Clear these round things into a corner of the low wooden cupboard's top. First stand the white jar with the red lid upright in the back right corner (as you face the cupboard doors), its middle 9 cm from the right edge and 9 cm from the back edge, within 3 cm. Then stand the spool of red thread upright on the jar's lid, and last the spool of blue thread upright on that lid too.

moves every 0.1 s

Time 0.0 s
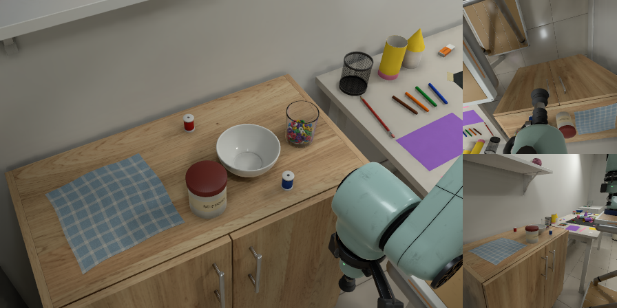C549 R542671338500600500412500453040e603554360

R501499500
R501500500
R499502500501499499500
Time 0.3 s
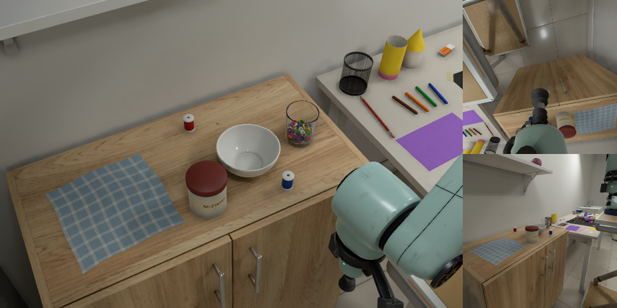C549 R542671338500600500412500453040e603554360

R497505502502498498500
R494508504503497498500e486506502
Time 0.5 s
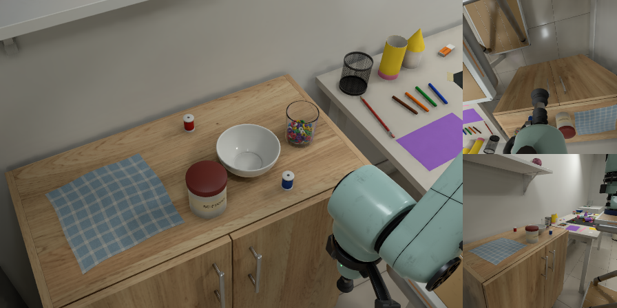C549 R541672339502600501412502452040e601555360

R492511506504496497500e480509506
R489515508504495495500e474512506
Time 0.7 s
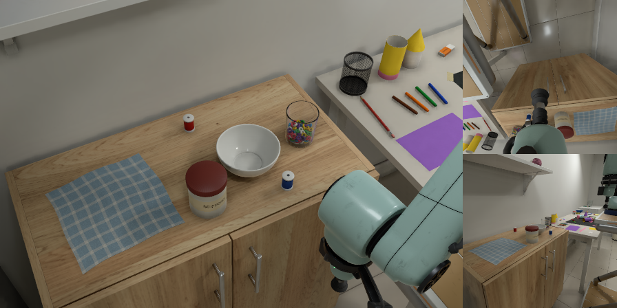C549 R540674340503600504413504450040e597556361

R487518510504494494500e469516508
R485521512505494494500e466519513
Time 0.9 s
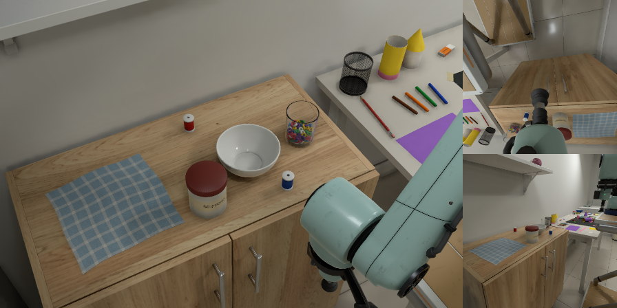C549 R537678342507599507416510447040e590560363

R482523514504493493500e463522519
R480524516503493493500e461526525
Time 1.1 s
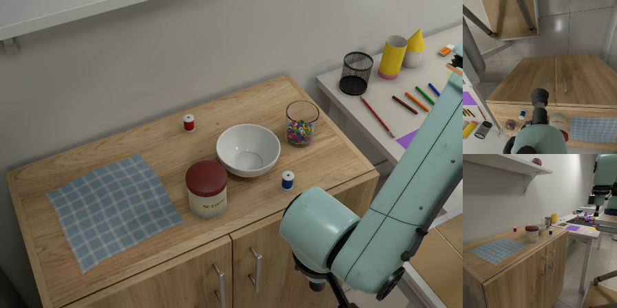C549 R532684345513598512421518442040e582565367

R478524517502493494500e462528531
R476524519501494495500e463532538
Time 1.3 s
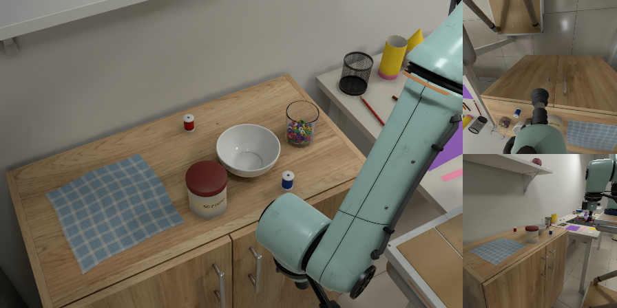C549 R527690349518597515425523438040e573571373

R474523522500495496500e466535545
R471521526498495497500e471537551
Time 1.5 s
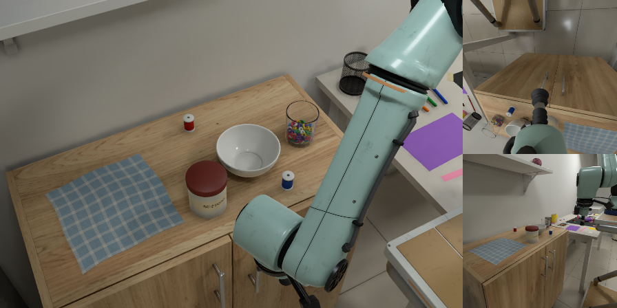C549 R521695354520597516428526435040e565579383

R469518529497497499500e476539556
R469515532496499501500e483540559
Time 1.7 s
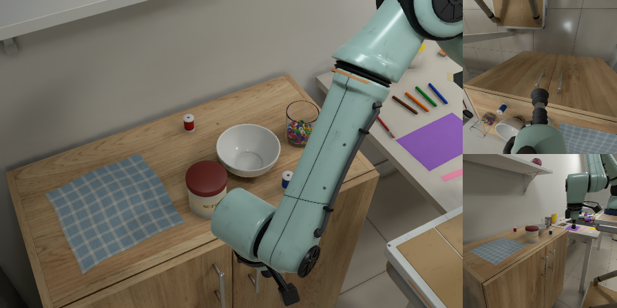C549 R515698359521597514430525433040e560588395

R468512537496500503500e490540561
R468508542496502505500e497541561
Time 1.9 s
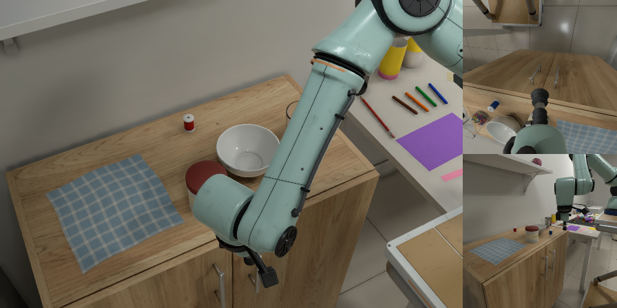C549 R506702368520597511430522432040e557597409

R469504546496505506500e504540560
R471501550496507506500e510539557
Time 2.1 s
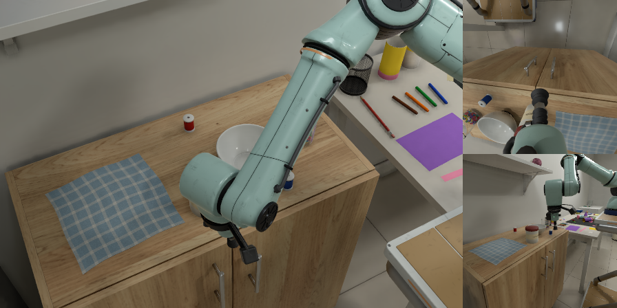C549 R500703376517598508428518433040e558606422

R475498553497507507500e514536552
R479497554498508507500e518533547
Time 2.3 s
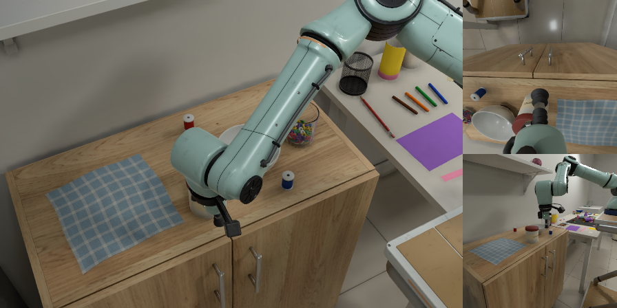C549 R492703391512599504422511438040e561614434

R484496554498509507500e519531541
R488496550499508506500e519527535
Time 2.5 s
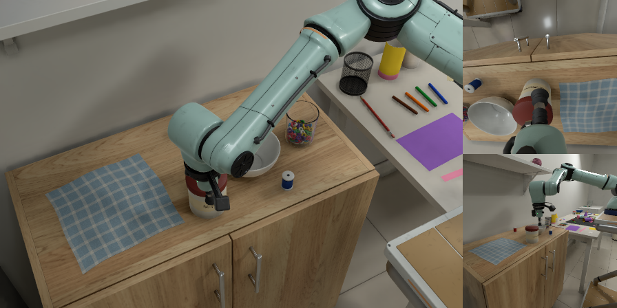C549 R489703400508600502419508442040e565621443

R492496545500508505500e518523528
R496496537500507504500e515518522
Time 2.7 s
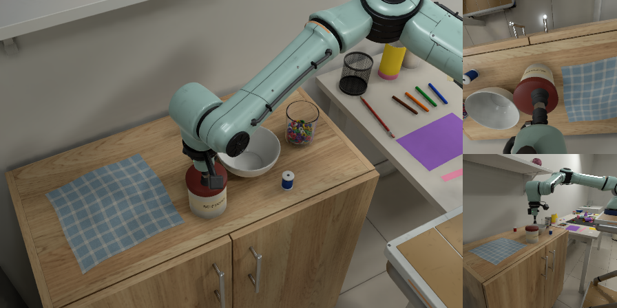C549 R486702413503600500414503449040e569626450

R498497528500505503500e512513516
R499498517500503502500e508508509
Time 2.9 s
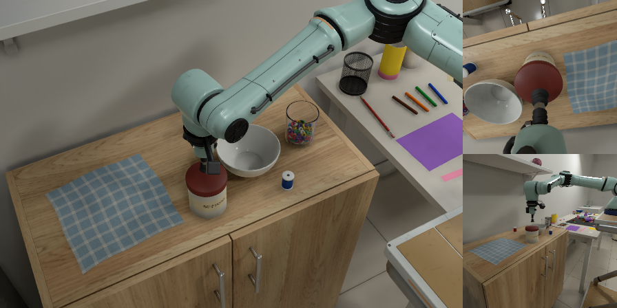C549 R485701419501600500413501452040e572629454

R500499507
hold
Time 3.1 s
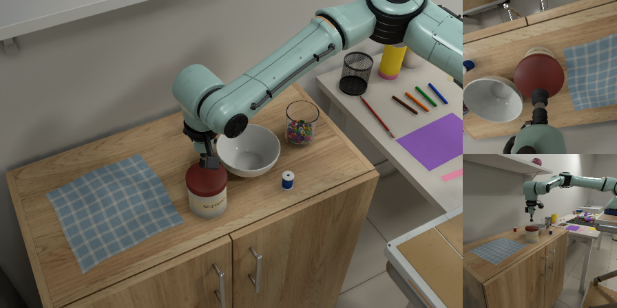C549 R485701422500600500412500453040e572630454

hold
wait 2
R501498499
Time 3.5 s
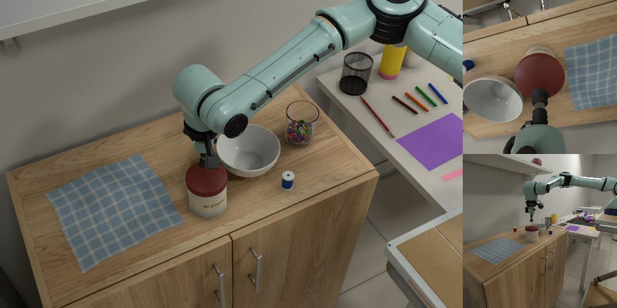C549 R485702422500600500412500453040e572630454

R502497498
hold
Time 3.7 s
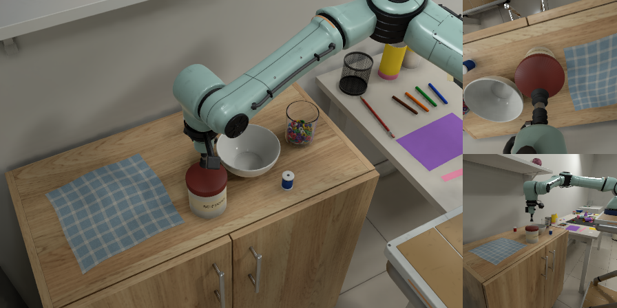C549 R485701422500600500412500453040e572630454

hold
R501500499500500500460
R501505499
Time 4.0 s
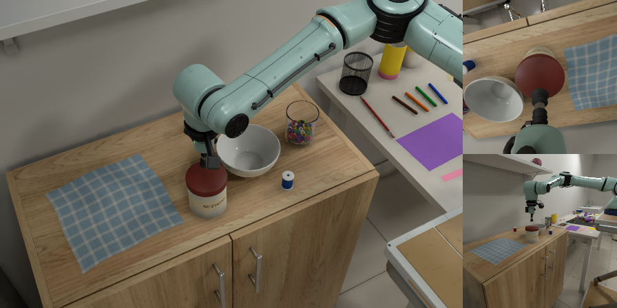C549 R485701422500600500412500453040e572630454

R501511500
R501517500
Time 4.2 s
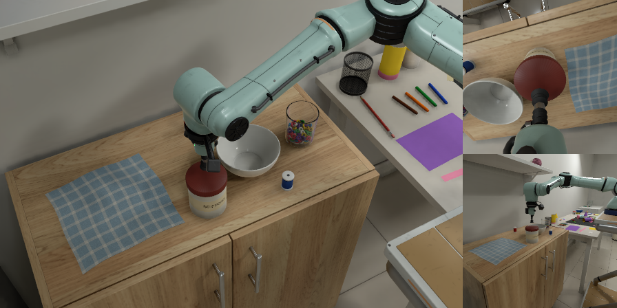C549 R485703422500600500412500453000e572631454

R500520500e498514501
R500516500e499513501
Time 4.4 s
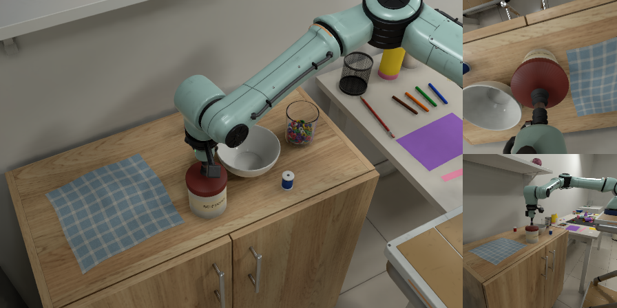C549 R485709422500600500412500453000e571634454

R501510499
R501504499
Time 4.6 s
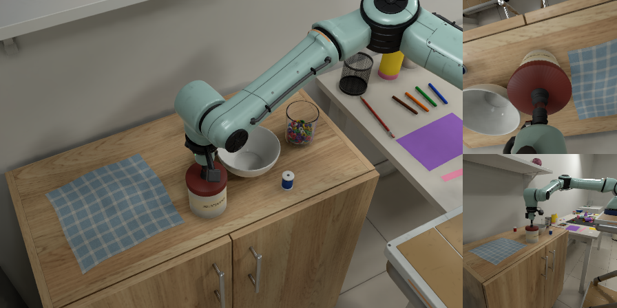C549 R485711422500600500412500453000e571636454

hold
R500495499
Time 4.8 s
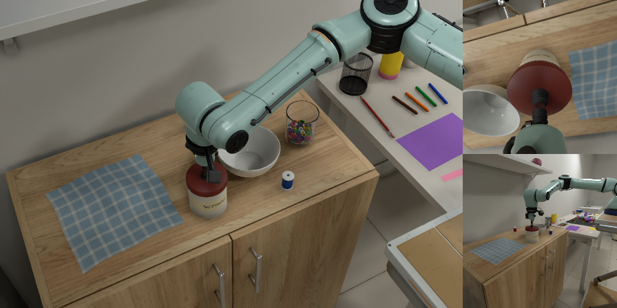C549 R485711422500600500412500453000e571636454

R500489500
R498482500
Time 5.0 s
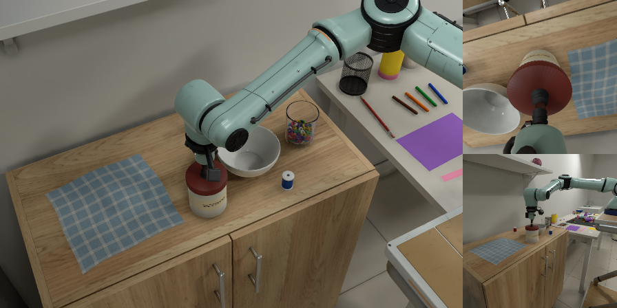C549 R485709422500600500412500453000e571634454

R497478501
R497480501e501493499
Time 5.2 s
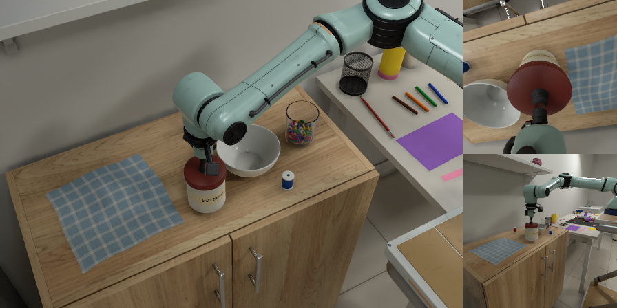C549 R484705422500600500412500453000e571632454

R497486501
R499493500
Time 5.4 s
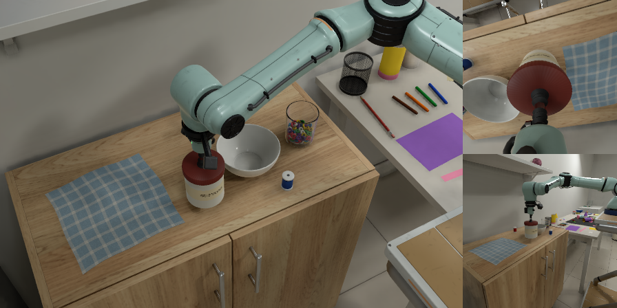C549 R484702423500600500412500453000e571631454

R500497499
hold
hold
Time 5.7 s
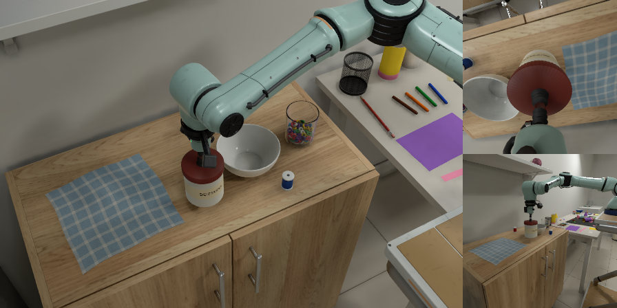C549 R484701422500600500412500453000e571631454

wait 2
R500499500
hold
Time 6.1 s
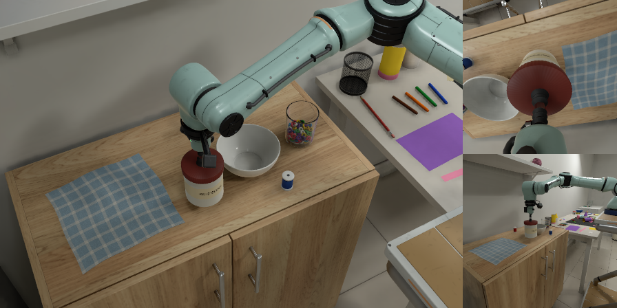C549 R484701423500600500412500453000e571631454

hold
hold
R499491501
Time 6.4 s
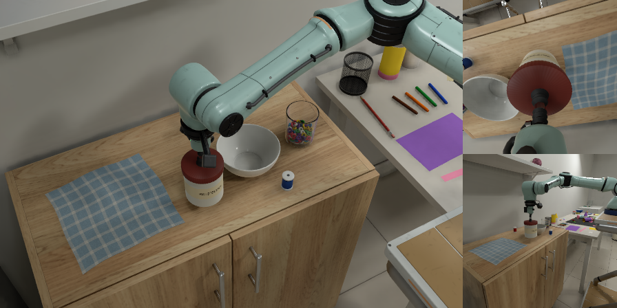C549 R483701423500600500412500453000e571631454

R496483505
R495473512
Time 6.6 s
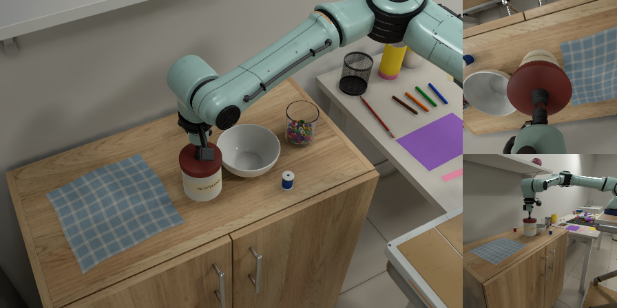C549 R483698424500600500412500453000e571629453

R498467521e507488503
R506470532e515489511
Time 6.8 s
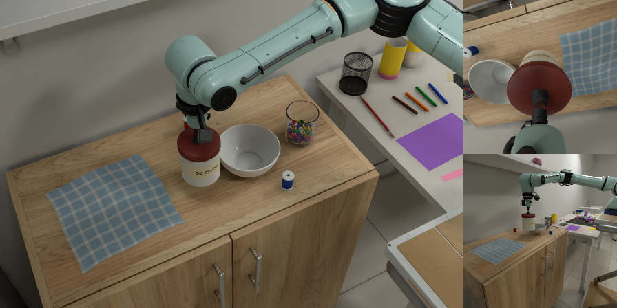C549 R482689430500600500412500453000e573626454

R515477541e522489517
R521485543e526492520
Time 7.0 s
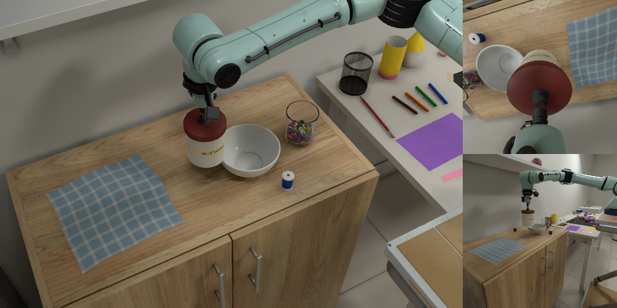C549 R486685440500600500412500453000e577624457

R525491544e529495521
R527496544e530496521
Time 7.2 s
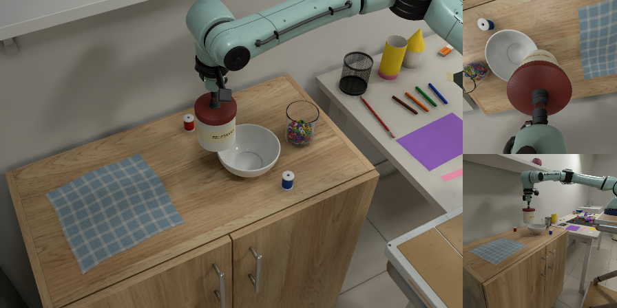C549 R490684448500600500412500453000e584622462

R529499543e531498520
R530501542e531500519
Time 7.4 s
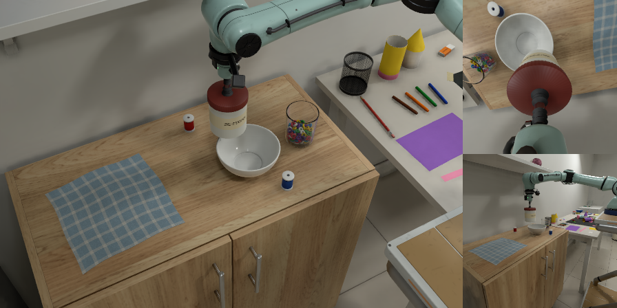C549 R496684457500600500412500453000e591622467

R530503542e530501517
R529506542e529502515
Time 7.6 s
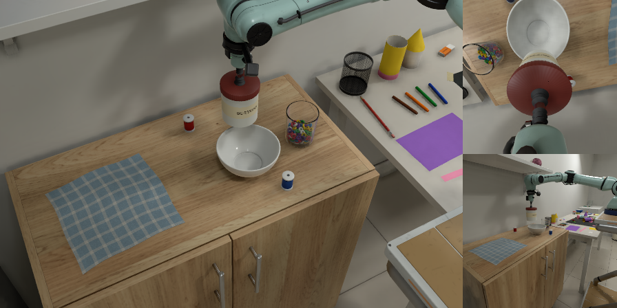C549 R504685469500600500412500453000e597622471

R529508541e528505514
R528512541e527508513
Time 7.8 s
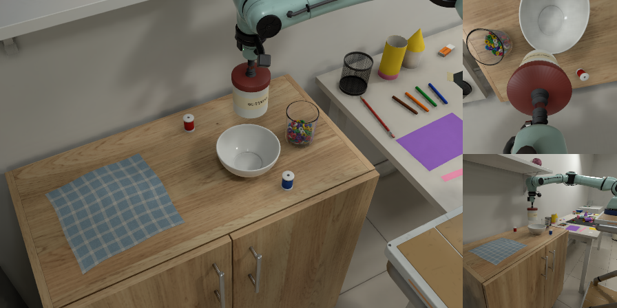C549 R509687477500600500412500453000e604623474

R527516540e524510512
R527519539e522512510
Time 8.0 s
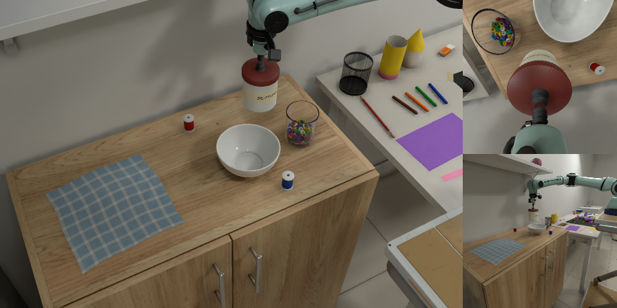C549 R515691486500600500412500453000e609626477

R526522537e520514509
R524526535e517516508
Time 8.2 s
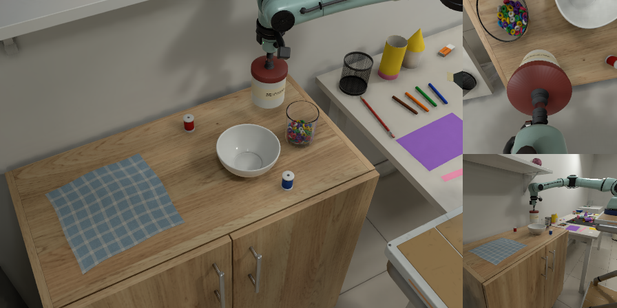C549 R521696494500600500412500453000e614629479

R522529533e514519507
R516528524
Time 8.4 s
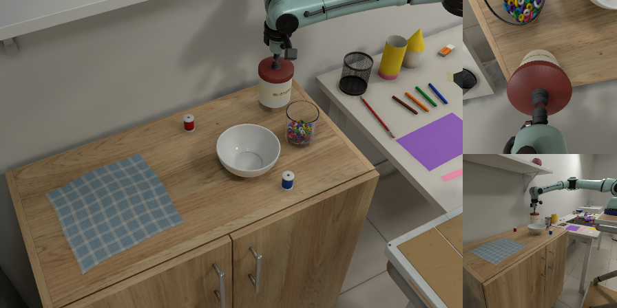C549 R527704504500600500412500453000e617633480

R510525515
R505518507
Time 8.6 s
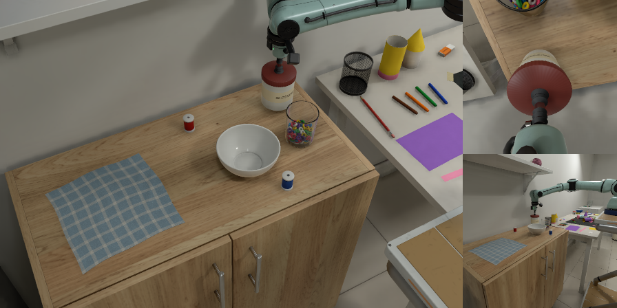C549 R528710506500600500412500453000e617636481

R502510502
R501504500
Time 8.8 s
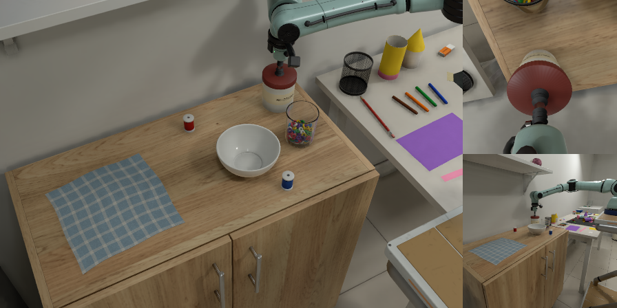C549 R529711507500600500412500453000e618638481

R500500499
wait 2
R500500498500500500530
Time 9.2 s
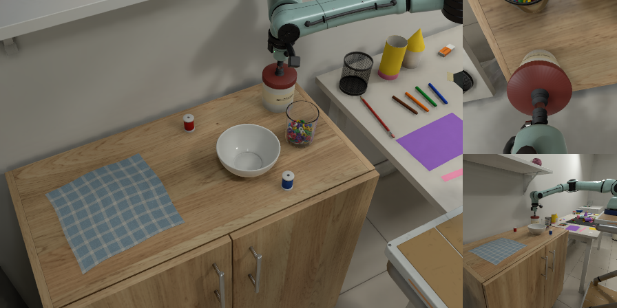C549 R529711507500600500412500453000e618638481

hold
R500500499
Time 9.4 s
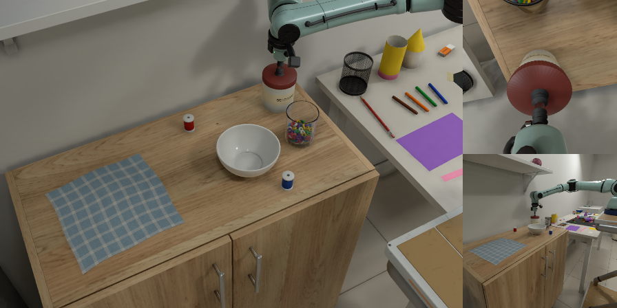C549 R529711507500600500412500453000e618637481

hold
hold
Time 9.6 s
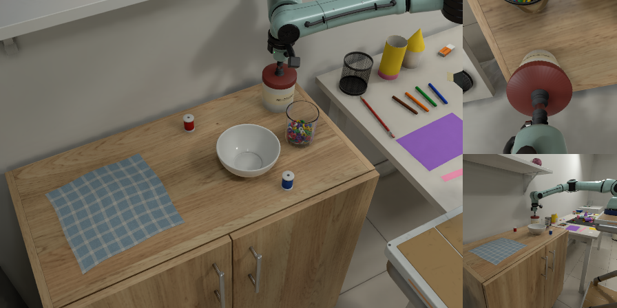C549 R529712507500600500412500453040e618638481

hold
R499495498
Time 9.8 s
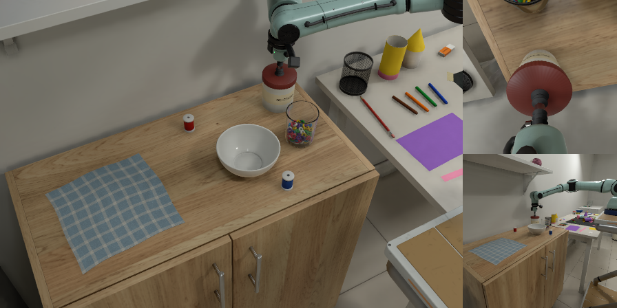C549 R529711507500600500412500453040e618638481

R496489497
R489483494500500501500e493496498
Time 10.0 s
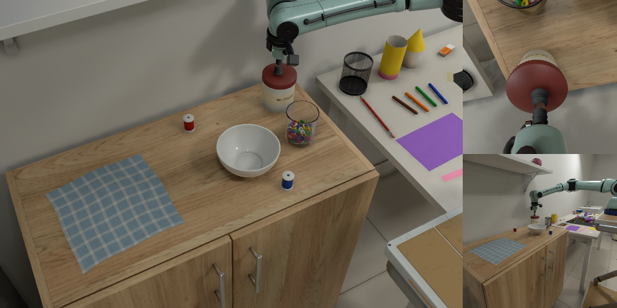C549 R528710506500600500412500453040e617636481

R478478490e485495495
R468480486501500501500e475495492
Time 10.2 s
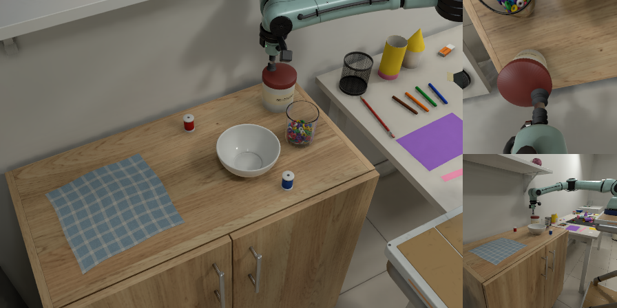C549 R521704503499600500412499453040e614635480

R460486482502500502500e468498489
R457495480e464504487
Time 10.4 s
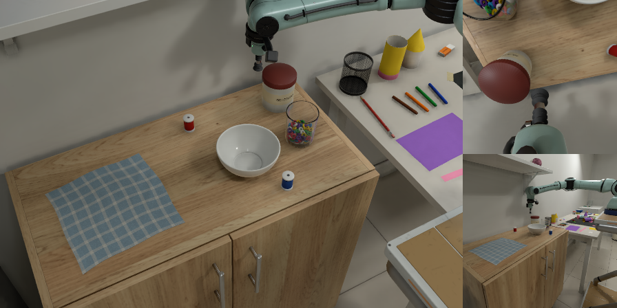C549 R512702499498600501412499453040e607635477

R456503480501500502500e461509484
R457510480502500503500e461512482
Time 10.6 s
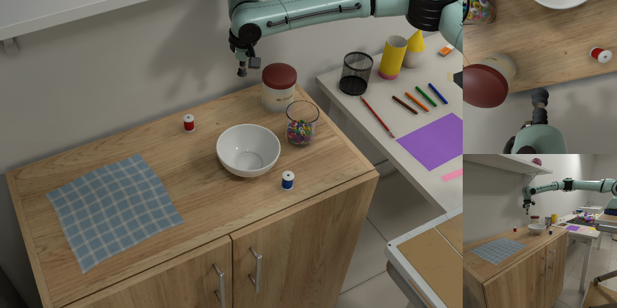C549 R502704495496600502412498453040e598637474

R458513481e461515480
R458515481501500502500e460518477
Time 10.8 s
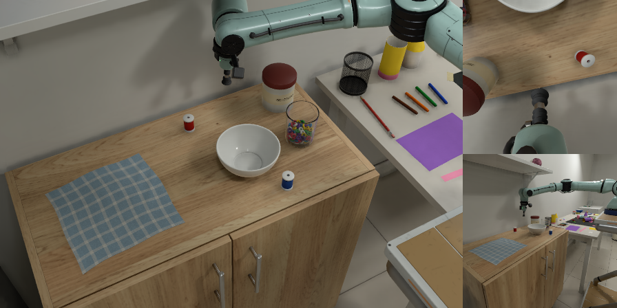C549 R493707491495600503412497453040e589640469

R458516481502500502500e460519473
R460517482502500502500
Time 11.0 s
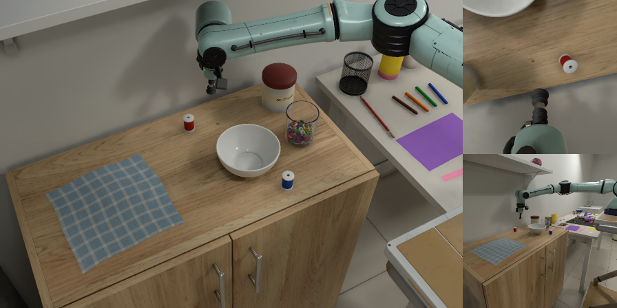C549 R483711487494600504412496453040e580644463

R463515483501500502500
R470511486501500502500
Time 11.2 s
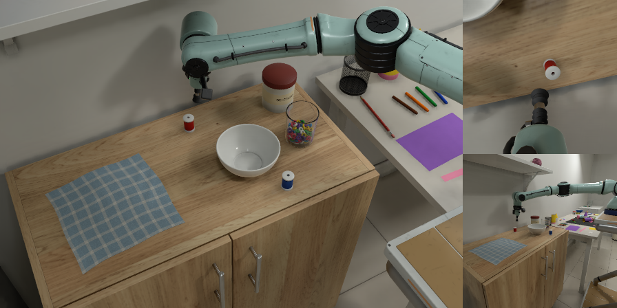C549 R475714483493600504412495453040e571648455

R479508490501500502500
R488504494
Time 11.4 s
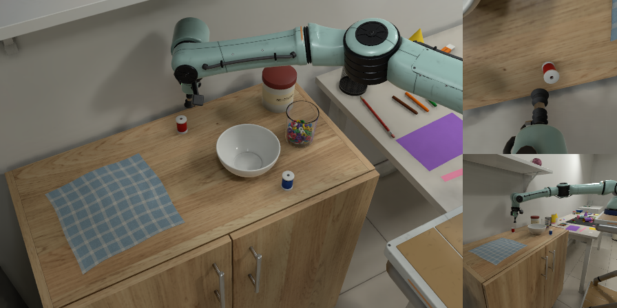C549 R471716482491600505412495453040e566651450

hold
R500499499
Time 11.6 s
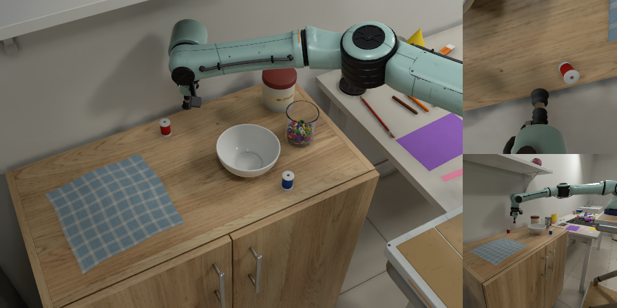C549 R471716481491600505412495453040e564651448

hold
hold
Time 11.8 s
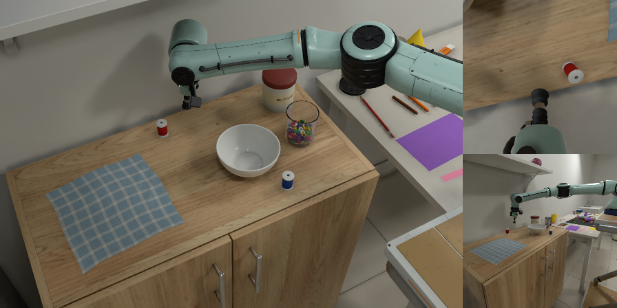C549 R471716481491599505412494453040e564651448

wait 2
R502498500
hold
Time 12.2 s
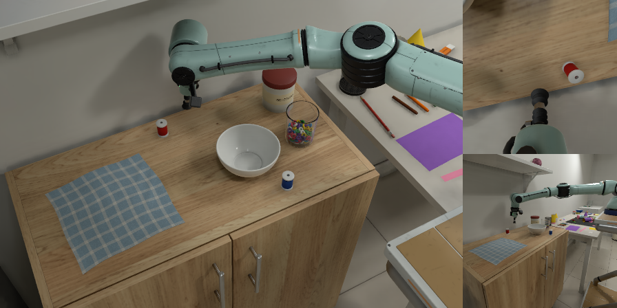C549 R471716481491599505412495453040e565651448

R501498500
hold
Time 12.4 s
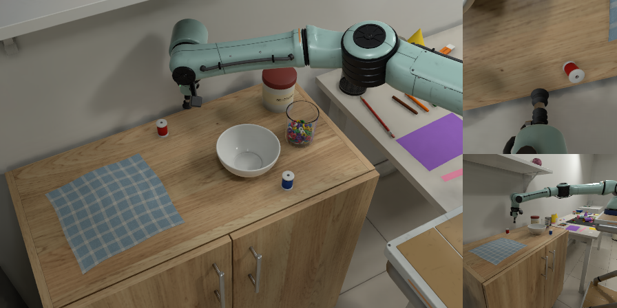C549 R471716481491599505412494453040e565651448

hold
R495500498502500503460
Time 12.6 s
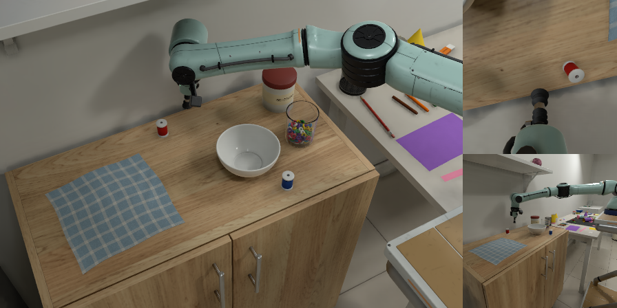C549 R471716481491599505412494453040e565651448

R487501496503500506500
R477504493505500510500e496509494
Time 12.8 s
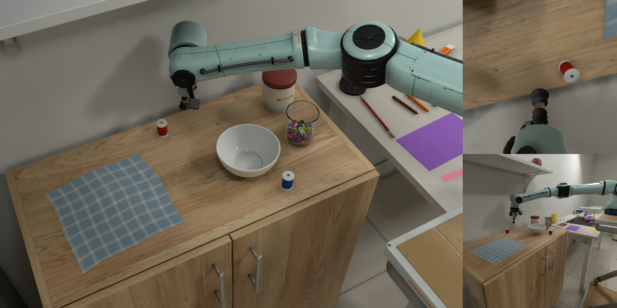C549 R468717481487599507412492453040e564651447

R469509490507500513500
R471515490506500513500
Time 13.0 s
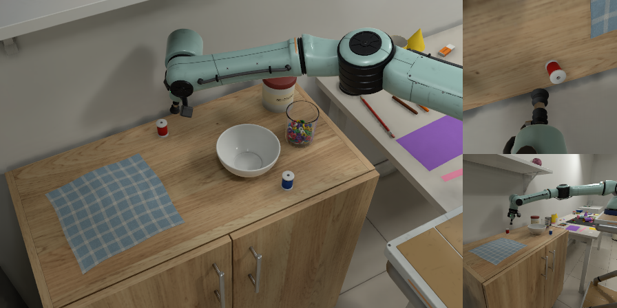C549 R461719479478597512413486452000e563654445

R478518493505500511500
R487516496
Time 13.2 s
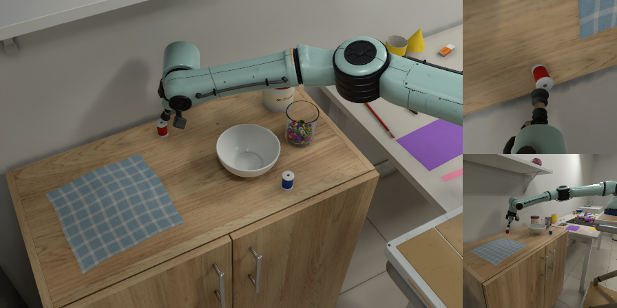C549 R456723477470594515415481452000e561658443

R495511498501500503500
R499505499
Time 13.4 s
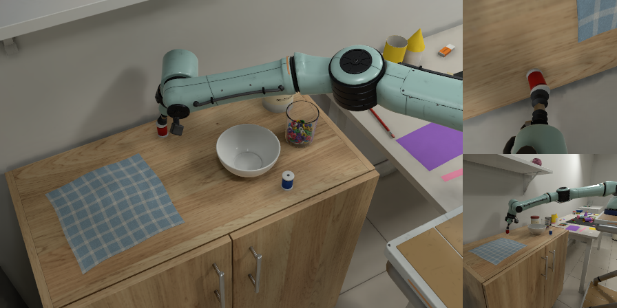C549 R455726477468593516415479452000e560660441

R501500500
R502494499
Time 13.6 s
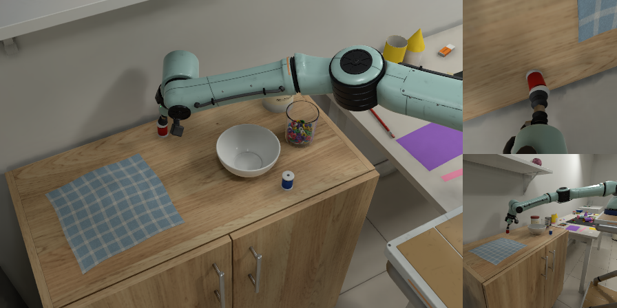C549 R455726477468593516415479452000e560660441

R504487500
R510480503500500499500
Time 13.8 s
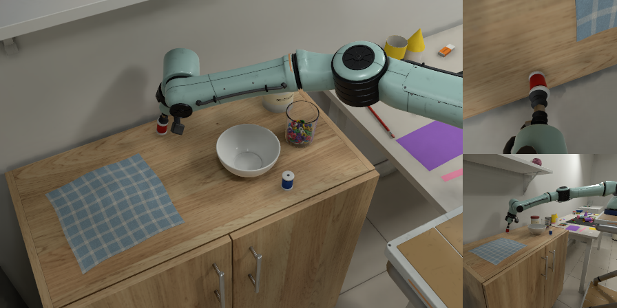C549 R455724477468593516415479452000e561658443

R515478505e519484525
R514481505
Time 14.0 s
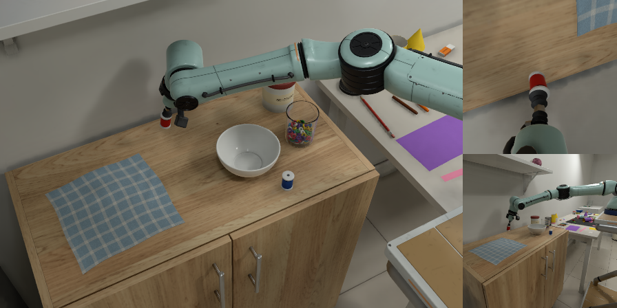C549 R458719478469594516415480452000e565654449

R511488503499500499500
R506493501
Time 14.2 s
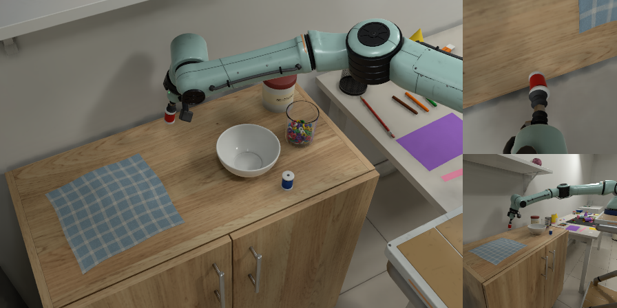C549 R461716479469594516415480452000e568652452

R502497500500500500500
hold
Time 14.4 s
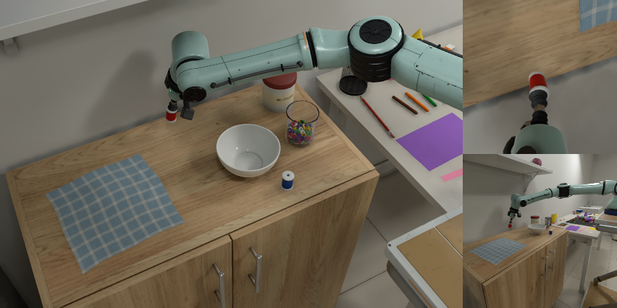C549 R461716479469594515415480452000e569651452

hold
hold
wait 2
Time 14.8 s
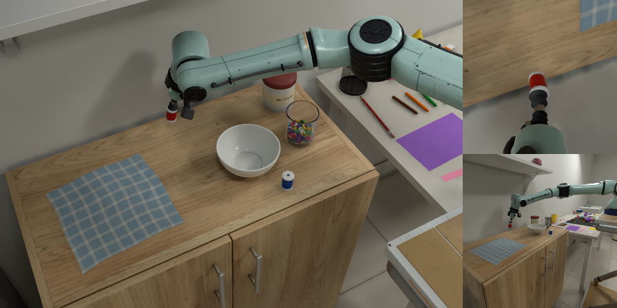C549 R461716479469594515415480452000e569651452

R498500498
hold
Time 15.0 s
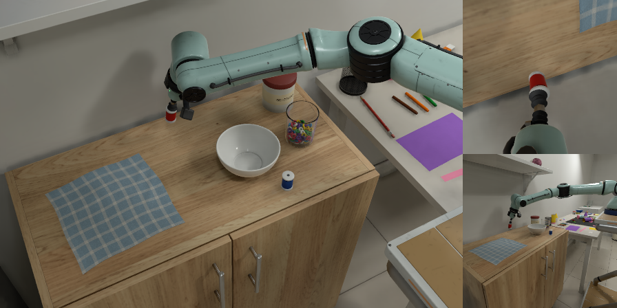C549 R461716479469594515415480452000e568651452

hold
hold
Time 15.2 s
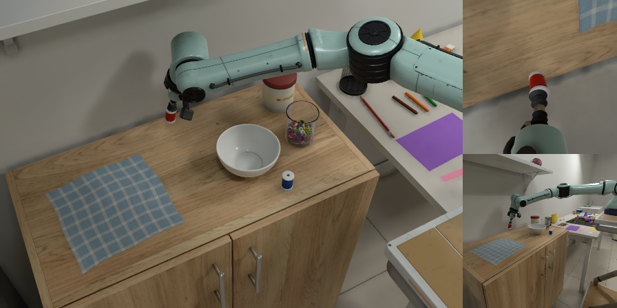C549 R461716479469594515415480452000e568652452

R507494501
R516488504500500499500
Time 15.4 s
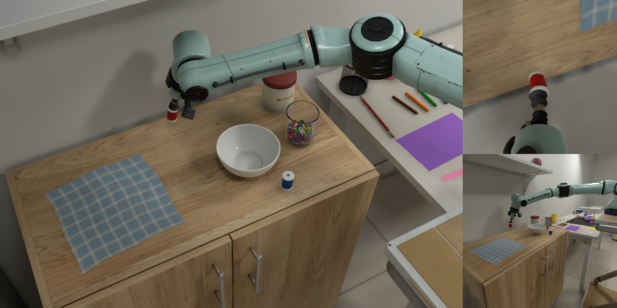C549 R463715480470594516415480452000e569650453

R527481509499500498500
R536476512499500498500e535479530
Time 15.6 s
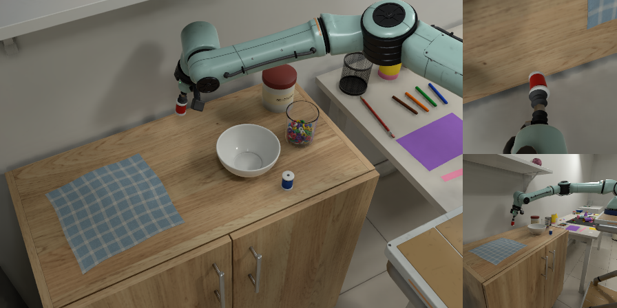C549 R470710482471595515414481452000e575646458

R543475515498500497500e541479531
R546476516498500497500e541478527
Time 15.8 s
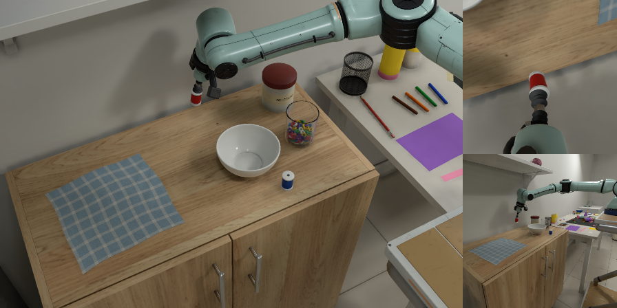C549 R477706485472595514414482452000e584642466

R548477517498500497500e542477524
R549478517498500496500e542479521
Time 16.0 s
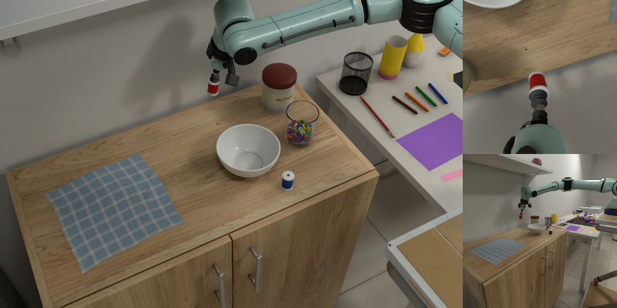C549 R490700490475596513414484452000e593636471

R549480518498500496500e542481518
R549482518498500496500e542483515
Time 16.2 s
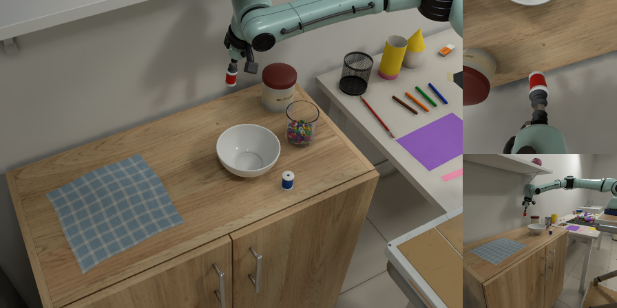C549 R501696494478597511413486453000e603632475

R550484519498500496500e541485513
R549489520498500496500e540488510
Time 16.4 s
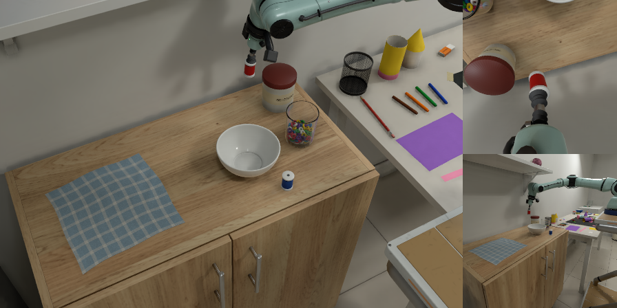C549 R512693498481598510413488453000e612629478

R548497522498500497500e538493509
R546506522498500497500e535499508
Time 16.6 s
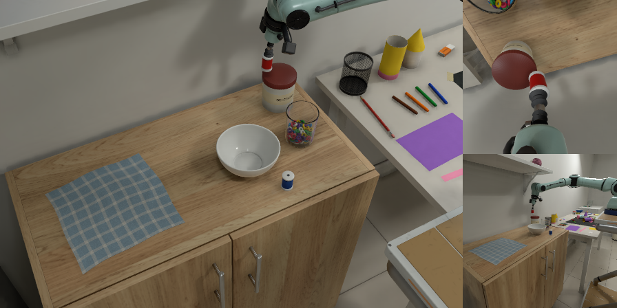C549 R523694504483598508412489453000e621627480

R537513519499500497500e527505506
R526518514499500498500e517509504
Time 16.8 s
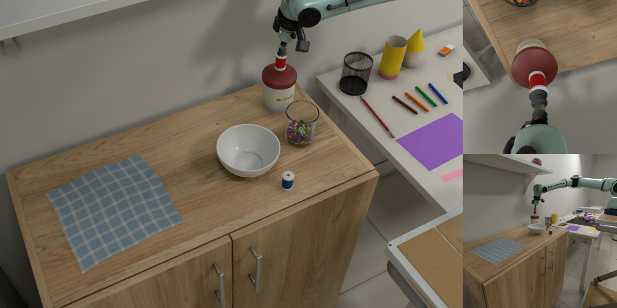C549 R530697508485599507412490453000e627628482

R514516508e508508503
R506511503e503506501
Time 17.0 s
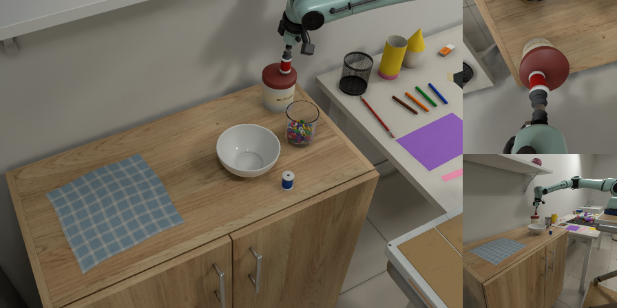C549 R532701509486599507412490453000e629630483

Re500503501
R500501499
hold
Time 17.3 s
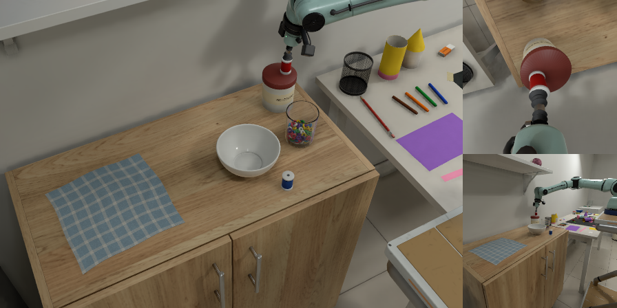C549 R532701509485599507412490453000e630630483

hold
R500500499500500499530
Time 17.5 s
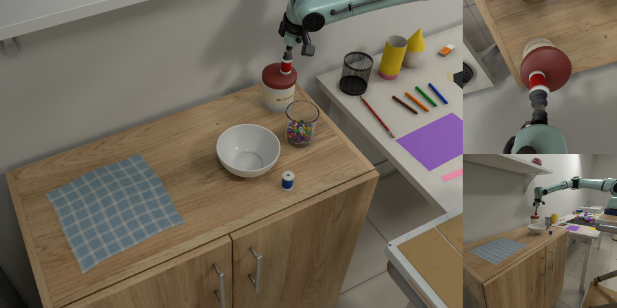C549 R533701509485599507412490453000e630630483

hold
hold
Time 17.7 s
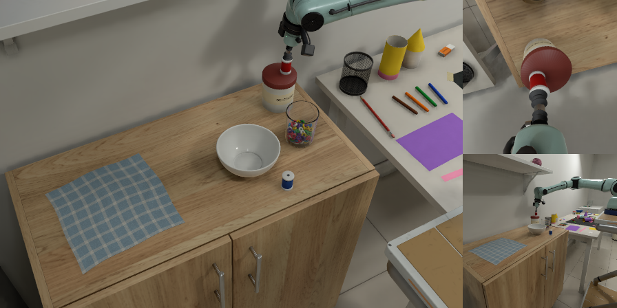C549 R533701509486599506412491453040e629630483

hold
hold
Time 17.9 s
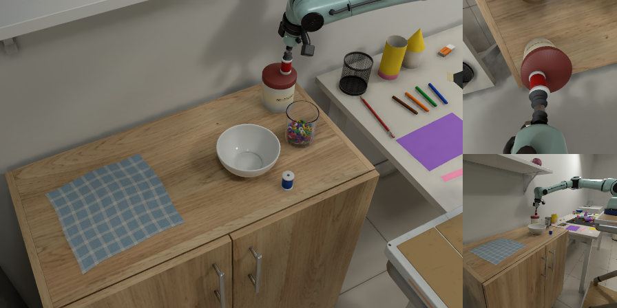C549 R533701509486599506412491453040e629630483

hold
R500496497
R500490494
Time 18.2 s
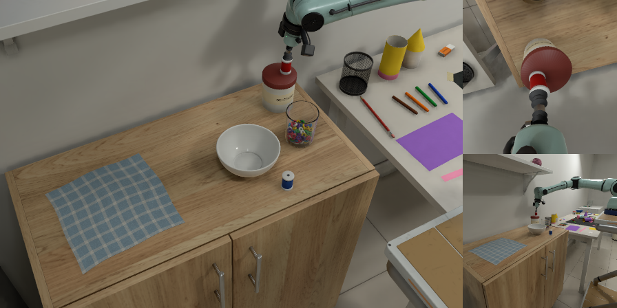C549 R533701509486599507412491453040e630630483

R499483485
R499478473500500499500e502484497
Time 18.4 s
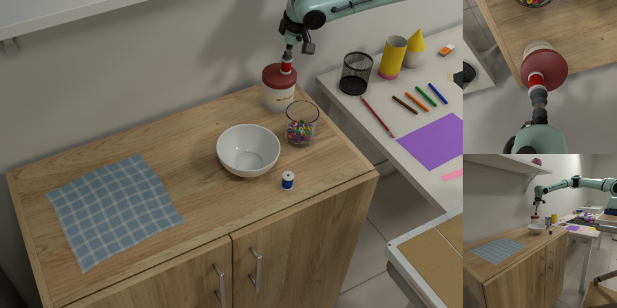C549 R533699508486599507412491453040e630627482

R499481462499500498500e501484497
R499489454498500497500e498486497
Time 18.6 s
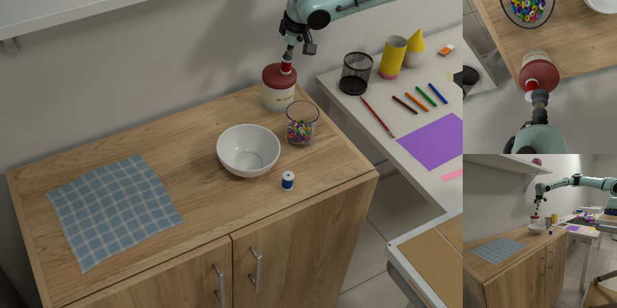C549 R532693498488599506412492453040e631623481

R498499450498500497500e495491497
R498508450499500497500e492496498
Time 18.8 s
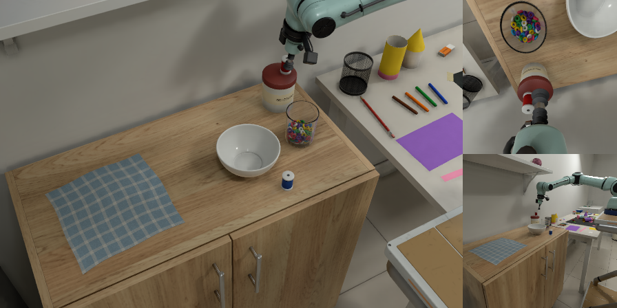C549 R532693487490599505412493453040e630621481

R499514451499500497500e490500498
R499518452498500498500e488503499
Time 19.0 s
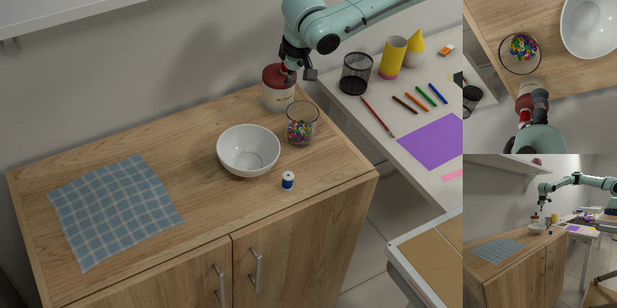C549 R532696477492600504412495454040e627621480

R499520453498499498500e485506499
R499520453499500497500e482508499
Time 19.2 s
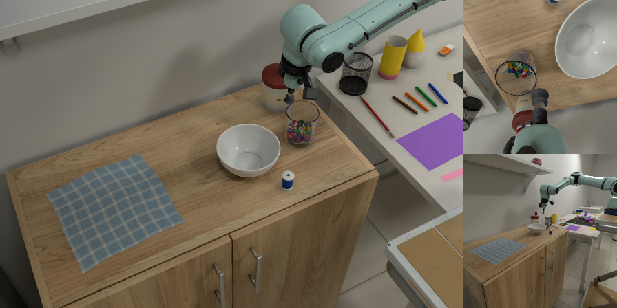C549 R532701466494600503412496453040e624622480

R499520453499500497500e480509498
R499521454498500498500e479511497
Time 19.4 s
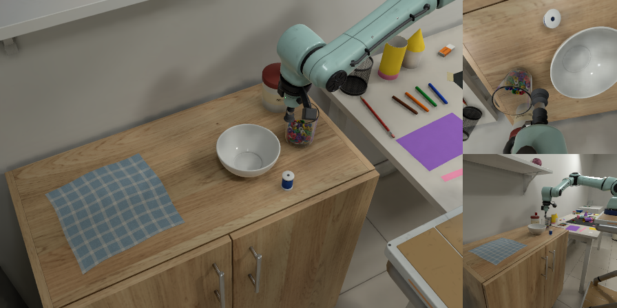C549 R531705458496600503412498453040e620624479

R499520455498500498500e478512497
R499519457499500498500e477512496
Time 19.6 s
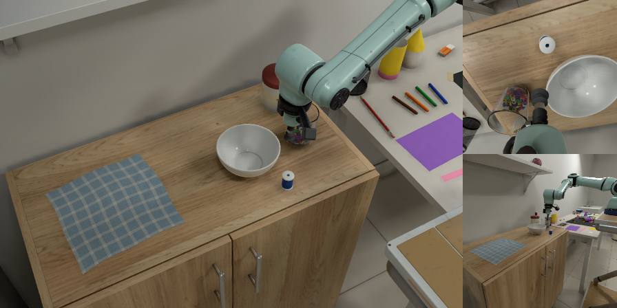C549 R531709449497600501412498453040e615626479

R499516465499500498500e480511496
R499510476
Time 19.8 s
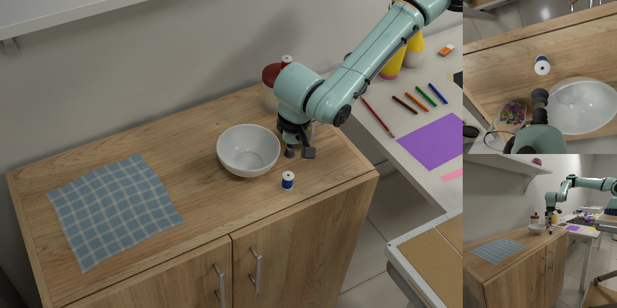C549 R531714438499600501412500453040e610629478

R500506486
R501502494
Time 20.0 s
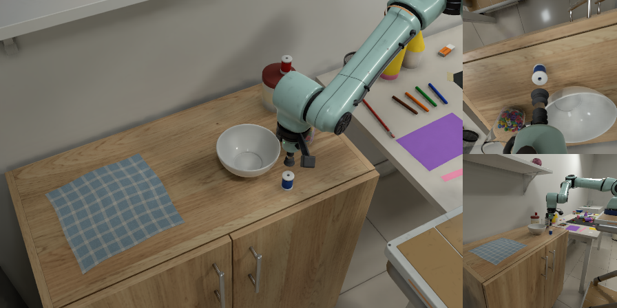C549 R531716435500600500412500453040e608630477

hold
hold
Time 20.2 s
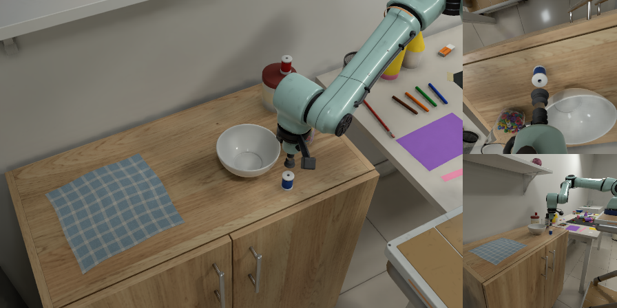C549 R531716435500600500412500453040e608630477

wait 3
R501499500
hold
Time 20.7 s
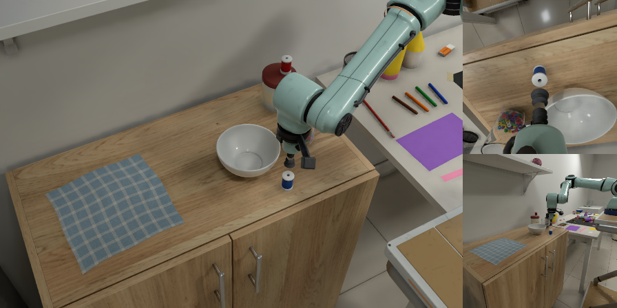C549 R531716435500600500412500453040e608630477

hold
hold
R500505499500500500460
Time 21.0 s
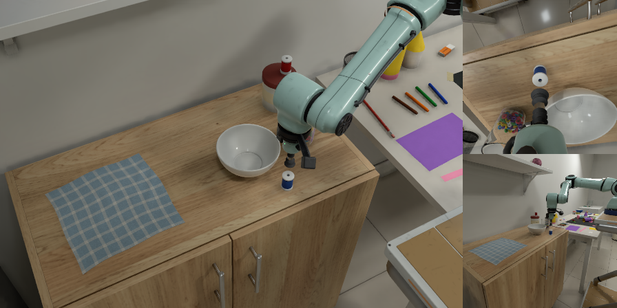C549 R531716435500600500412500453040e608630477

R500511499
R500517499
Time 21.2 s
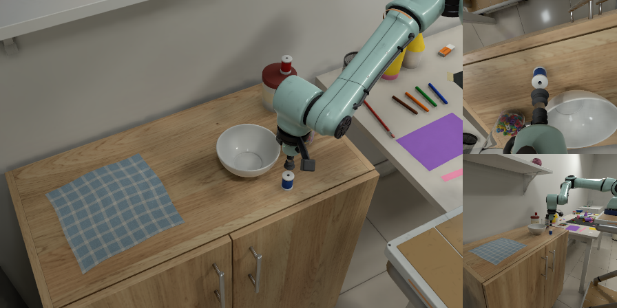C549 R531719435500600500412500453040e608631477

R501520500e497516501
R501516499e498515501
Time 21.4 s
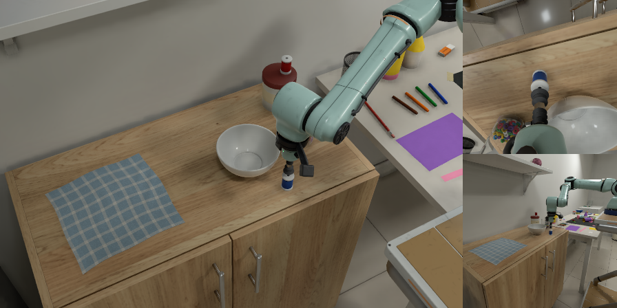C549 R531722435500600500412500453000e607635477

R501510499
R500504499
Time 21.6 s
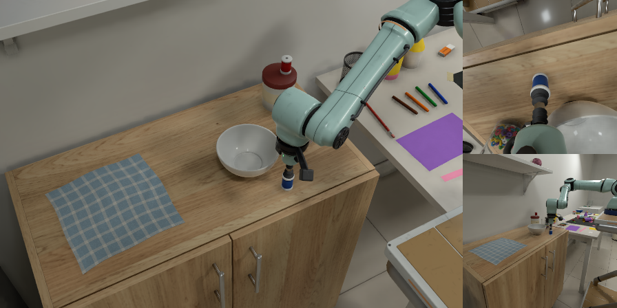C549 R531726435500600500412500453000e607637478

R500500500
R500496500
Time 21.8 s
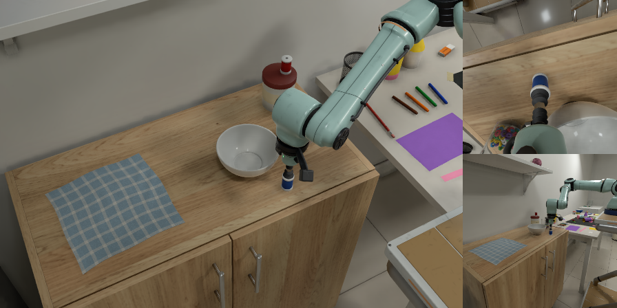C549 R531726435500600500412500453000e607637478

R501490501
R502482502
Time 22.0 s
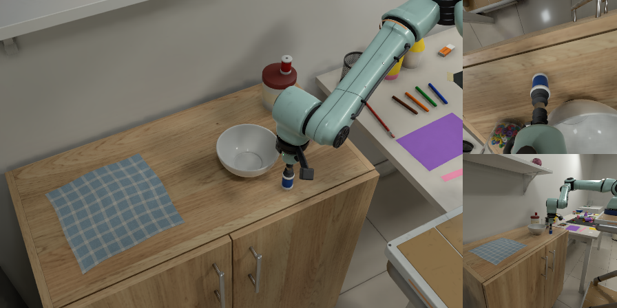C549 R531724435500600500412500453000e607635478

R504478503
R504482504e508489501
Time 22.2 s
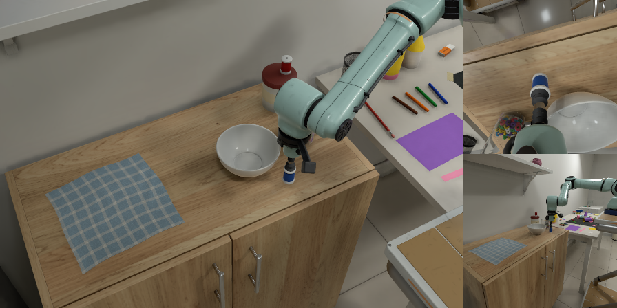C549 R532721436500600500412500453000e609631478

R503487504e507494501
R502493502
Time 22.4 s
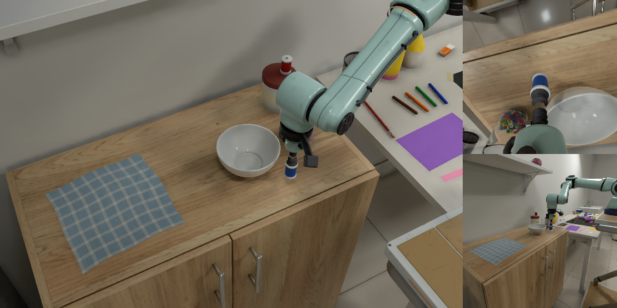C549 R532717437500600500412500453000e610630478

hold
hold
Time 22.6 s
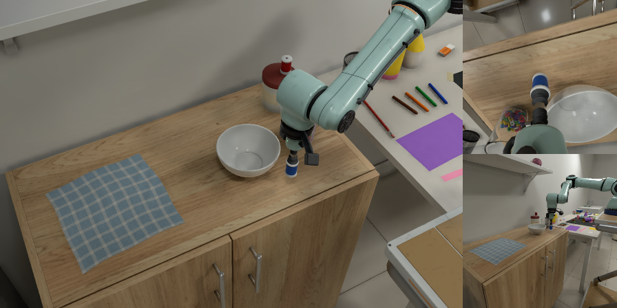C549 R533716437500600500412500453000e611630478

R502493503
R504485509
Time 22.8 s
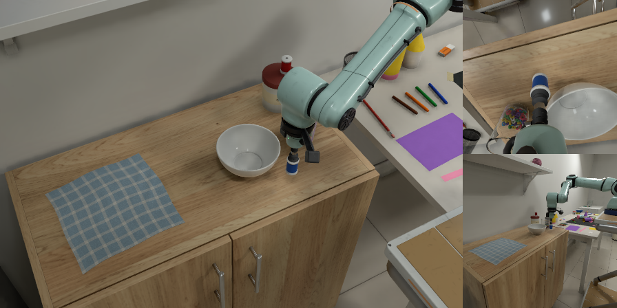C549 R533715438500600500412500453000e611629478

R506476518
R507471527e521482502
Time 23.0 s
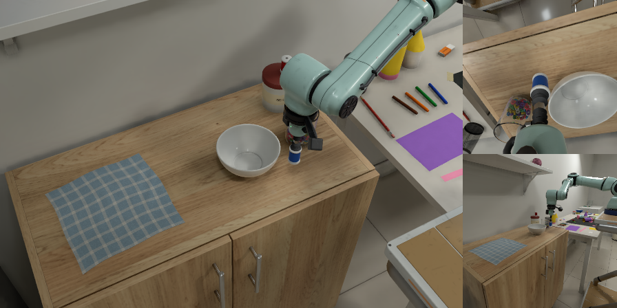C549 R535709443499600500412500453000e615625478

R502469534e520486502
R497470540e515488500
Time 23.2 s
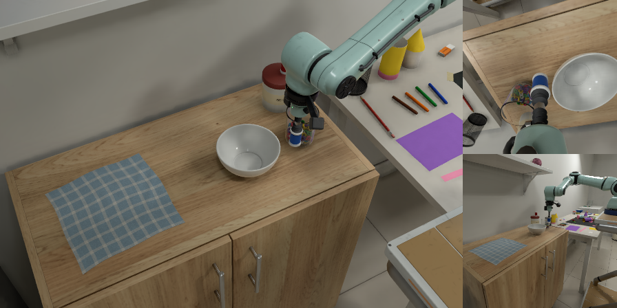C549 R535702452500600500412500453000e620621479

R493473543500500499500e509490500
R490476544e504494499
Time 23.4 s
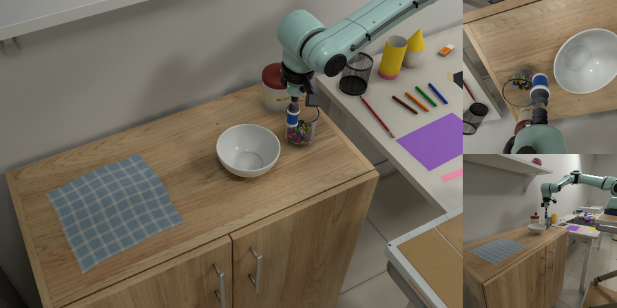C549 R533696462500600500412500453000e622619479

R490479546e501498500
R490483547e499501500
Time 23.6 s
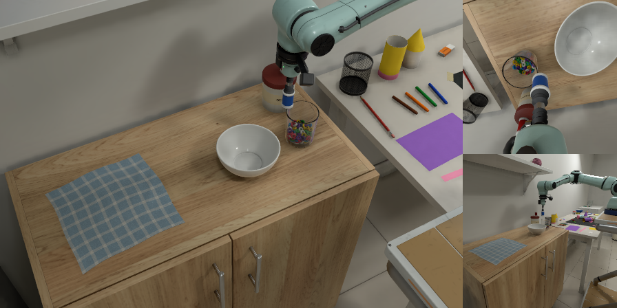C549 R530692472500600499412500453000e623619479

R490490548e495505501
R491497549e492510501
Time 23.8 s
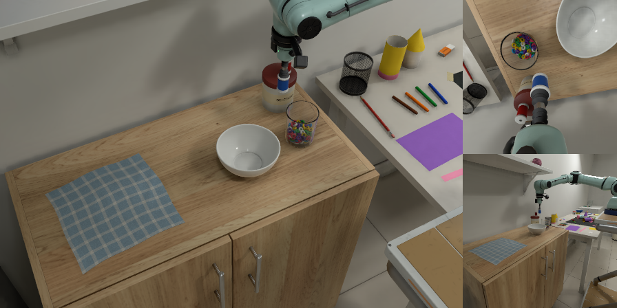C549 R528691483500600499412500453000e622620479

R492506548e490515502
R492513545e488519502
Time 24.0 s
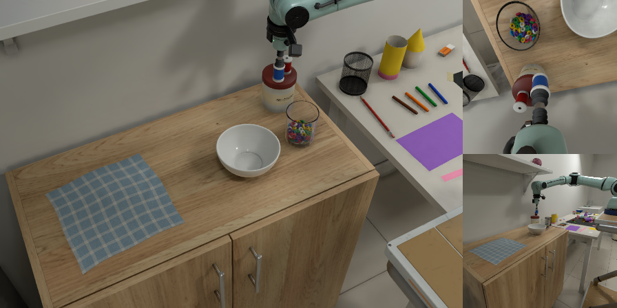C549 R526693494500600499412500453000e619623479

R495517536e489519501
R497518525e491516501
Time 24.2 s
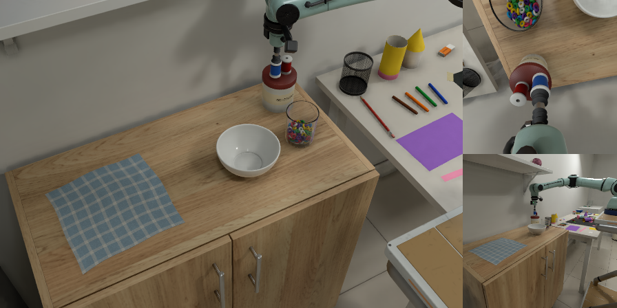C549 R525697501500600499412500453000e617628480

R498514514e494511501
R499509505e498507501
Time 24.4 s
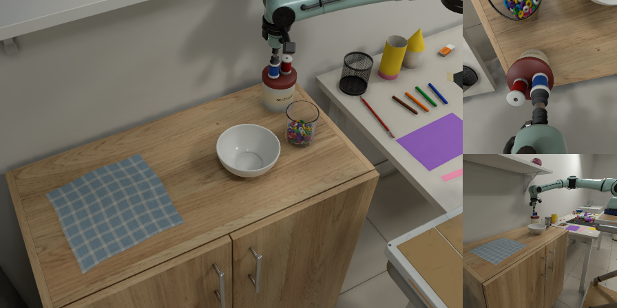C549 R525700504500600500412500453000e615630480

R500503501
R500501499
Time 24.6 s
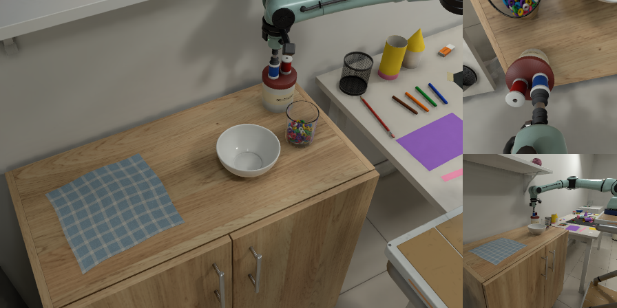C549 R525701504500600500412500453000e615631480

hold
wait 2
R500499499500500500530
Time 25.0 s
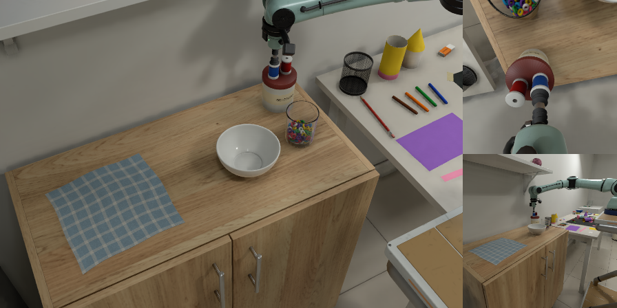C549 R525701504500600500412500453000e615631480

hold
hold
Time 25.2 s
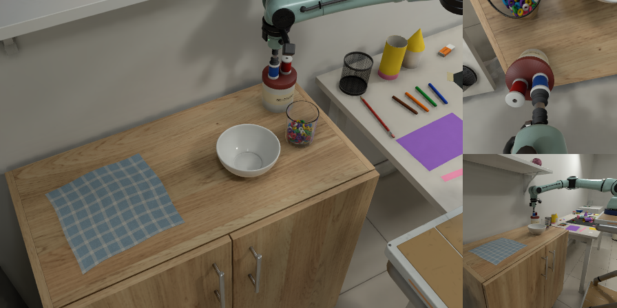C549 R525701504500600500412500453000e615631480

hold
hold
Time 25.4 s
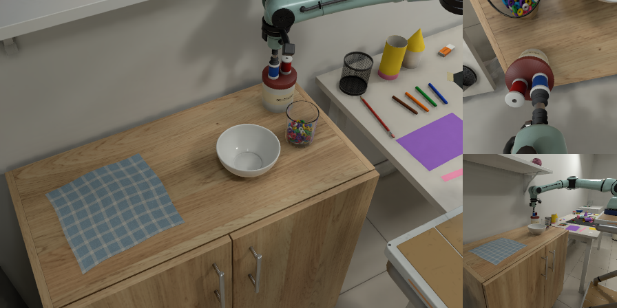C549 R525701504500600500412500453040e615631480

hold
R501495497
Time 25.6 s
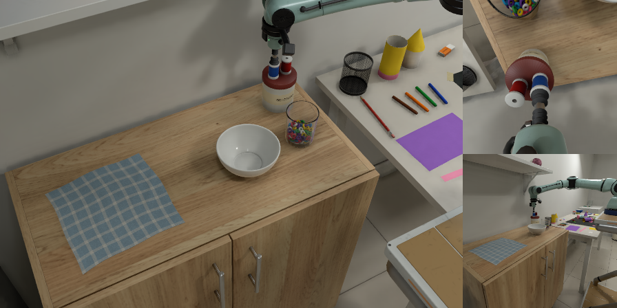C549 R525701504500600500412500453040e615631480

R503488494
R507481486
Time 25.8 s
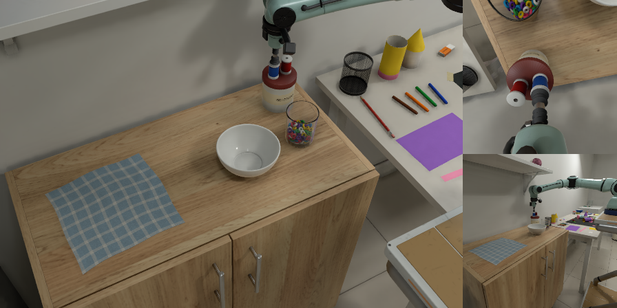C549 R525699503500600500412500453040e616629480

R513476474e519480501
R518477465e524479501
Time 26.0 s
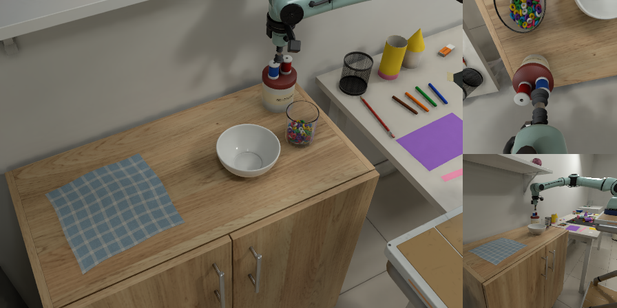C549 R528694498500600500412500453040e620625480

R520482461e524479500
R519489465e520483499
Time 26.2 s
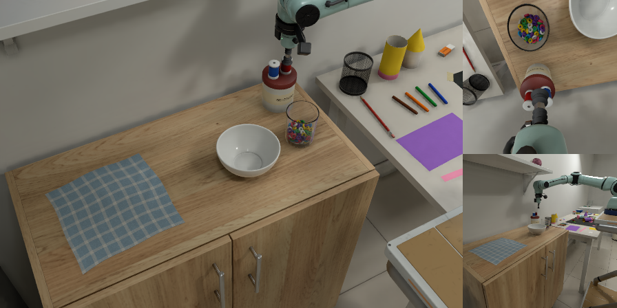C549 R532690489500600500412500453040e625620480

R514494474e514489499
R508497485e508495500
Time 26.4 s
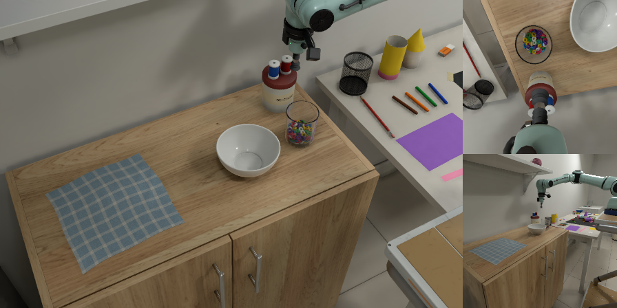C549 R536688484500600500412500453040e629617480

R503498493
hold
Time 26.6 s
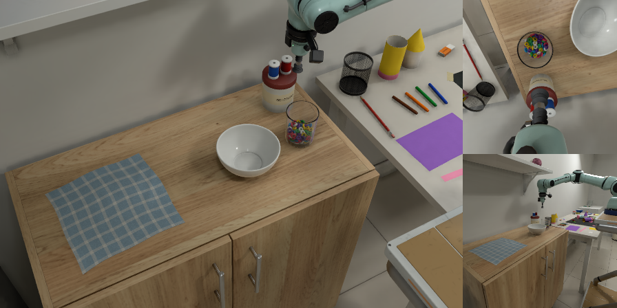C549 R536688482500600500412500453040e629617480

R500499499
hold
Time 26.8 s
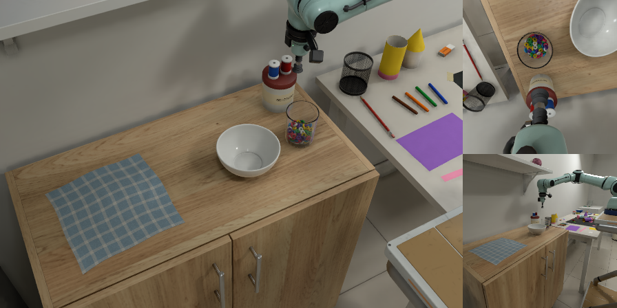C549 R536688482500600500412500453040e629617480

hold
hold
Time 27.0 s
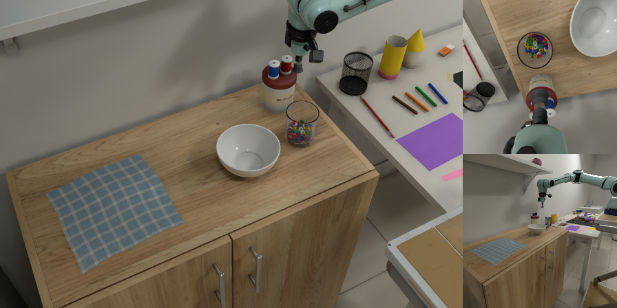C549 R536688482500600500412500453040e629617480

hold
hold
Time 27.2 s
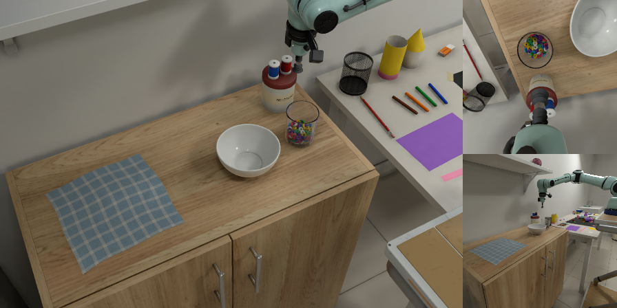C549 R536688482500600500412500453040e629617480

hold
hold
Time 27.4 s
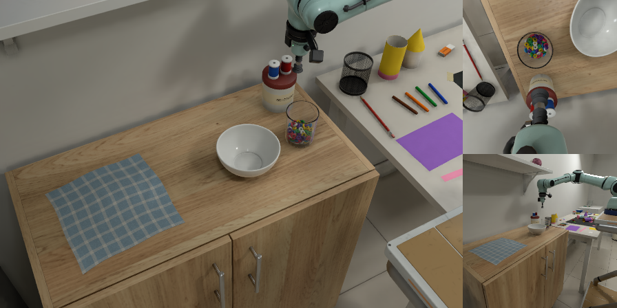C549 R536688482500600500412500453040e629617480

done
